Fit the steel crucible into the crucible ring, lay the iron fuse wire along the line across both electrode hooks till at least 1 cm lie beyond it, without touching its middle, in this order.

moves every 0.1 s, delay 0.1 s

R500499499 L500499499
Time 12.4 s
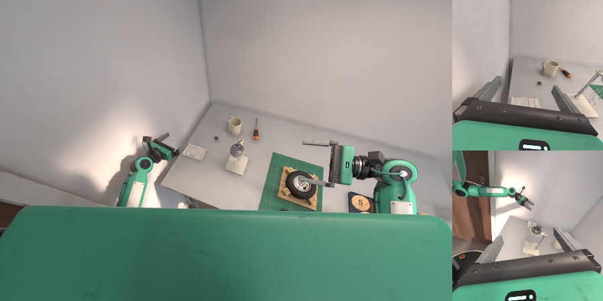C557 R558611308409529531517458589110e611640210 L436655364545528585588500453110e406651225

B498495500
B494483500
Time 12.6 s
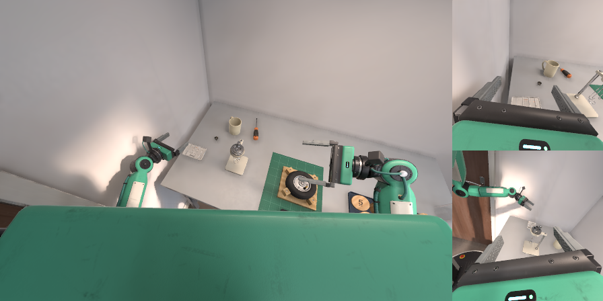C557 R558610308409529531517458589110e611640210 L437655364545528585588499453110e407651225

B489468500
B485457500
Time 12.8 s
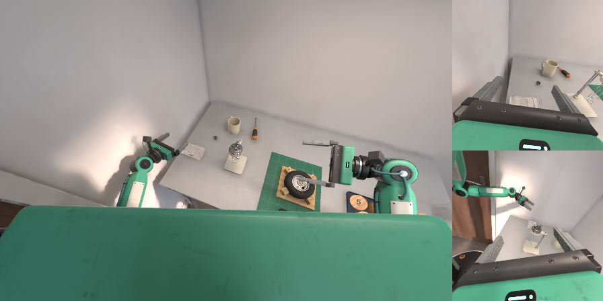C558 R559610307410529531517458589110e613640209 L438656364546528585588499453110e409651224

B483453500
B485458500
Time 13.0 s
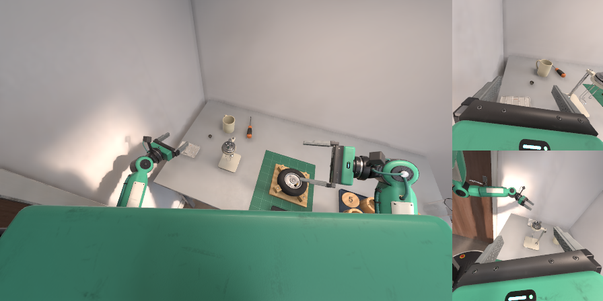C557 R558611308409529531517458589110e610640210 L437655364545528585588500453110e406651225

B490470500
B495487500
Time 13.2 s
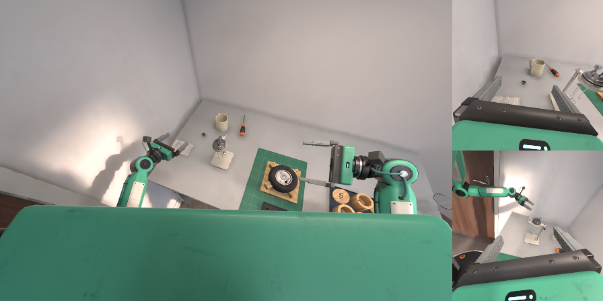C557 R557611308409528531517458589110e608640212 L435654365545528585588500453110e404652227

R491499502
hold
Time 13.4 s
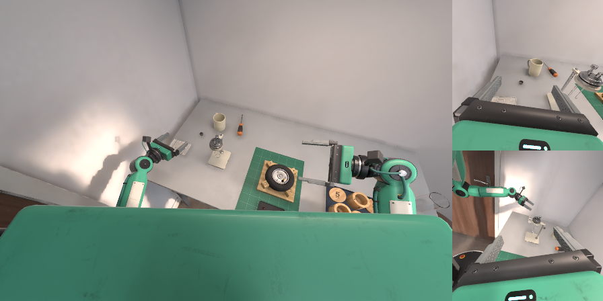C557 R557611308409529531517458589110e609640211 L435655364545528585588500453110e405651226

hold
hold
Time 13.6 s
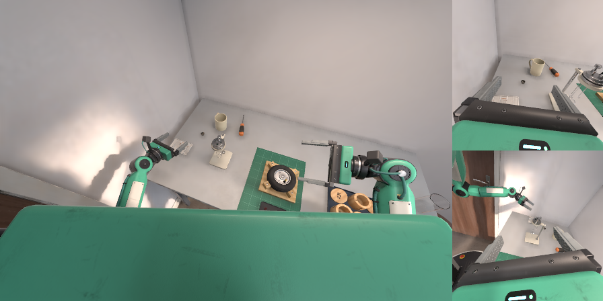C558 R558610308409529531517458589110e612640210 L437656364545528585588499453110e408651225

hold
hold
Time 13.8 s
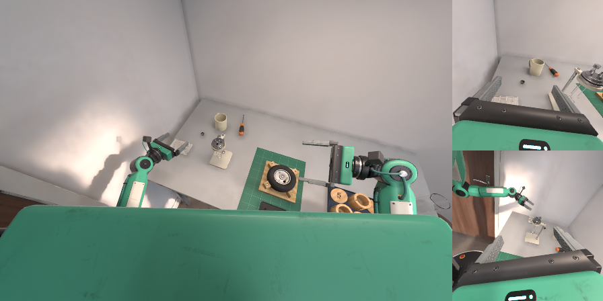C557 R558611308409529531517458589110e610640210 L436655364545528585588500453110e406651226

hold
hold
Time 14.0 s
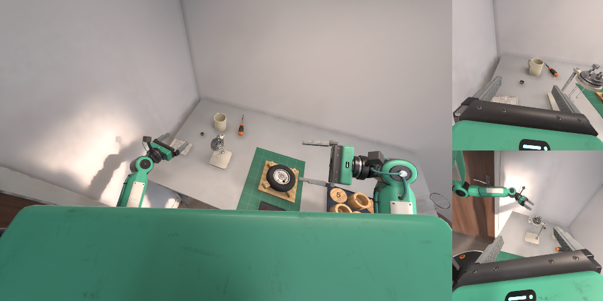C557 R558611308409529531517458589110e610640210 L436655364545528585588500453110e406651226

L500499500
L505498503502500498500
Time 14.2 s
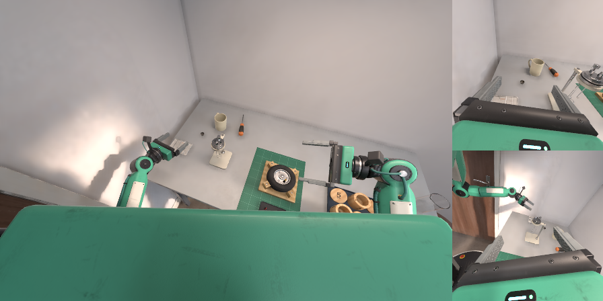C557 R558611308409529531517458589110e611640210 L437655364545528585588499453110e407652226

L512497511505500496500
L517497520508499493500e505503516
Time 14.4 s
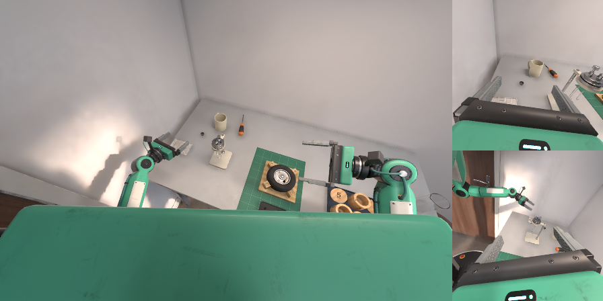C557 R558611308409529531517458589110e611640210 L439655367546524585588499453110e408652227

L521497527510497491500e506503522
L523499533510494490500e508503527
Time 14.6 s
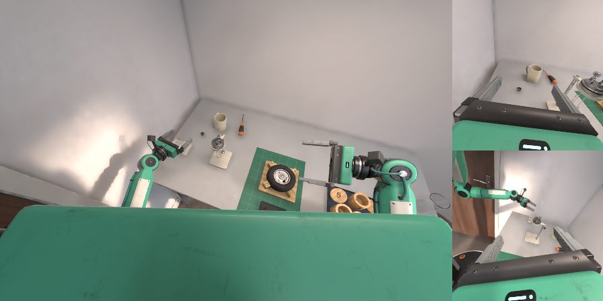C557 R558611308409529531517458589110e610640210 L443654372546515588589496454110e409653232

L523503538509491490500e512503532
L520510540507487491500e513502536
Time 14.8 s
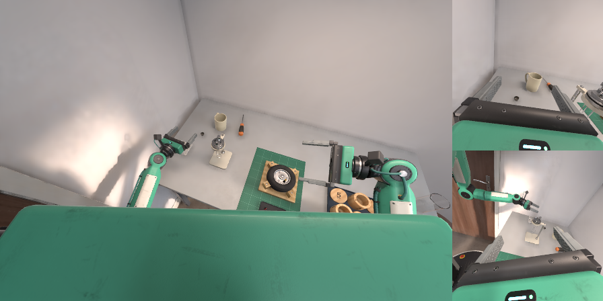C557 R558611308409529531517458589110e611640210 L448655380541506591591492459110e411653238

L517521540502483493500e514500538
L513532538497481496500e514498539
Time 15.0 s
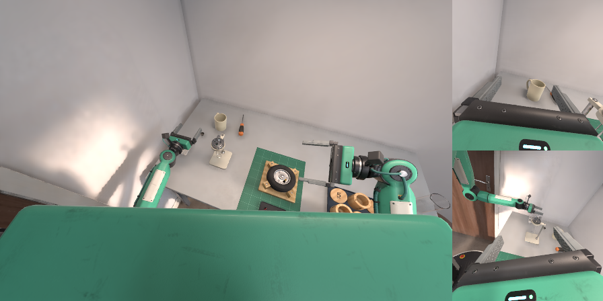C557 R558611308409529531517458589110e610640210 L452659389531502595595488470110e414653246

L510540533493481500500e515497539
L506548526488482504500e515496537
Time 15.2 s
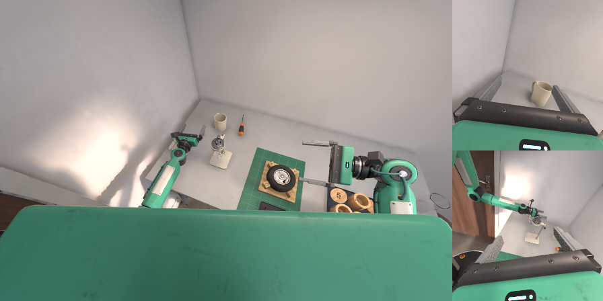C557 R558611308409529531517458589110e610640210 L454666396517505598598486483110e417653254

L504549518485484507500e511494534
L502545511484486508500e509493530
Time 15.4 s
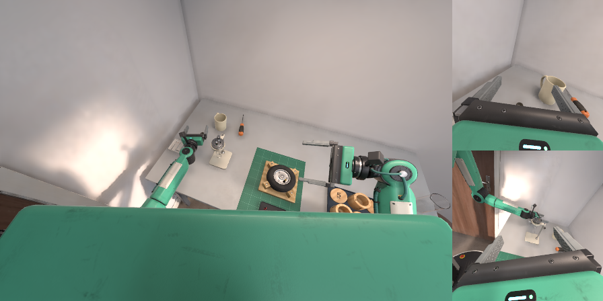C557 R558611308409529531517458589110e610640210 L455677401505516599599490496110e420652261

L501538505485489507500e507494525
L499528502488493506500e505495519
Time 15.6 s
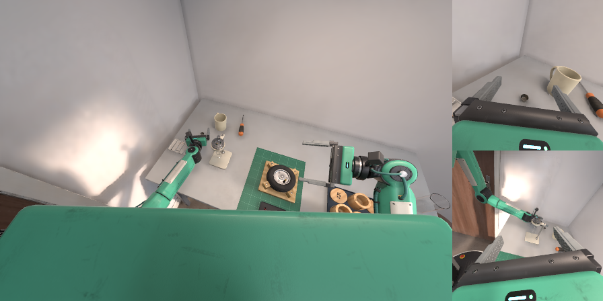C558 R558611308409529531517458589110e610640209 L456685402496526596600495506110e421651266

L498517500492496504500e503497512
L499507499e502498506
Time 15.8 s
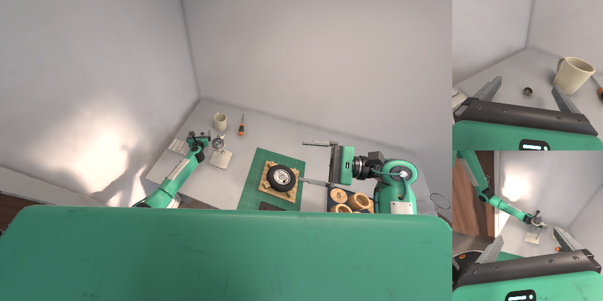C558 R558611308409529531517458589110e610640209 L455689403492532594600499509110e422650268

Le501499503
L500499499500500500500
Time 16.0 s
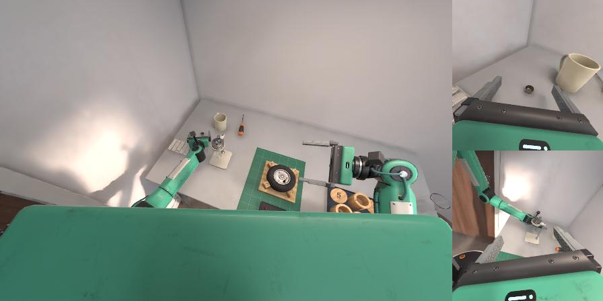C557 R558611308409529531517458589110e610640209 L456690402491533594600500510110e422650269

hold
hold
hold
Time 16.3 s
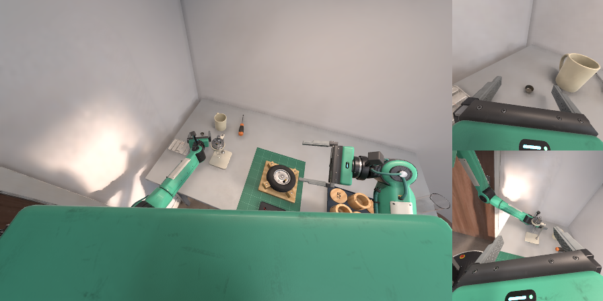C557 R558611308409529531517458589110e610640209 L456690402491533594600500510110e422650269

L499498499
L499498498
L499498498
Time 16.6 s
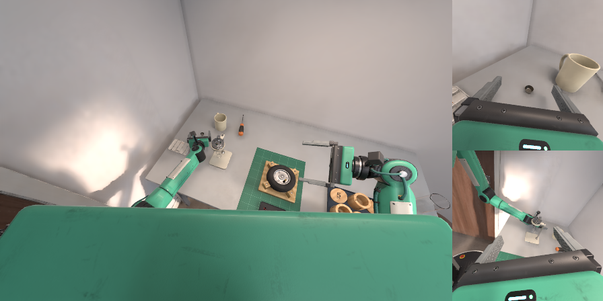C557 R558611308409529531517458589110e610640210 L456690402491533594600500510110e422650269

hold
hold
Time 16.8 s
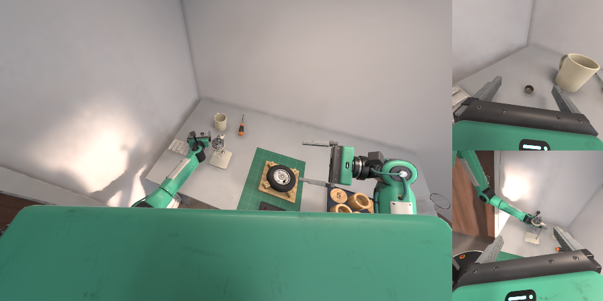C557 R558611308409529531517458589110e610640210 L456690402491533594600500510110e422650269

hold
L502507506500500500460
L504514512500500500460
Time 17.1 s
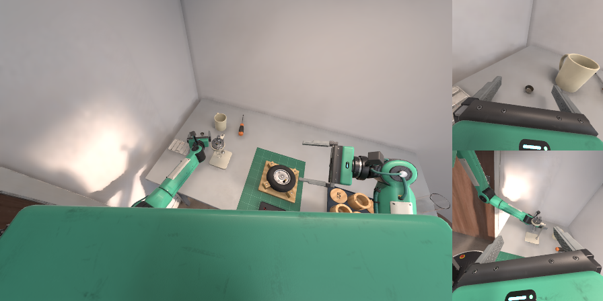C557 R558611308409529531517458589110e610640210 L456690402491533594600500510110e423650270

L505515514500500500460
L503513511500500500460
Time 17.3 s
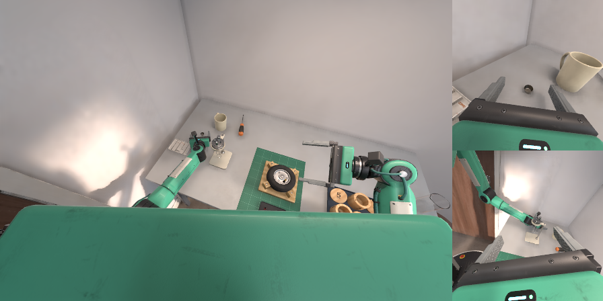C557 R558611308409529531517458589110e610640210 L457694406491533594600500510074e426649273

L501509507500500500471
L499506504
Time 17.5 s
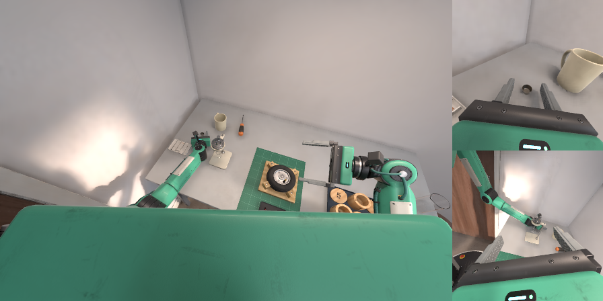C558 R558611308409529531517458589110e610640209 L458696408491533594600500509038e428648275

L499503503
hold
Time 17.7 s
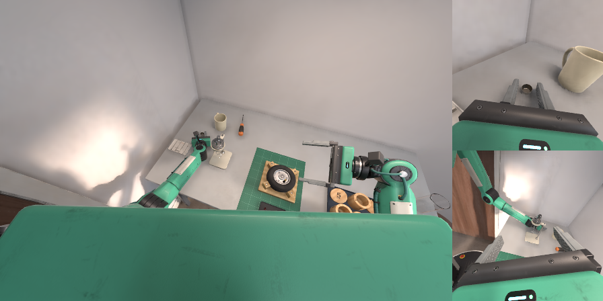C558 R558611308409529531517458589110e610640209 L457697409491533594600500510038e429648276

L499500500
hold
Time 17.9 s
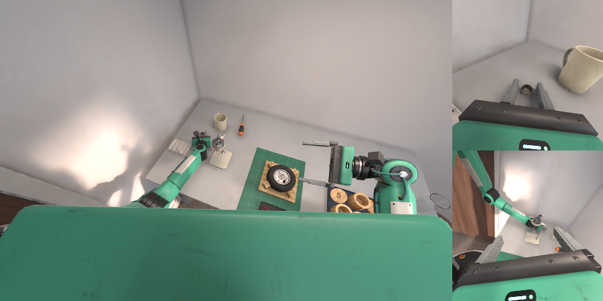C558 R558611308409529531517458589110e610640209 L458698409491533594600500509038e429647277

hold
hold
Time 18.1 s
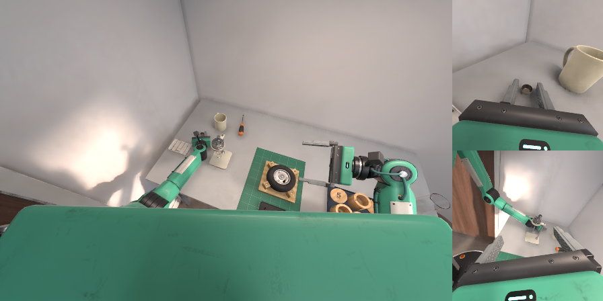C557 R558611308409529531517458589110e610640209 L457698409491533594600500510038e429647277

hold
L499500499500500500492
L499500499500500500482
hold
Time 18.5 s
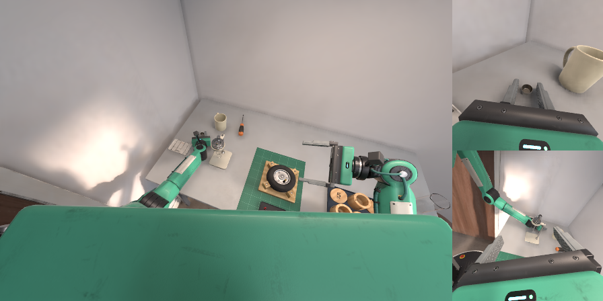C557 R558611308409529531517458589110e610640209 L457698409491533594600500510024e429647277

hold
hold
L499492499
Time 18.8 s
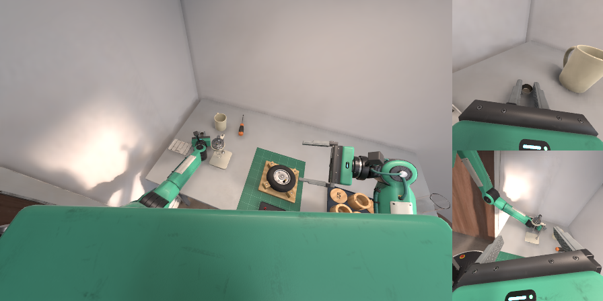C557 R558611308409529531517458589110e610640209 L457698409491533594600500510024e429647277

L498485499
L495481497
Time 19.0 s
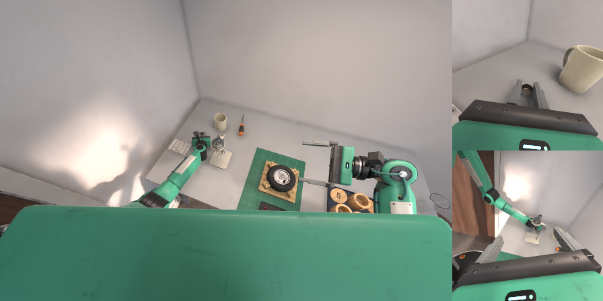C558 R558611308409529531517458589110e610640209 L457696409491533594600500510024e428648276

L493482496
L494488497
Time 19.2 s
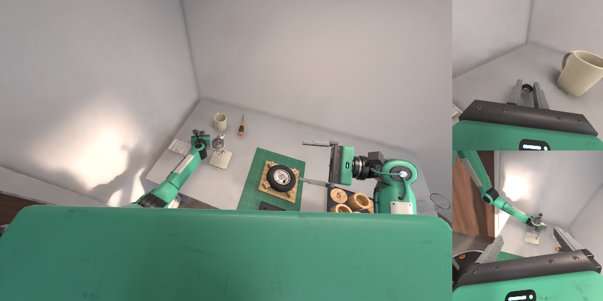C558 R558611308409529531517458589110e610640209 L456693409491533594600500510024e426648274

hold
L499499499
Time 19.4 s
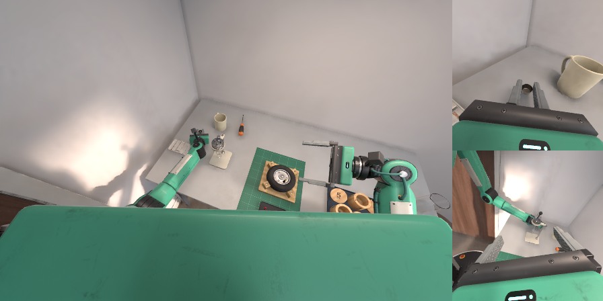C557 R558611308409529531517458589110e610640210 L455691408491533594600500510024e425648274

hold
L501498499501501499500
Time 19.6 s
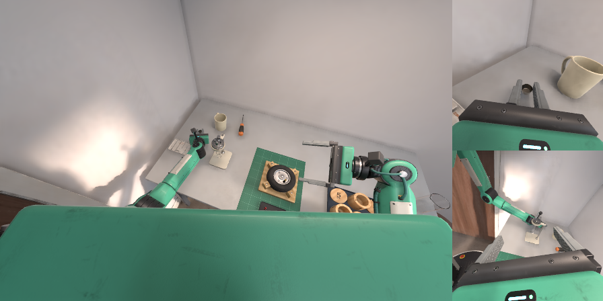C558 R558611308409529531517458589110e610640209 L455691408491533594600500510024e425648274

L507493500503507498500e490499501
L514489500505514496500e484498500
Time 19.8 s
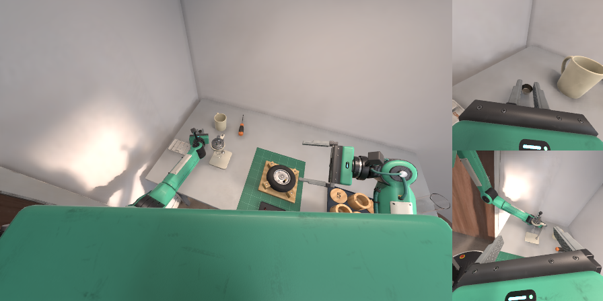C558 R558611308409529531517458589110e610640209 L456691408493532594600499508024e424648274

L517486498506518495500e483499498
L518485495507518495500e488500494
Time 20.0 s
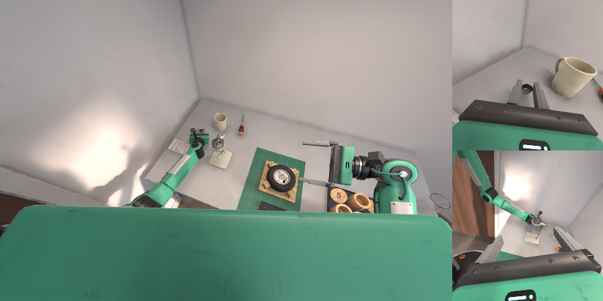C558 R558611308409529531517458589110e610640210 L459688409504528596600496497024e420648273

L517484492508518496500e498504489
L517483490507519496500
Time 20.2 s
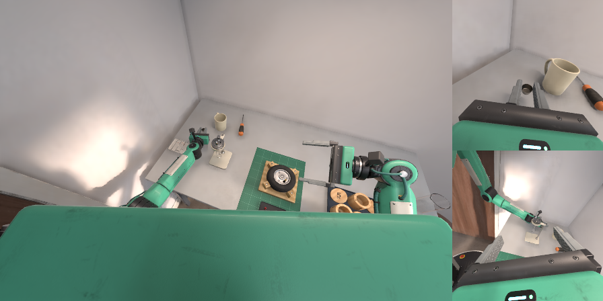C558 R558611308409529531517458589110e610640209 L463685408518523596598493484024e419648271

L516485486506519497500e530512478
L514484483507518497500
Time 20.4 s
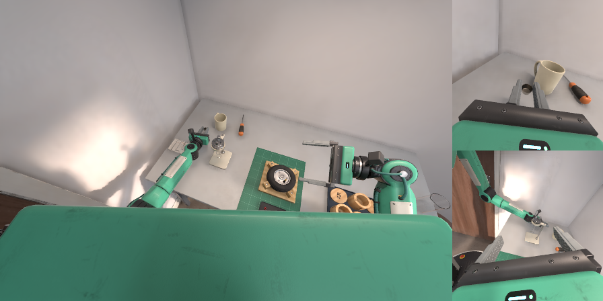C558 R558611308409529531517458589110e610640209 L467682405532518593595492470024e424651267

L512483480507518497500
L511484478507519498500
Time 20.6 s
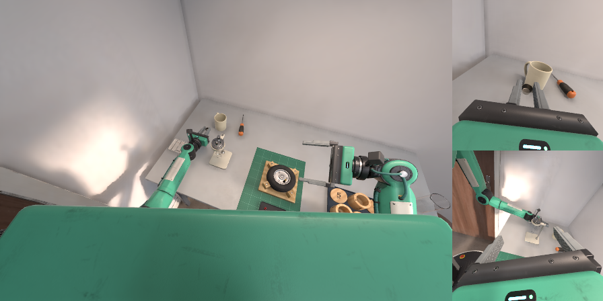C557 R558611308409529531517458589110e610640210 L470679402543513589590492457024e427652263

L509489475505519499500
L507495470502519500500
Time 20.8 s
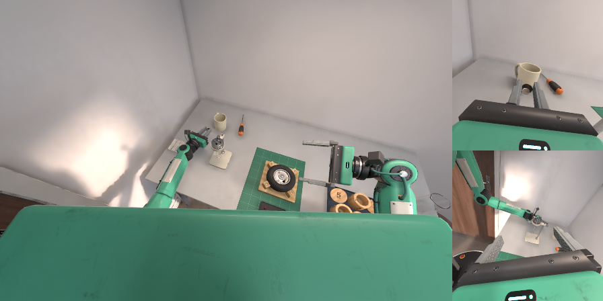C557 R558611308409529531517458589110e610640210 L472676397555509583583493445024e424652262

L505499467500520502500
L503502466499520503500
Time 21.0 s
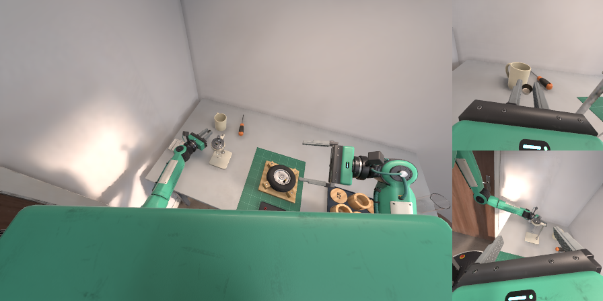C557 R558611308409529531517458589110e610640210 L474676391566509575575494434024e418652260

L502504465499520503500
L502504464499520503500
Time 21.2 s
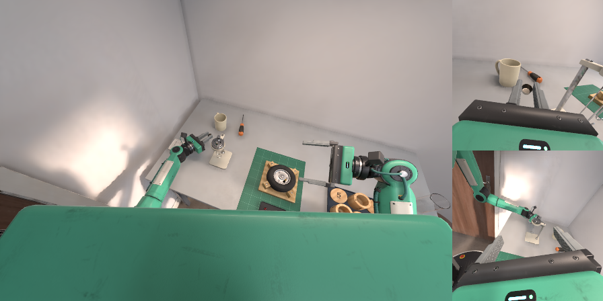C557 R558611308409529531517458589110e610640210 L475676384576511564565495424024e413651259

L500504462498520504500
L498504461497520504500
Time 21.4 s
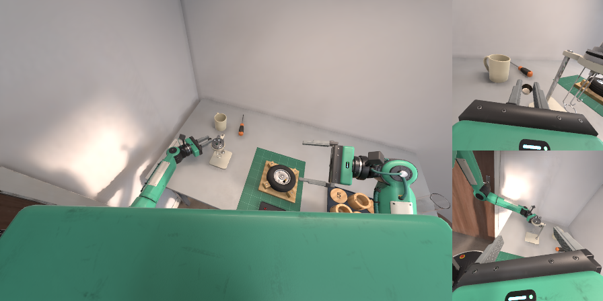C557 R558611308409529531517458589110e610640210 L475677376584513553554496416024e407650258

L495504460497520504500e471490501
L494504460497519503500e473489501
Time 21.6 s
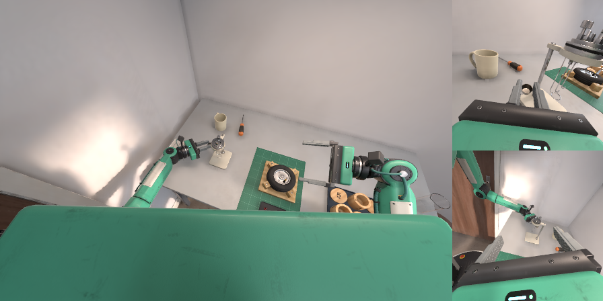C557 R558611308409529531517458589110e610640210 L475678368590517540542496409024e402648258

L496504465497516503500e479491501
L501503472497513503500
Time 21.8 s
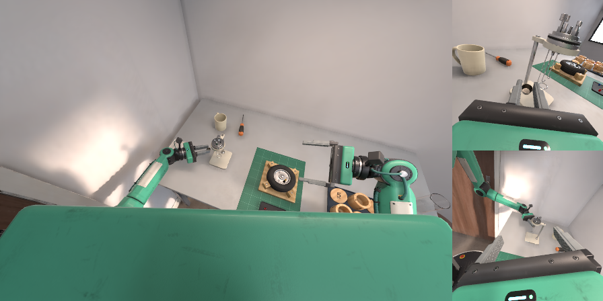C557 R558611308409529531517458589110e610640210 L474680360594520528530494405024e397646257

L509501483498508502500
L514500493
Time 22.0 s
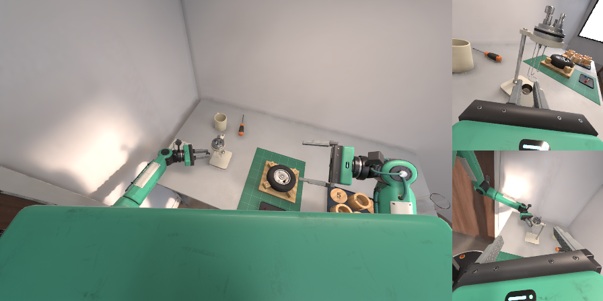C557 R558611308409529531517458589110e611640210 L474680355595522520522493403024e396645258

L512500497500501500500
L505499499
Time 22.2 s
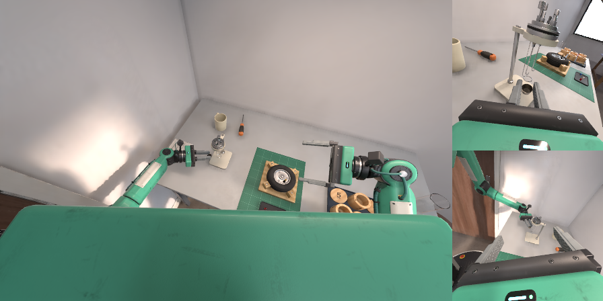C557 R558611308409529531517458589110e610640210 L478680354596523518520493402024e397646258

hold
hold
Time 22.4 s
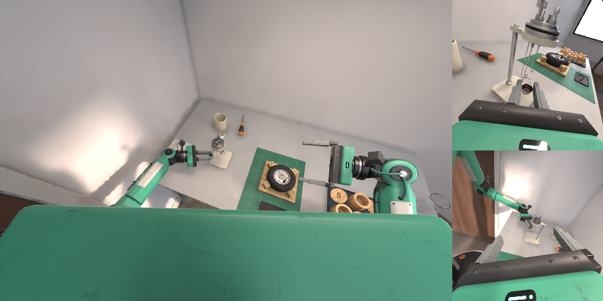C557 R558611308409529531517458589110e610640210 L478680354596523518520493402024e397646258

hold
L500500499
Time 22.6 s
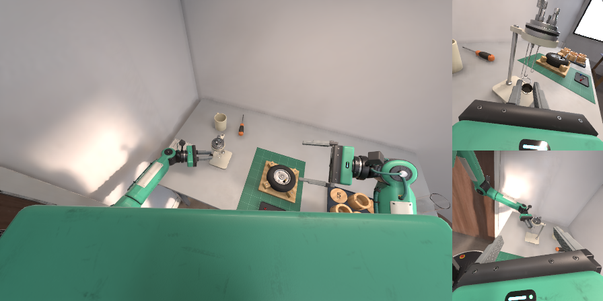C557 R558611308409529531517458589110e611640210 L478680354596523518520493402024e397646258

hold
hold
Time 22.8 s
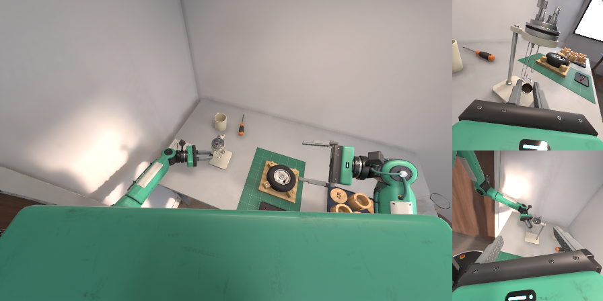C557 R558611308409529531517458589110e610640210 L478680354596523518520493402024e397646258

hold
L504499500500501503500
L508500502501502507500
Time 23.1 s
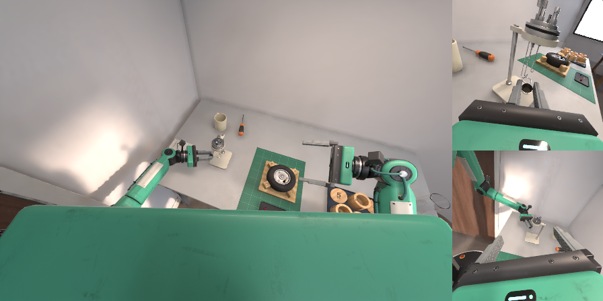C557 R558611308409529531517458589110e610640210 L478680354596523518520493402024e397646259

L510500503501502509500
L509499503501502508500
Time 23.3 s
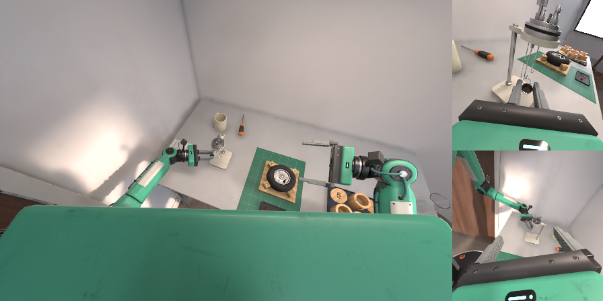C557 R558611308409529531517458589110e610640210 L480681355594529517519495402024e396645261

L509498502501501505500
L510499501
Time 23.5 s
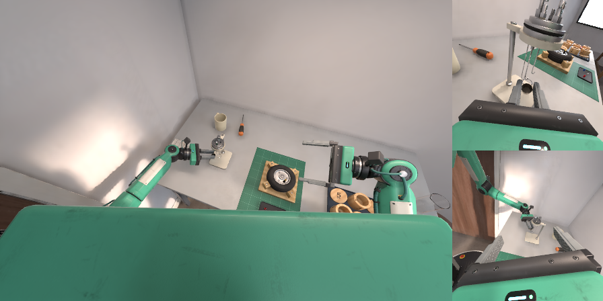C557 R558611308409529531517458589110e610640210 L482681356593533516518496402024e396644263

L511499500
L509499500
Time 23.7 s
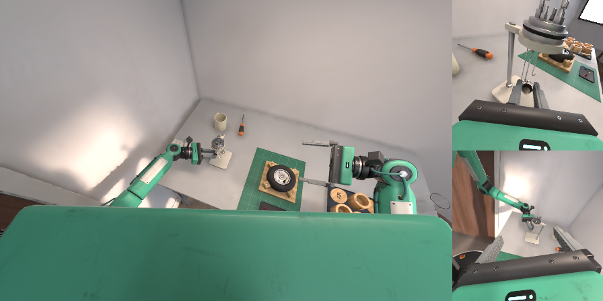C557 R558611308409529531517458589110e610640210 L485681356593534516518497402024e397644264

L507499500
L507499500
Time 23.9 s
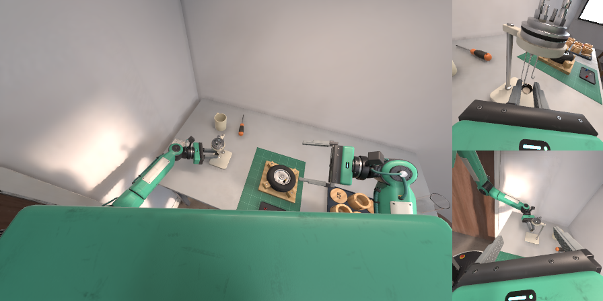C557 R558611308409529531517458589110e610640210 L486680356593534516518497402024e398644264

L505499500
hold
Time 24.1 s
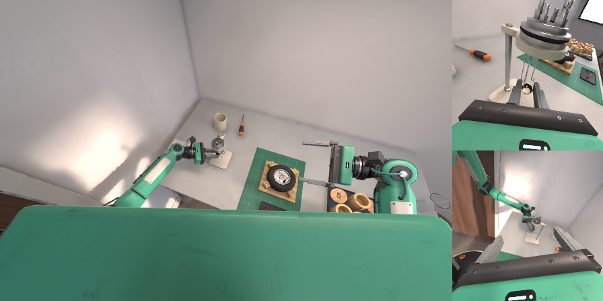C557 R558611308409529531517458589110e610640210 L488680356593534516518497402024e399645264

hold
hold
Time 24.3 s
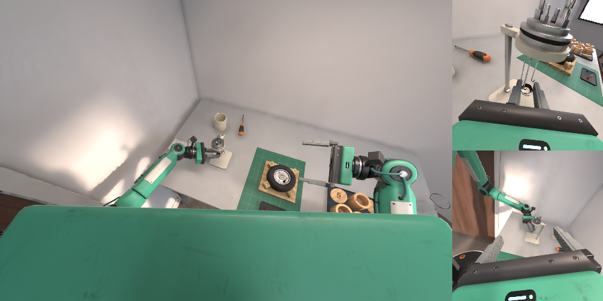C557 R558611308409529531517458589110e610640210 L488680356593534516518497402024e399645264

hold
hold
L500499499
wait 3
L500500498
L501501498
hold
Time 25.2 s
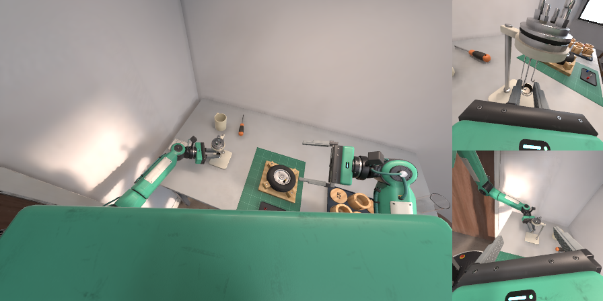C557 R558611308409529531517458589110e610640210 L488681356593534516518497402024e399645264

L501501499
hold
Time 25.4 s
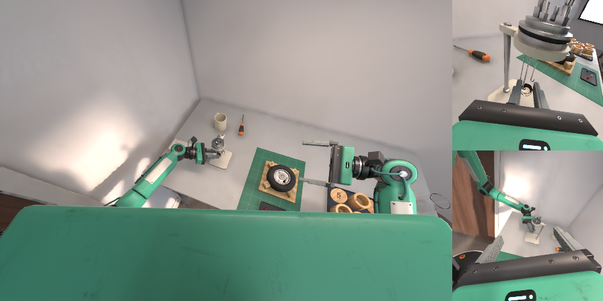C557 R558611308409529531517458589110e610640210 L489681356593534516518497402024e399645264

L500501500
hold
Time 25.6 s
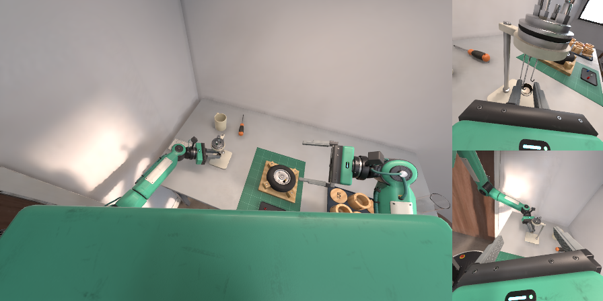C557 R558611308409529531517458589110e610640210 L489681356593534516518497402024e399645264

L500501499
L500501499
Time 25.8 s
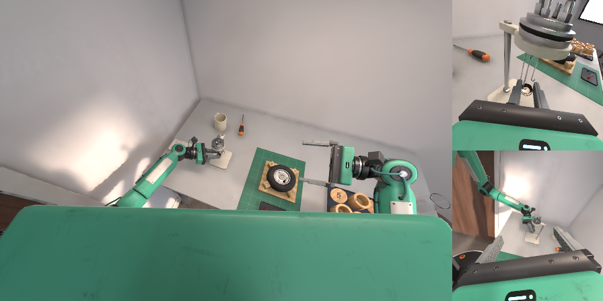C557 R558611308409529531517458589110e610640210 L489682356593534516518497402024e400645264

L500501499
L500501499
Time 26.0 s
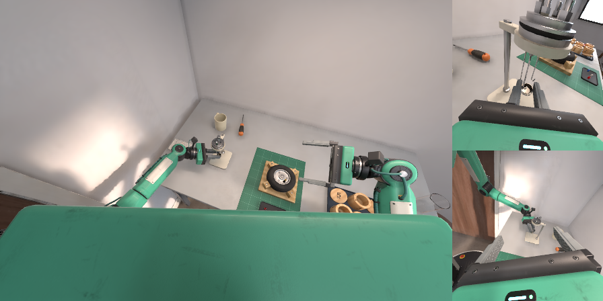C557 R558611308409529531517458589110e610640210 L489682356593534516518497402024e400645265

hold
L500500499
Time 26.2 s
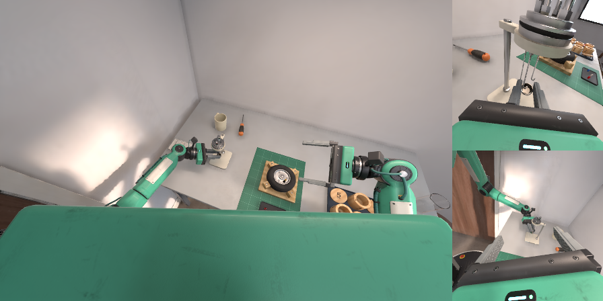C557 R558611308409529531517458589110e610640210 L489682356593534516518497402024e400645265

hold
hold
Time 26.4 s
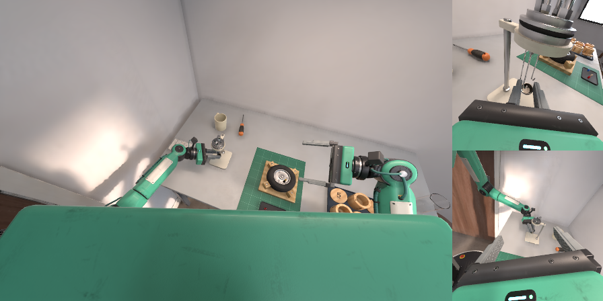C557 R558611308409529531517458589110e610640210 L489682356593534516518497402024e400645264

L499499499
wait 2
L500500499
hold
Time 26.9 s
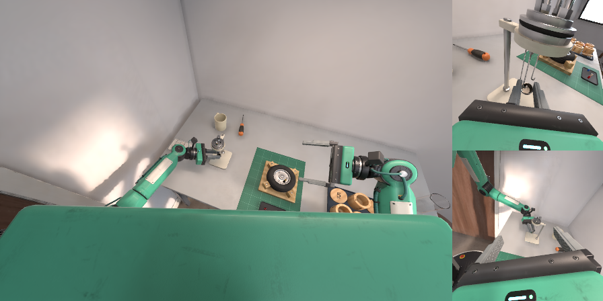C557 R558611308409529531517458589110e610640210 L489682356593534516518497402024e400645264

hold
L500500499
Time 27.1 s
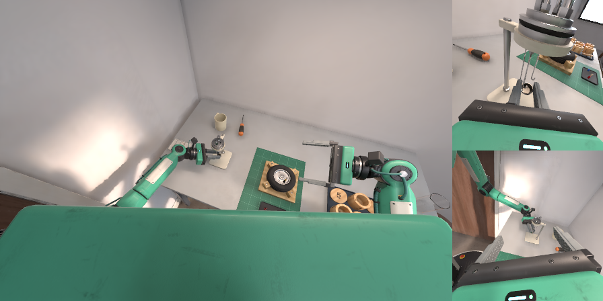C557 R558611308409529531517458589110e610640210 L489682356593534516518497402024e400645264

hold
hold
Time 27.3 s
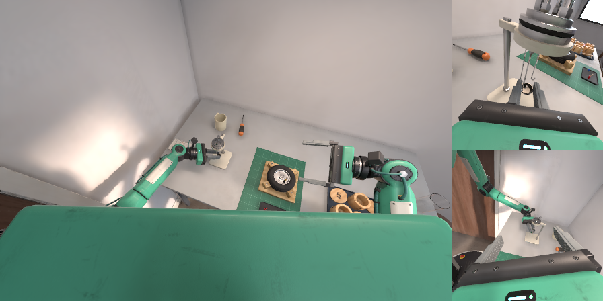C557 R558611308409529531517458589110e610640210 L489682356593534516518497402024e400645264

hold
L500499499
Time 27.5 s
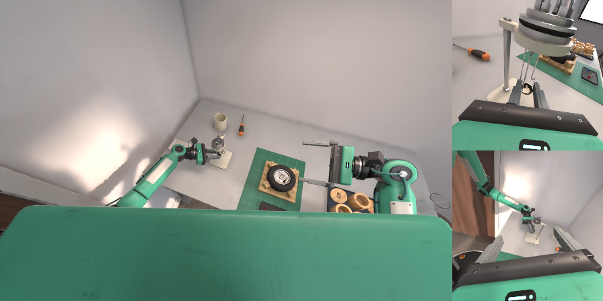C557 R558611308409529531517458589110e610640210 L489682356593534516518497402024e400645264

L500498499
hold
L501497500
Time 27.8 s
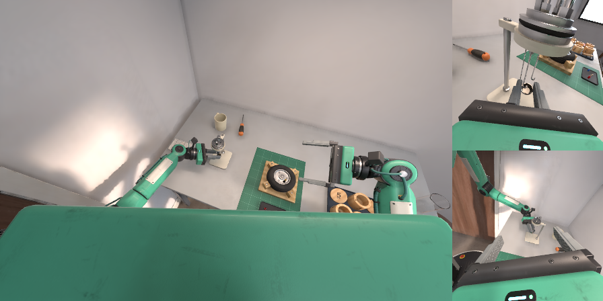C557 R558611308409529531517458589110e610640210 L489682356593534516518497402024e400645264

hold
hold
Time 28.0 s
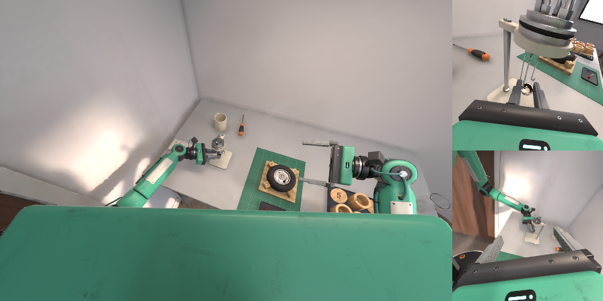C557 R558611308409529531517458589110e610640210 L489682356593534516518497402024e400645265

L500499499
hold
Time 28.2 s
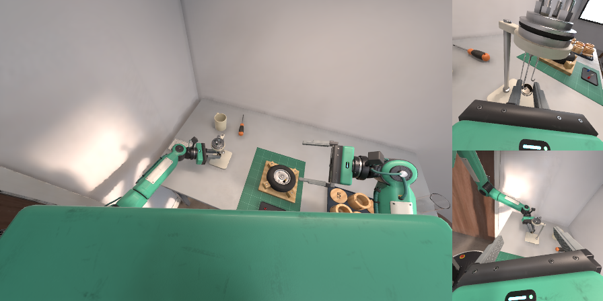C557 R558611308409529531517458589110e610640210 L489682356593534516518497402024e400645265

hold
L500499499
L500498499
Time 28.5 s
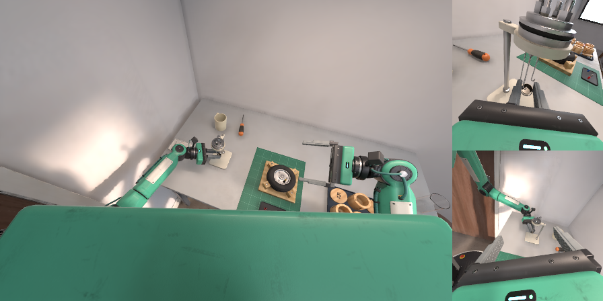C557 R558611308409529531517458589110e610640210 L489682356593534516518497402024e400645264

hold
hold
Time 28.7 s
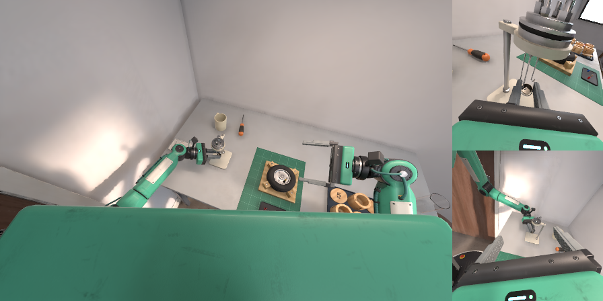C557 R558611308409529531517458589110e610640210 L489682356593534516518497402024e400645264

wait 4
L499499499
L498500499
hold
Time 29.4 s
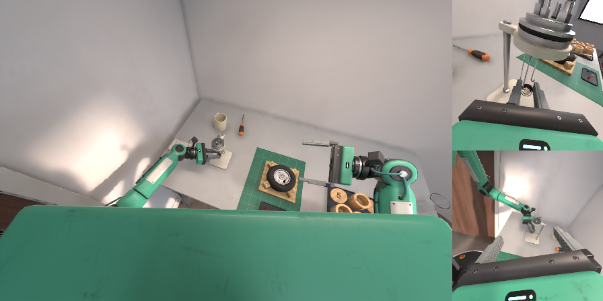C557 R558611308409529531517458589110e610640210 L489682356593534516518497402024e400645264

hold
hold
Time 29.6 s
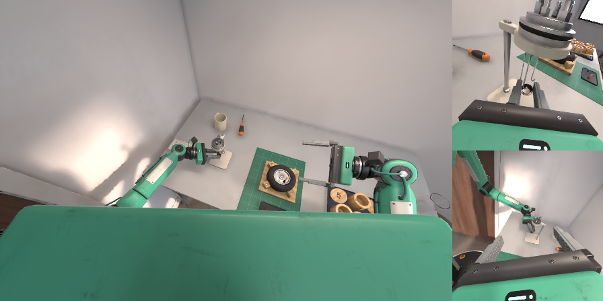C557 R558611308409529531517458589110e610640210 L489682356593534516518497402024e400645264

hold
L500500499
hold
L499501499
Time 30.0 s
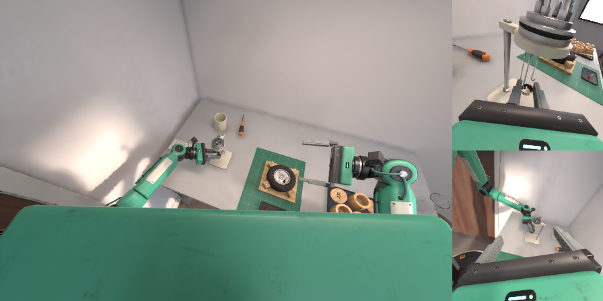C557 R558611308409529531517458589110e610640210 L489682356593534516518497402024e400645264

hold
hold
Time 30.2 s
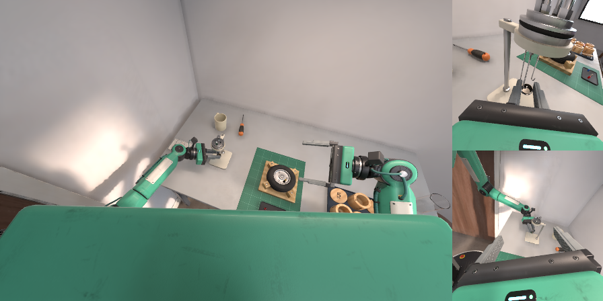C557 R558611308409529531517458589110e610640210 L489682356593534516518497402024e400645264

L499500499
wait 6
L499499499500500500510
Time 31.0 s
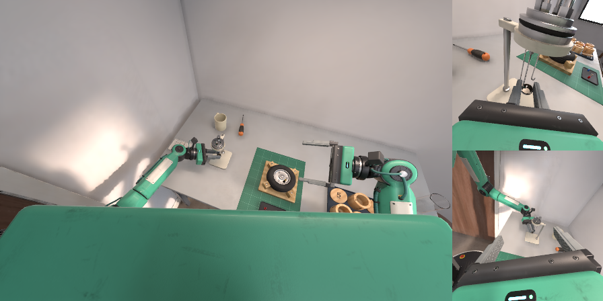C557 R558611308409529531517458589110e610640210 L489682356593534516518497402024e400645264

hold
hold
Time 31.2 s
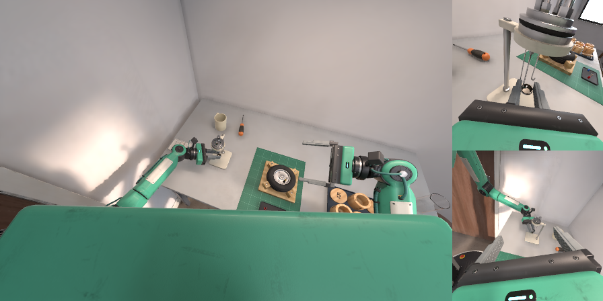C557 R558611308409529531517458589110e610640210 L489683356593534516518497402034e400645264

hold
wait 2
L494498498
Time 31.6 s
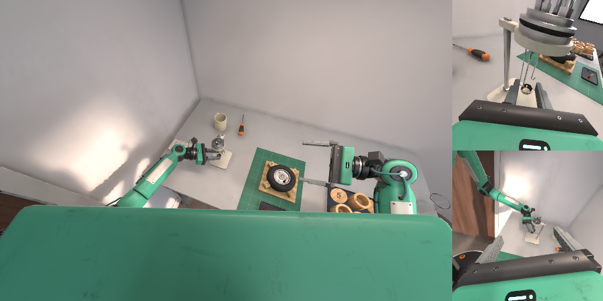C557 R558611308409529531517458589110e610640210 L489682356593534516518497402034e400645264

L488497497
L482497496
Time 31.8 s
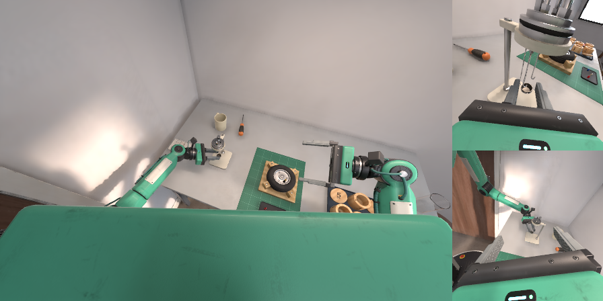C557 R558611308409529531517458589110e610640210 L486682356593534516518497402034e398645263

L479496496
L472494495
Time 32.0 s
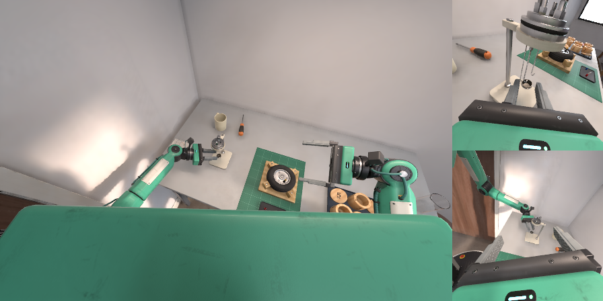C557 R558611308409529531517458589110e610640210 L482682355593534516518497402034e396644262

L470493494
L479495496
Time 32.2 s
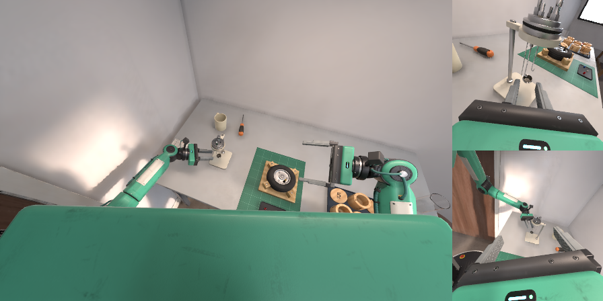C557 R558611308409529531517458589110e610640210 L477681354593534516518497402034e394644261

hold
hold
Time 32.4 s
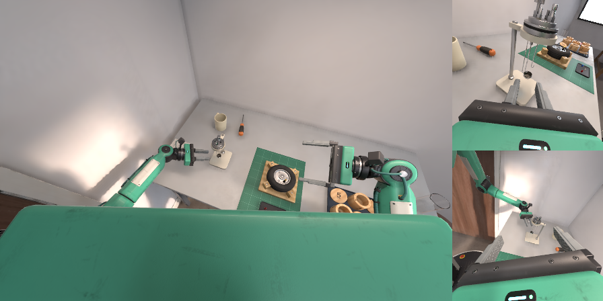C557 R558611308409529531517458589110e611640210 L474680354593534516518497402034e391643260

hold
hold
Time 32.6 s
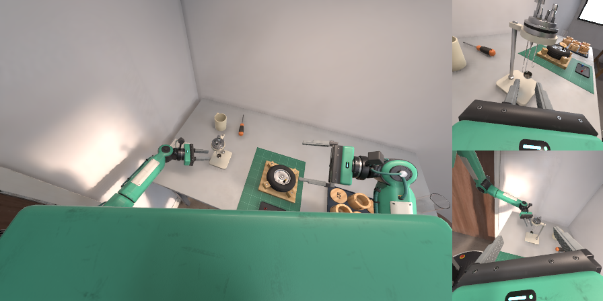C557 R558611308409529531517458589110e610640210 L474680354593534516518497402034e391643259

hold
Le505503499
Le516510494
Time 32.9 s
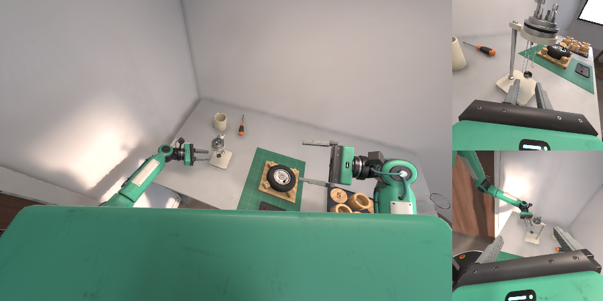C557 R558611308409529531517458589110e610640210 L474680354593534516518497402034e392643259

Le527515490
Le533516489
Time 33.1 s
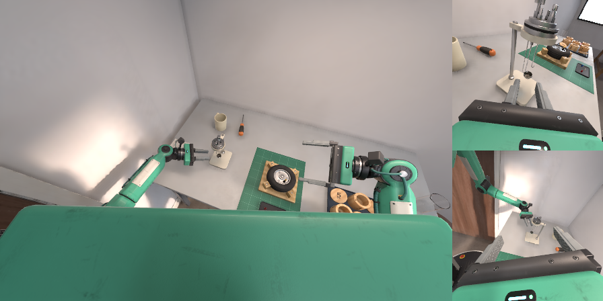C557 R558611308409529531517458589110e611640210 L474680354593534516518497402034e397646257

Le535515491
Le536514492
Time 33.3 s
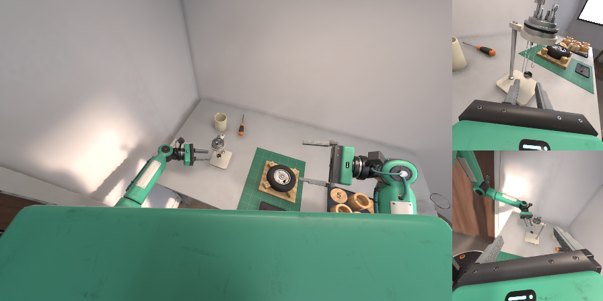C557 R558611308409529531517458589110e610640210 L474680354593534516518497402034e404649255

Le533511495
L500500499
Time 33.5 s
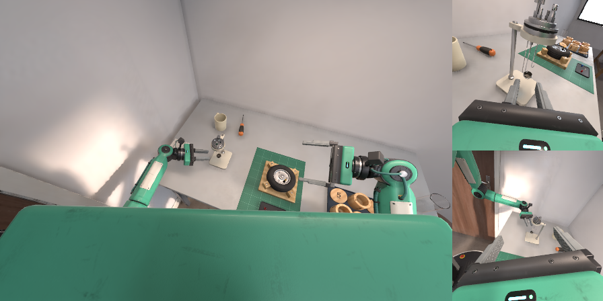C557 R558611308409529531517458589110e610640210 L474680354593534516518496402034e411652253

hold
hold
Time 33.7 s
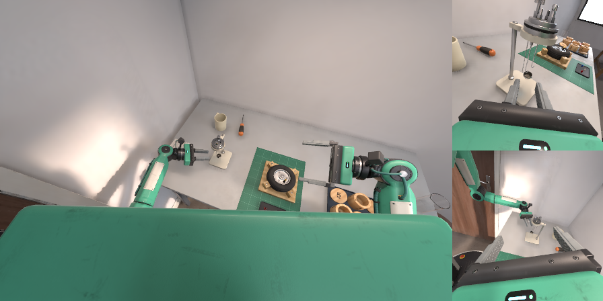C557 R558611308409529531517458589110e610640210 L474680354593534516518496402034e412652253

L499499499
hold
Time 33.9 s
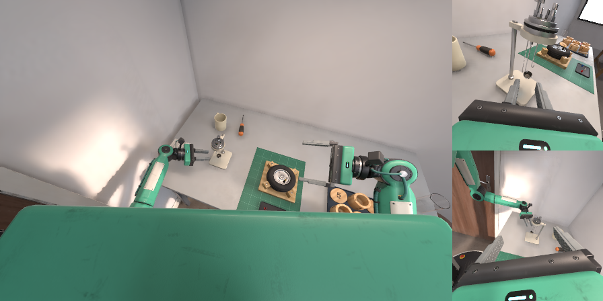C557 R558611308409529531517458589110e610640210 L474680354593534516518496402034e412652253

L496500501500501503496
L489502506501503509500
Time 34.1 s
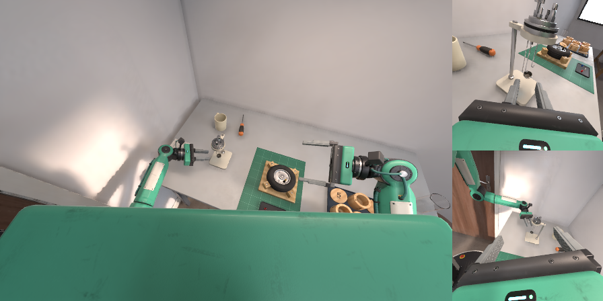C557 R558611308409529531517458589110e610640210 L474680354593534516518496402034e411652254

L482503511502505515500
L478504513502506518500
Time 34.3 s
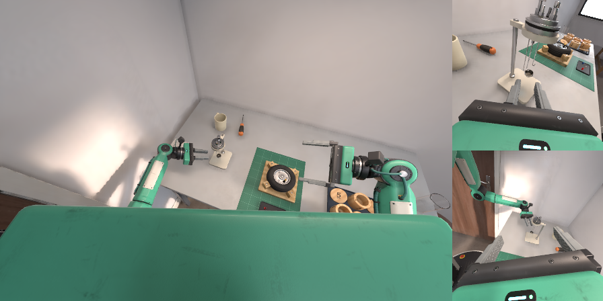C557 R558611308409529531517458589110e610640210 L471681356590542514516499401030e408650257

L477503514502505518500
L477503513502505518500
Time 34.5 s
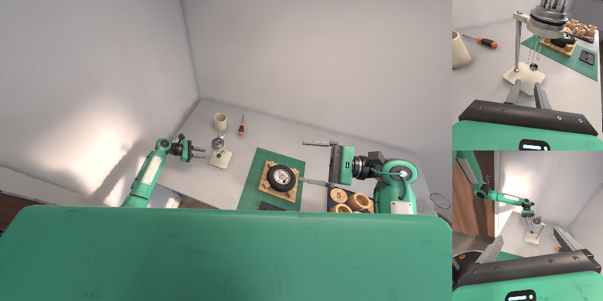C557 R558611308409529531517458589110e610640210 L467682359584553511511502401030e404647262

L477503513502505518500
L477503514502506518500
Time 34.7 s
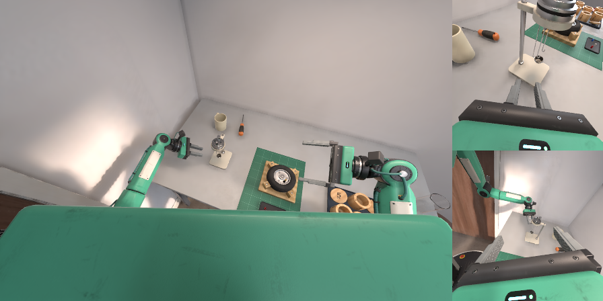C557 R558611308409529531517458589110e610640210 L462683361577563509507504400030e401645266

L477503514502506518500
L477503514502505518500
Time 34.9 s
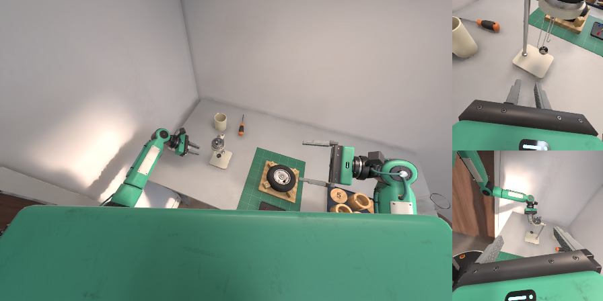C557 R558611308409529531517458589110e610640210 L457683365568573506502506400030e398642272

L477503513502505518500
L477502513503505518500
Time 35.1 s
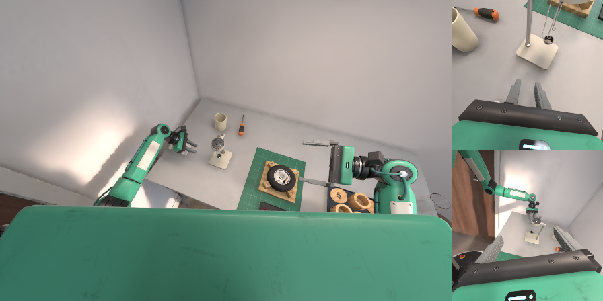C558 R558611308409529531517458589110e610640209 L452684368559581505498508400030e396639276

L476501513503505518500
L476501514502505518500
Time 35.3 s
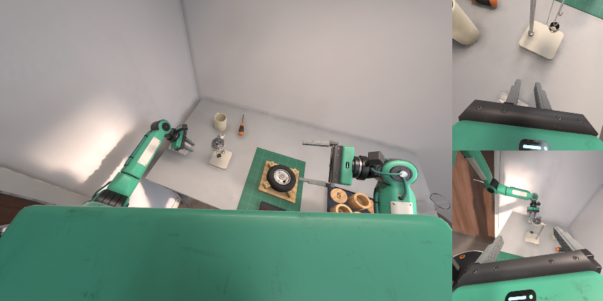C558 R558611308409529531517458589110e610640209 L447685371548588505493509401030e395636279

L476501514502505517500
L476501515502505518500
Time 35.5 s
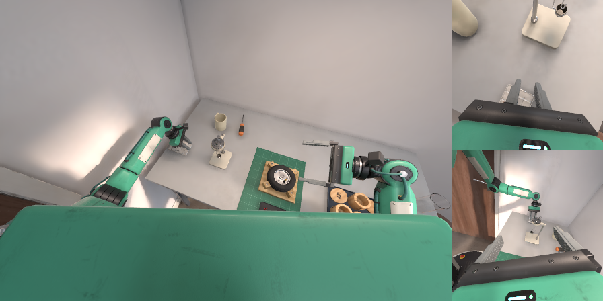C557 R558611308409529531517458589110e610640210 L442685374536593504488509401030e394634283

L476502514502506518500
L476501514502506518500
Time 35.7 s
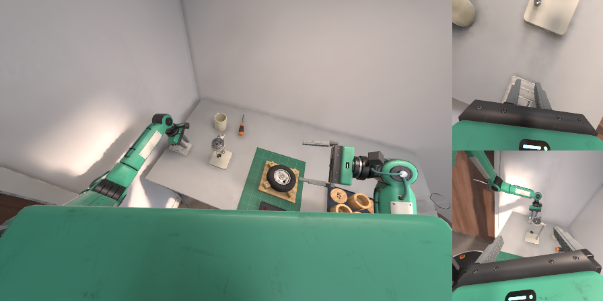C558 R558611308409529531517458589110e610640209 L437686377524597504483509402030e394631287

L476500514502505518500
L476499514502505518500
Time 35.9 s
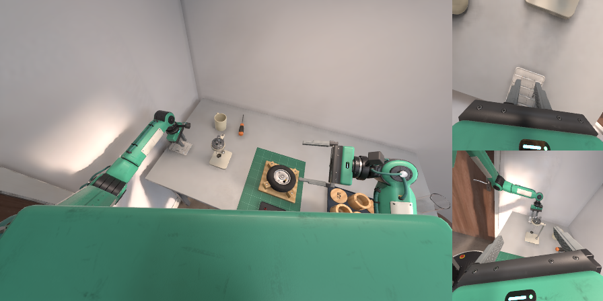C558 R558611308409529531517458589110e610640209 L433686379515599504479508403030e394630289

L476500514503505518500
L476500515503505518500
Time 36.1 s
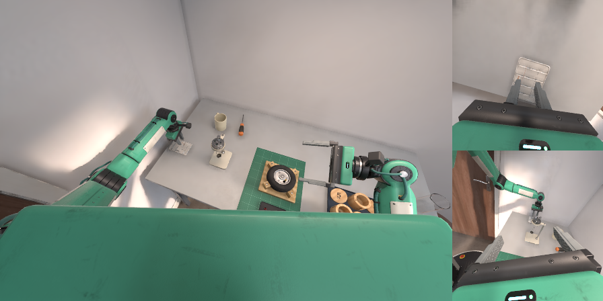C558 R558611307409529531517458589110e610640209 L427686383499600506473505404030e394626293

L477500514502505517500
L480501513502505516500
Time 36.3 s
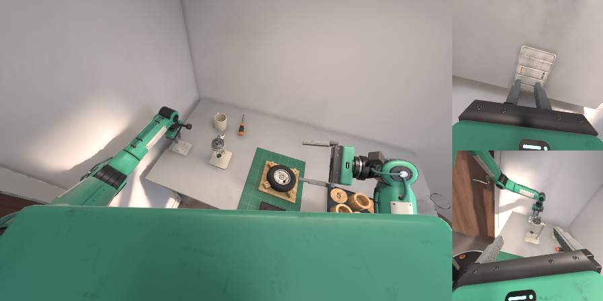C558 R558611307409529531517458589110e610640209 L422687386486599508469504405030e395625296

L485507509502504513500
L493515504501502508500
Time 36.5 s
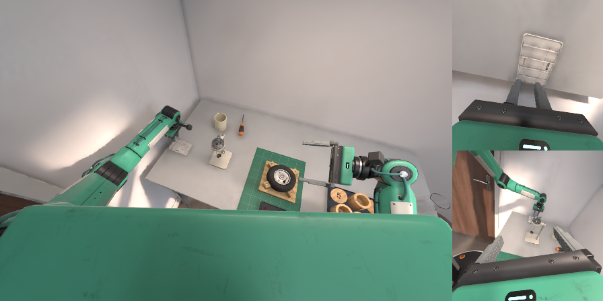C558 R558611307409529531517458589110e610640209 L418687389476597510465501406030e396624298

L498518500500501504500
L501512499
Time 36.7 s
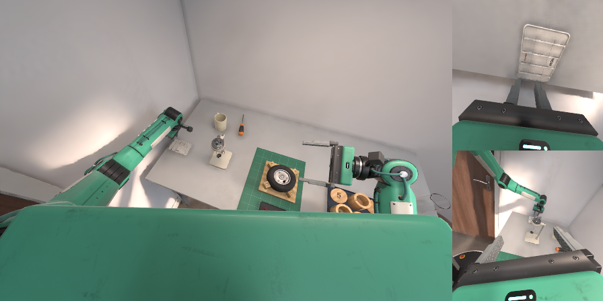C558 R558611307409529531517458589110e610640209 L417691390471595510464499407030e398624299

hold
hold
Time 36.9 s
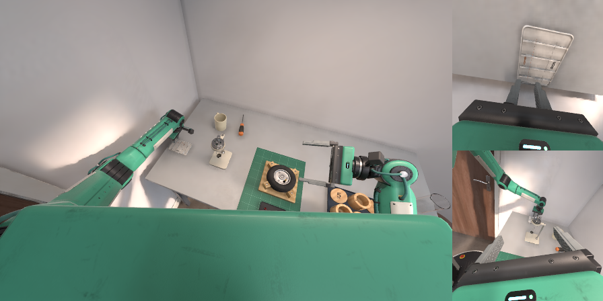C558 R558611307409529531517458589110e610640209 L417693390471595510464499407030e399624299

hold
hold
hold
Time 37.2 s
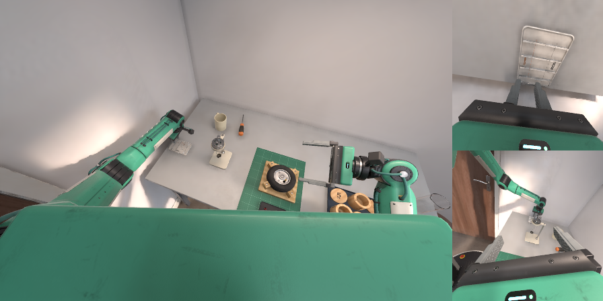C558 R558611307409529531517458589110e610640209 L417693390471595510464499407030e399624299

hold
L496503491501499500484
L492506483501498500500
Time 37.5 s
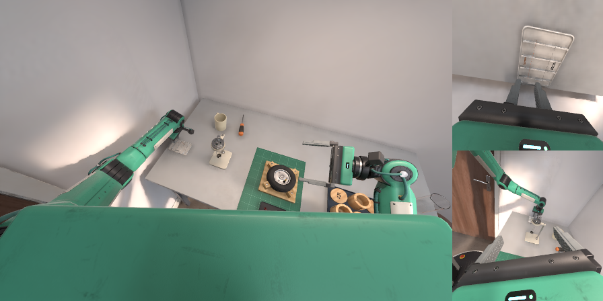C558 R558611307409529531517458589110e610640209 L417694389471595511464500407024e398625298

L490508479
L492507482500499499500
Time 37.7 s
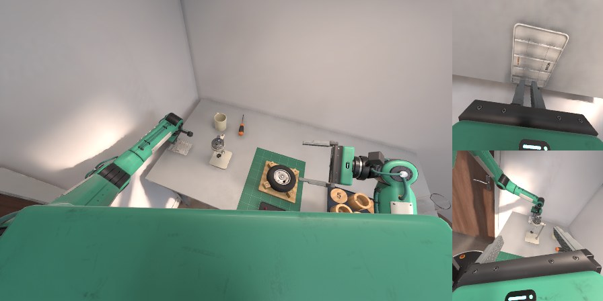C558 R558611307409529531517458589110e610640209 L415695385471595511466500406014e395627294

L495508488
L499508495500499500500
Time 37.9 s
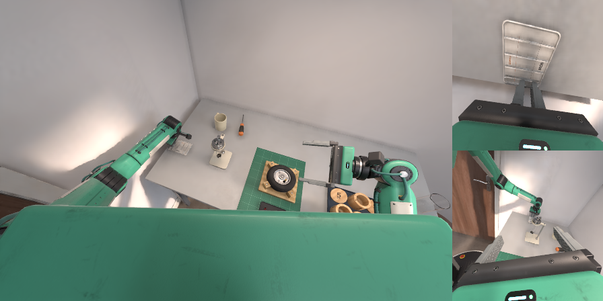C557 R558611308409529531517458589110e611640210 L414697382471595510466500406014e394628292

L500505499
L501502499
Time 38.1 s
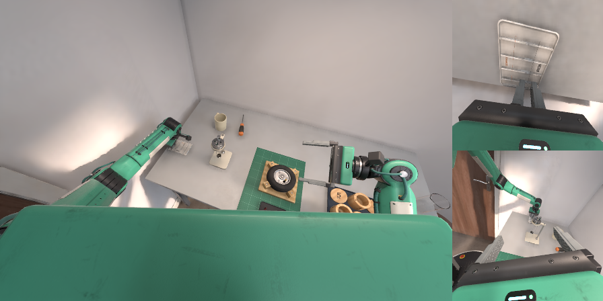C558 R558611308409529531517458589110e610640209 L414699382471595510467500406014e394628292

hold
hold
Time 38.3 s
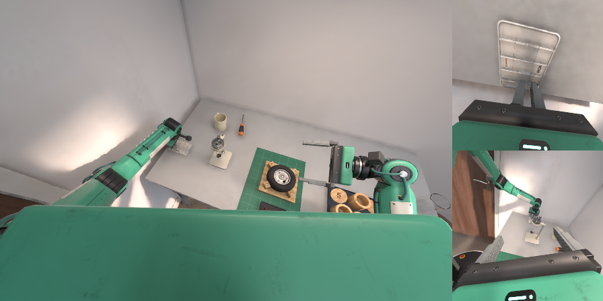C558 R558611307409529531517458589110e610640209 L414699382471595510467500406014e394628292

L499499499
hold
hold
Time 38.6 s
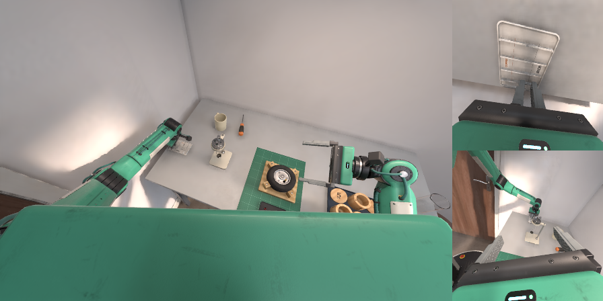C558 R558611307409529531517458589110e610640209 L414699382471595510467500406014e394628292

hold
L500501499500499500500
L500503499500499500486
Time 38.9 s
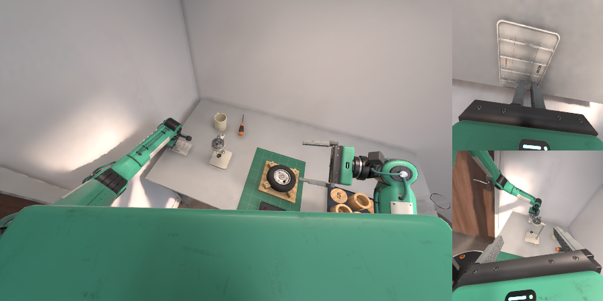C558 R558611307409529531517458589110e610640209 L414699382471595510467500406014e394628292

hold
hold
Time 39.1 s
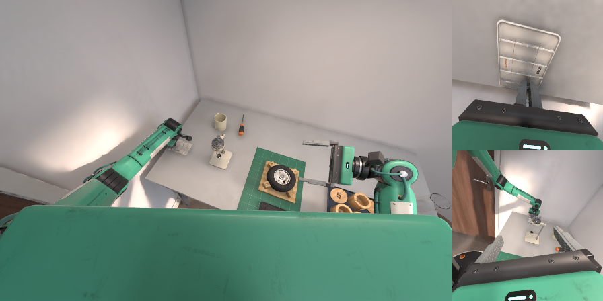C558 R558611308409529531517458589110e610640209 L414700382471595510468500405000e395628292

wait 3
L499494499e497496503
L500487499
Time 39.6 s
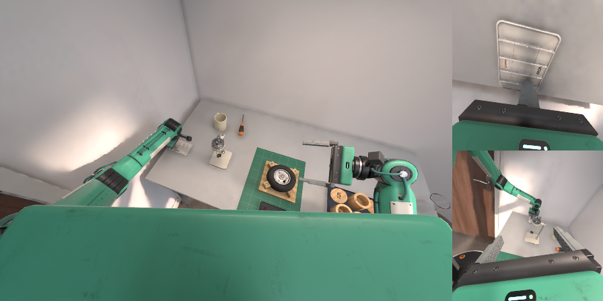C558 R558611308409529531517458589110e610640209 L414700382471595510468500405000e394628292

L502476498503499499500
L506471495506499498500
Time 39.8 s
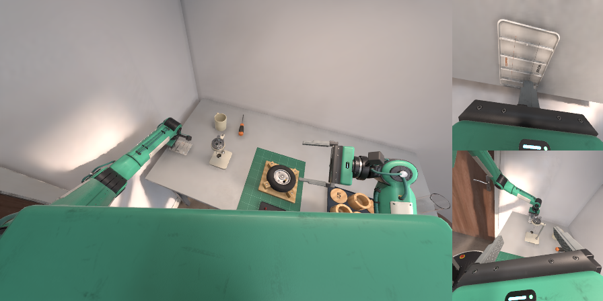C558 R558611307409529531517458589110e610640209 L414697382471595510468500405000e392627291

L510476492510500496500
L515486490514500495500
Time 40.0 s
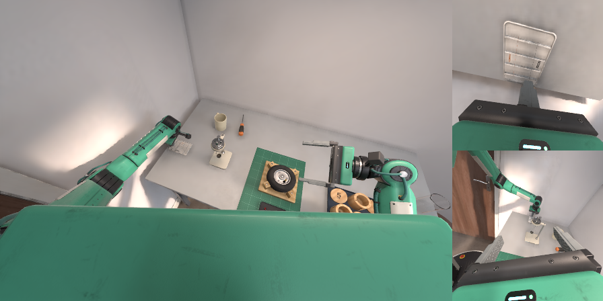C558 R558611307409529531517458589110e610640209 L415690381472595516468506405000e389627288

L516492489516500495500
L517494488517500494500
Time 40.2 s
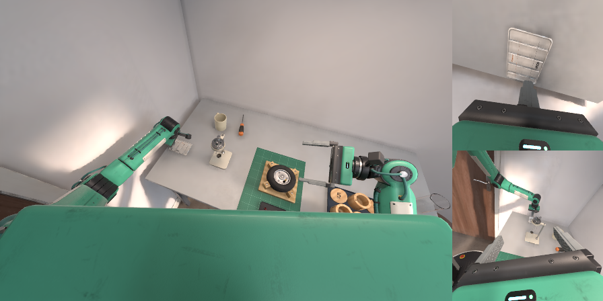C558 R558611307409529531517458589110e610640209 L418689379475594523469515406000e387628285

L518495488518500494500e487508472
L518495488518500494500
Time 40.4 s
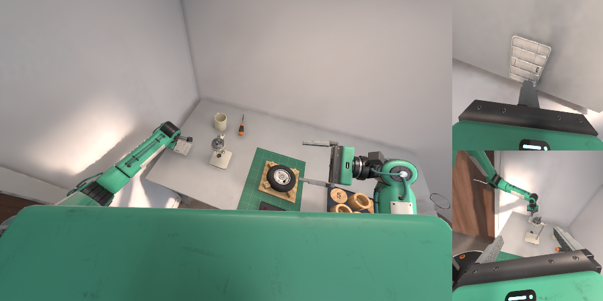C558 R558611308409529531517458589110e610640209 L422687376480591537470531410000e383631276

L519495488518500494500
L519494487518500494500
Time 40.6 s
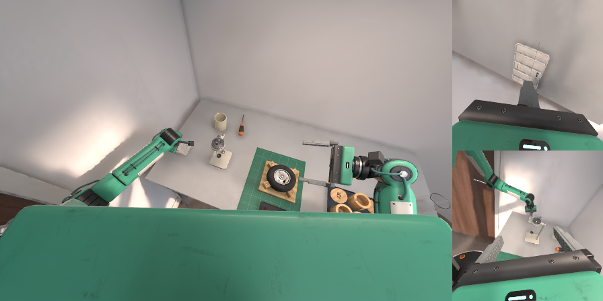C557 R558611308409529531517458589110e611640210 L426686374484586549471543414000e381633270

L520494486517500494500
L521493486517501494500
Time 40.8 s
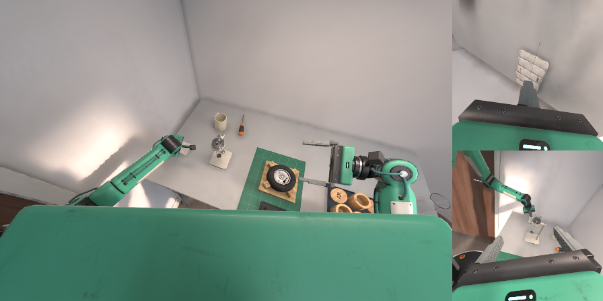C557 R558610308409529531517458589110e611640210 L430685372487579559474555421000e381635264

L523493485517501494500
L524492485517500494500e508512472
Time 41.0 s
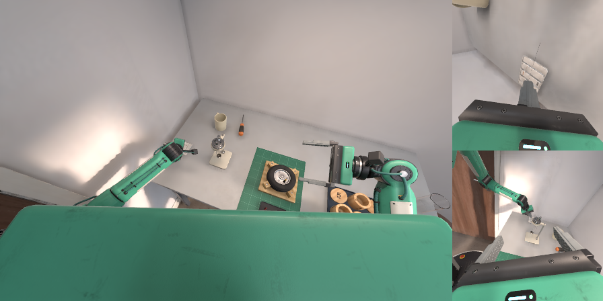C557 R558611308409529531517458589110e611640210 L435683369491572569476565428000e382638257

L527492483517500494500e512514472
L531492482517500495500e518516470
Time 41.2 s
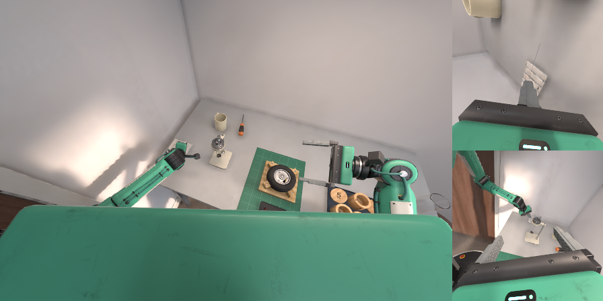C557 R558611308409529531517458589110e611640210 L440682366494564577479575437000e384641252

L535492480516500495500e525518469
L539491479516500495500e530518469
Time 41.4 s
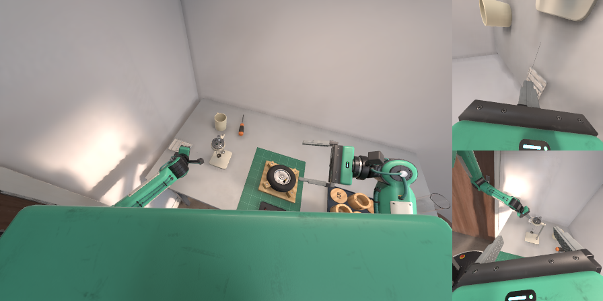C557 R558611308409529531517458589110e611640210 L447680362496554584482582446000e389644245

L542491476516500495500e534518468
L545491476515500495500e543519463
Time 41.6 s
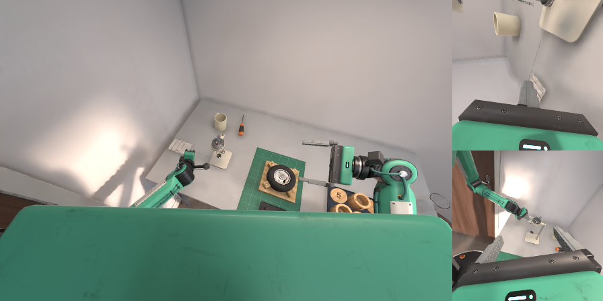C557 R558611308409529531517458589110e610640210 L456679358498545590485588456000e396648239

L543491479513500495500e550517463
L539493485512500496500e545513473
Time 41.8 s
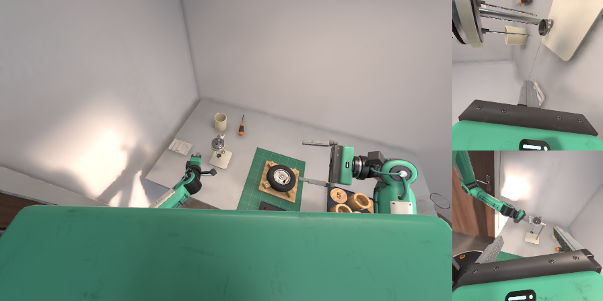C557 R558611308409529531517458589110e611640210 L463677354499537593488592463000e400650235

L528496499508500498500
L518499512
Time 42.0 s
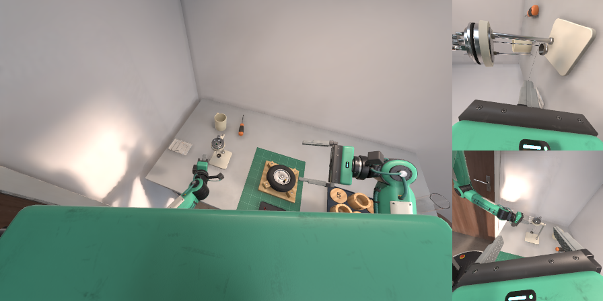C557 R558611308409529531517458589110e610640210 L471676351500529596490595471000e410653229

L508500513
L502500505
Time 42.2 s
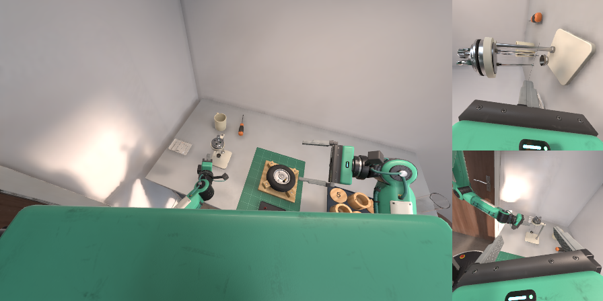C557 R558611308409529531517458589110e610640210 L476675354500527596491596474000e415654231

L499499500
hold
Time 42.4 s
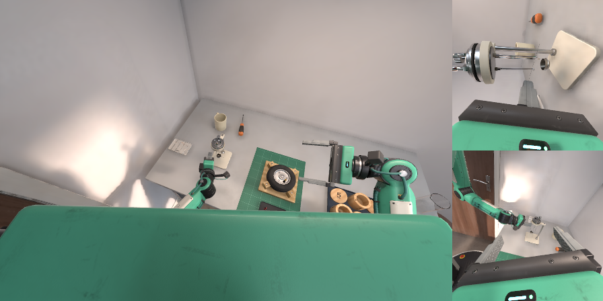C557 R558611308409529531517458589110e610640210 L476675355500527596491596473000e416654231

hold
hold
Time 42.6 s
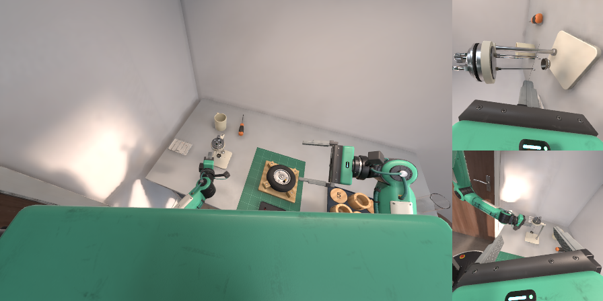C557 R558611308409529531517458589110e610640210 L476675355500527596491596473000e416654232

hold
hold
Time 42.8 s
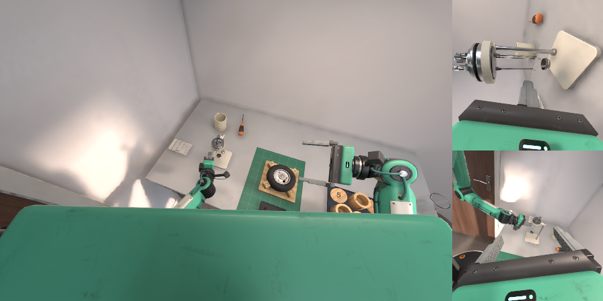C557 R558611308409529531517458589110e610640210 L476675355500527596491596473000e416654231

L502499505
L504498511
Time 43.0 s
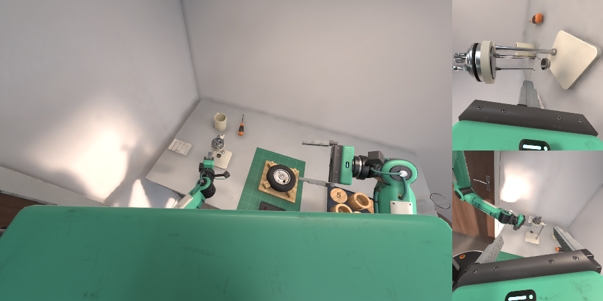C557 R558611308409529531517458589110e610640210 L476675355500527596491596473000e416654232

L504498512
L503500509
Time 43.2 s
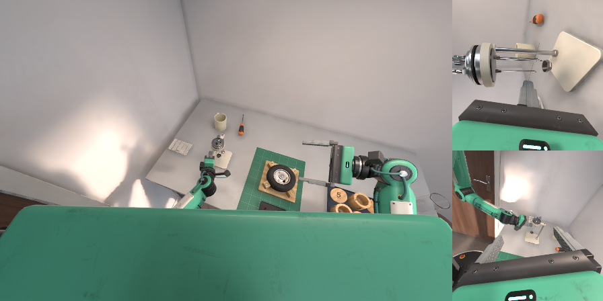C557 R558611308409529531517458589110e610640210 L478675358500527596491596473000e418655235

L502502505501500500500
L500503502
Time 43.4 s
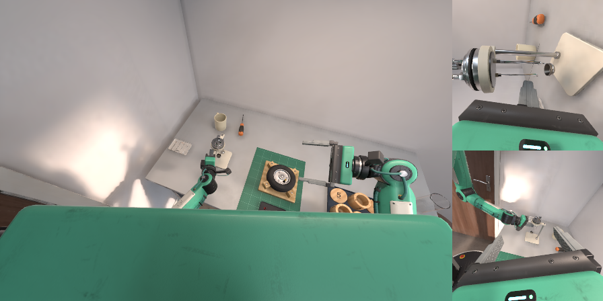C557 R558611308409529531517458589110e610640210 L478675360500527596491596474000e419655235

L499504500
L499505499e498499503
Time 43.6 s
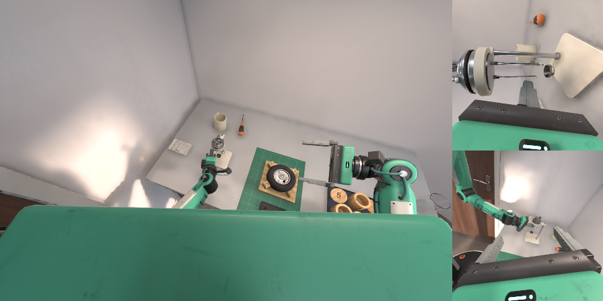C557 R558611308409529531517458589110e610640210 L478676360500526597491596474000e419655236

L500505499
L499505499
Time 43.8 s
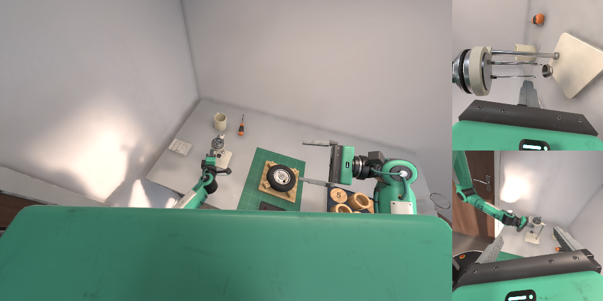C557 R558611308409529531517458589110e610640210 L478678360500526597491596474000e418655236

hold
hold
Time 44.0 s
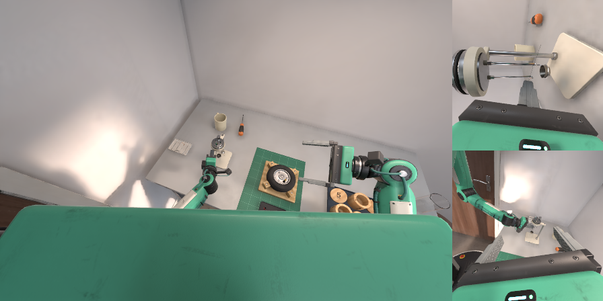C557 R558611308409529531517458589110e610640210 L478679360500526597491596474000e419655236

hold
hold
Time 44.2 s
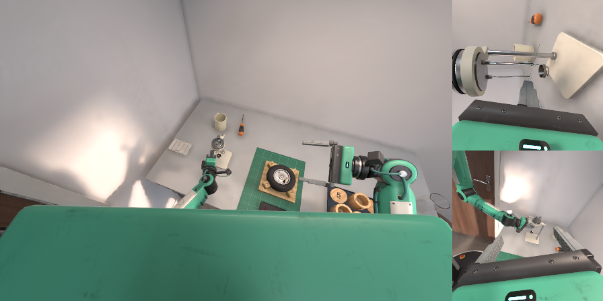C557 R558611308409529531517458589110e610640210 L478679360500526597491596474000e419655236

L499500499
hold
hold
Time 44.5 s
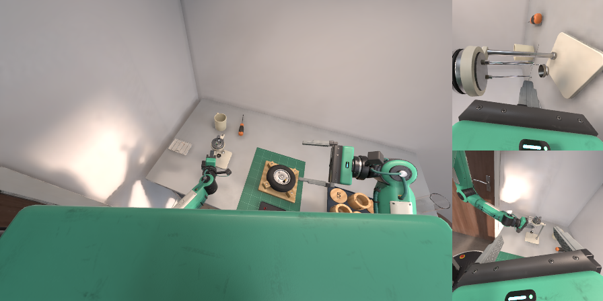C557 R558611308409529531517458589110e610640210 L478679360500526597491596474000e419655236

hold
L499499499500500499516
hold
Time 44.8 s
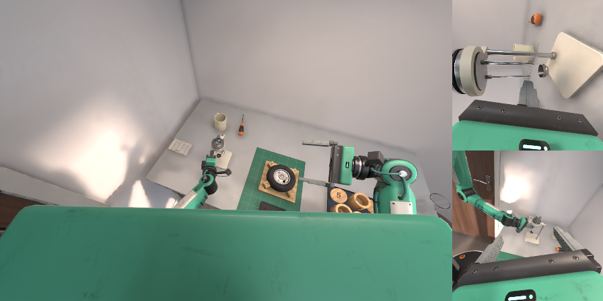C557 R558611308409529531517458589110e610640210 L478679360500526597491596474004e419655236

L499499499500500500500
hold
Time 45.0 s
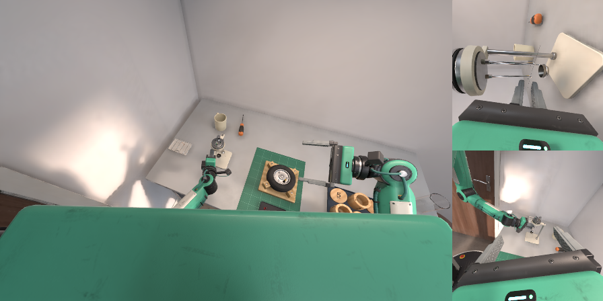C557 R558611308409529531517458589110e610640210 L478679360500526597491596474016e419655236

L499499497
L498498493
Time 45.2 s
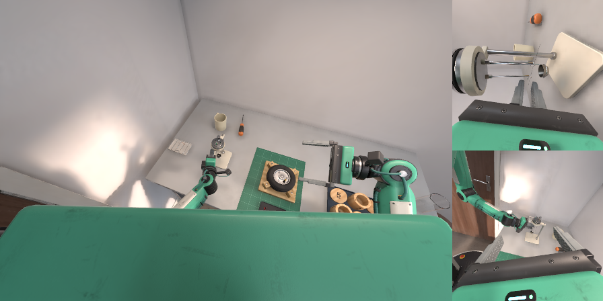C557 R558611308409529531517458589110e610640210 L478679360500526597491596474016e419655236

L497496488
L497495482
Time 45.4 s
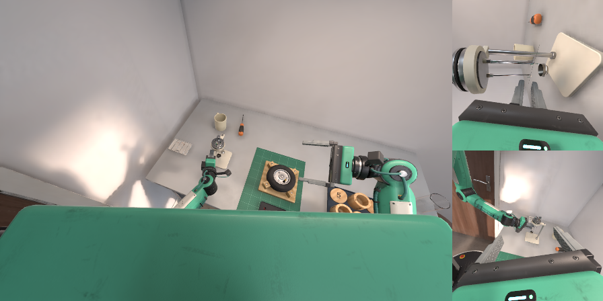C557 R558611308409529531517458589110e610640210 L478678358500526597491596474016e418655234

L497493476
L498490471e491497479
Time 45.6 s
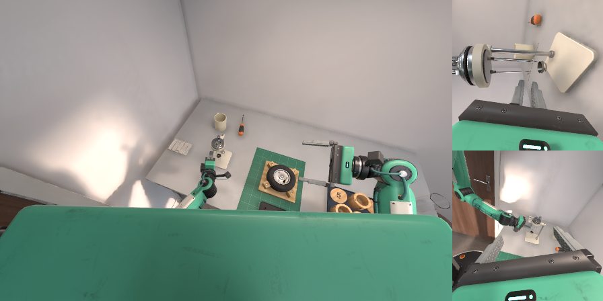C557 R558611308409529531517458589110e610640210 L477677353500526596491596474016e417654229

L498488468e490496477
L498488468e491495476
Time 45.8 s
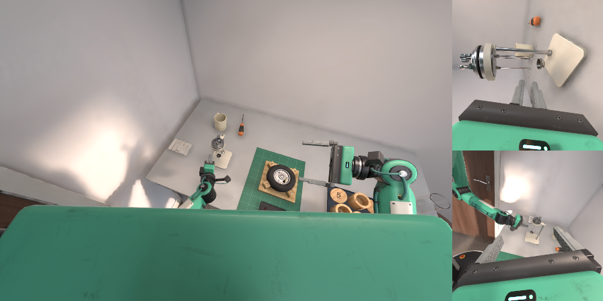C557 R558611308409529531517458589110e610640210 L477675347500526597491596474016e414653225

L499491474
L499495486
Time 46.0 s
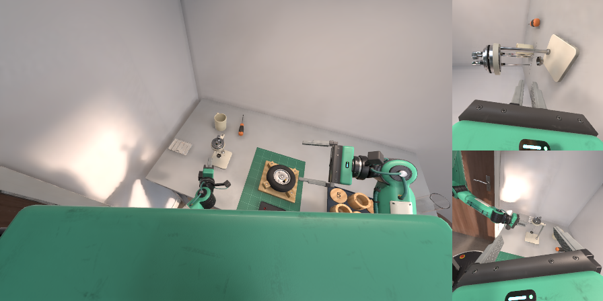C557 R558611308409529531517458589110e610640210 L477673341500526596491596474016e413653220

L499498496
hold
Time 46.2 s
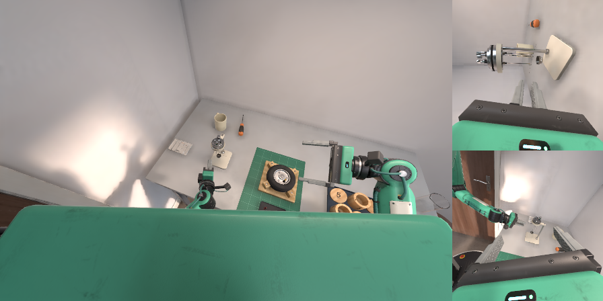C557 R558611308409529531517458589110e610640210 L477673340500526597491596474016e413652220

hold
hold
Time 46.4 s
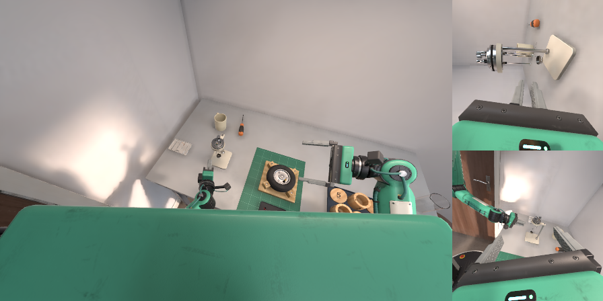C557 R558611308409529531517458589110e610640210 L477673340500526597491596474016e413652219

hold
hold
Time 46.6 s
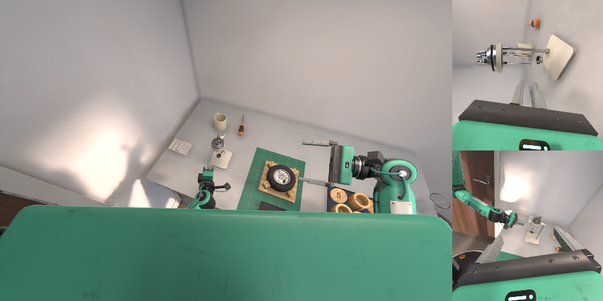C557 R558611308409529531517458589110e610640210 L477673340500526597491596474016e413652219

hold
hold
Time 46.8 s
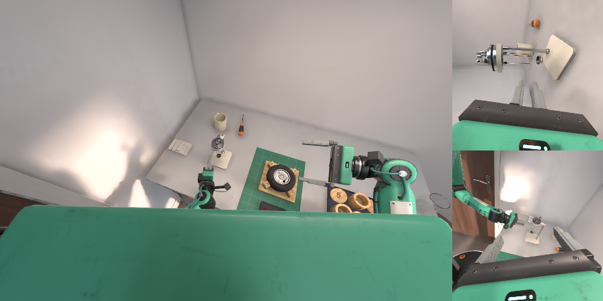C557 R558611308409529531517458589110e610640210 L477673340500526597491596474016e413652219

hold
hold
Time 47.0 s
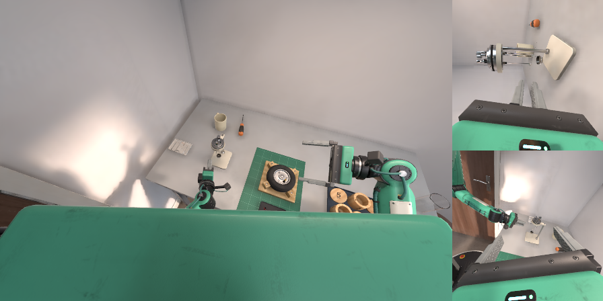C557 R558611308409529531517458589110e610640210 L477673340500526597491596474016e413652219

done
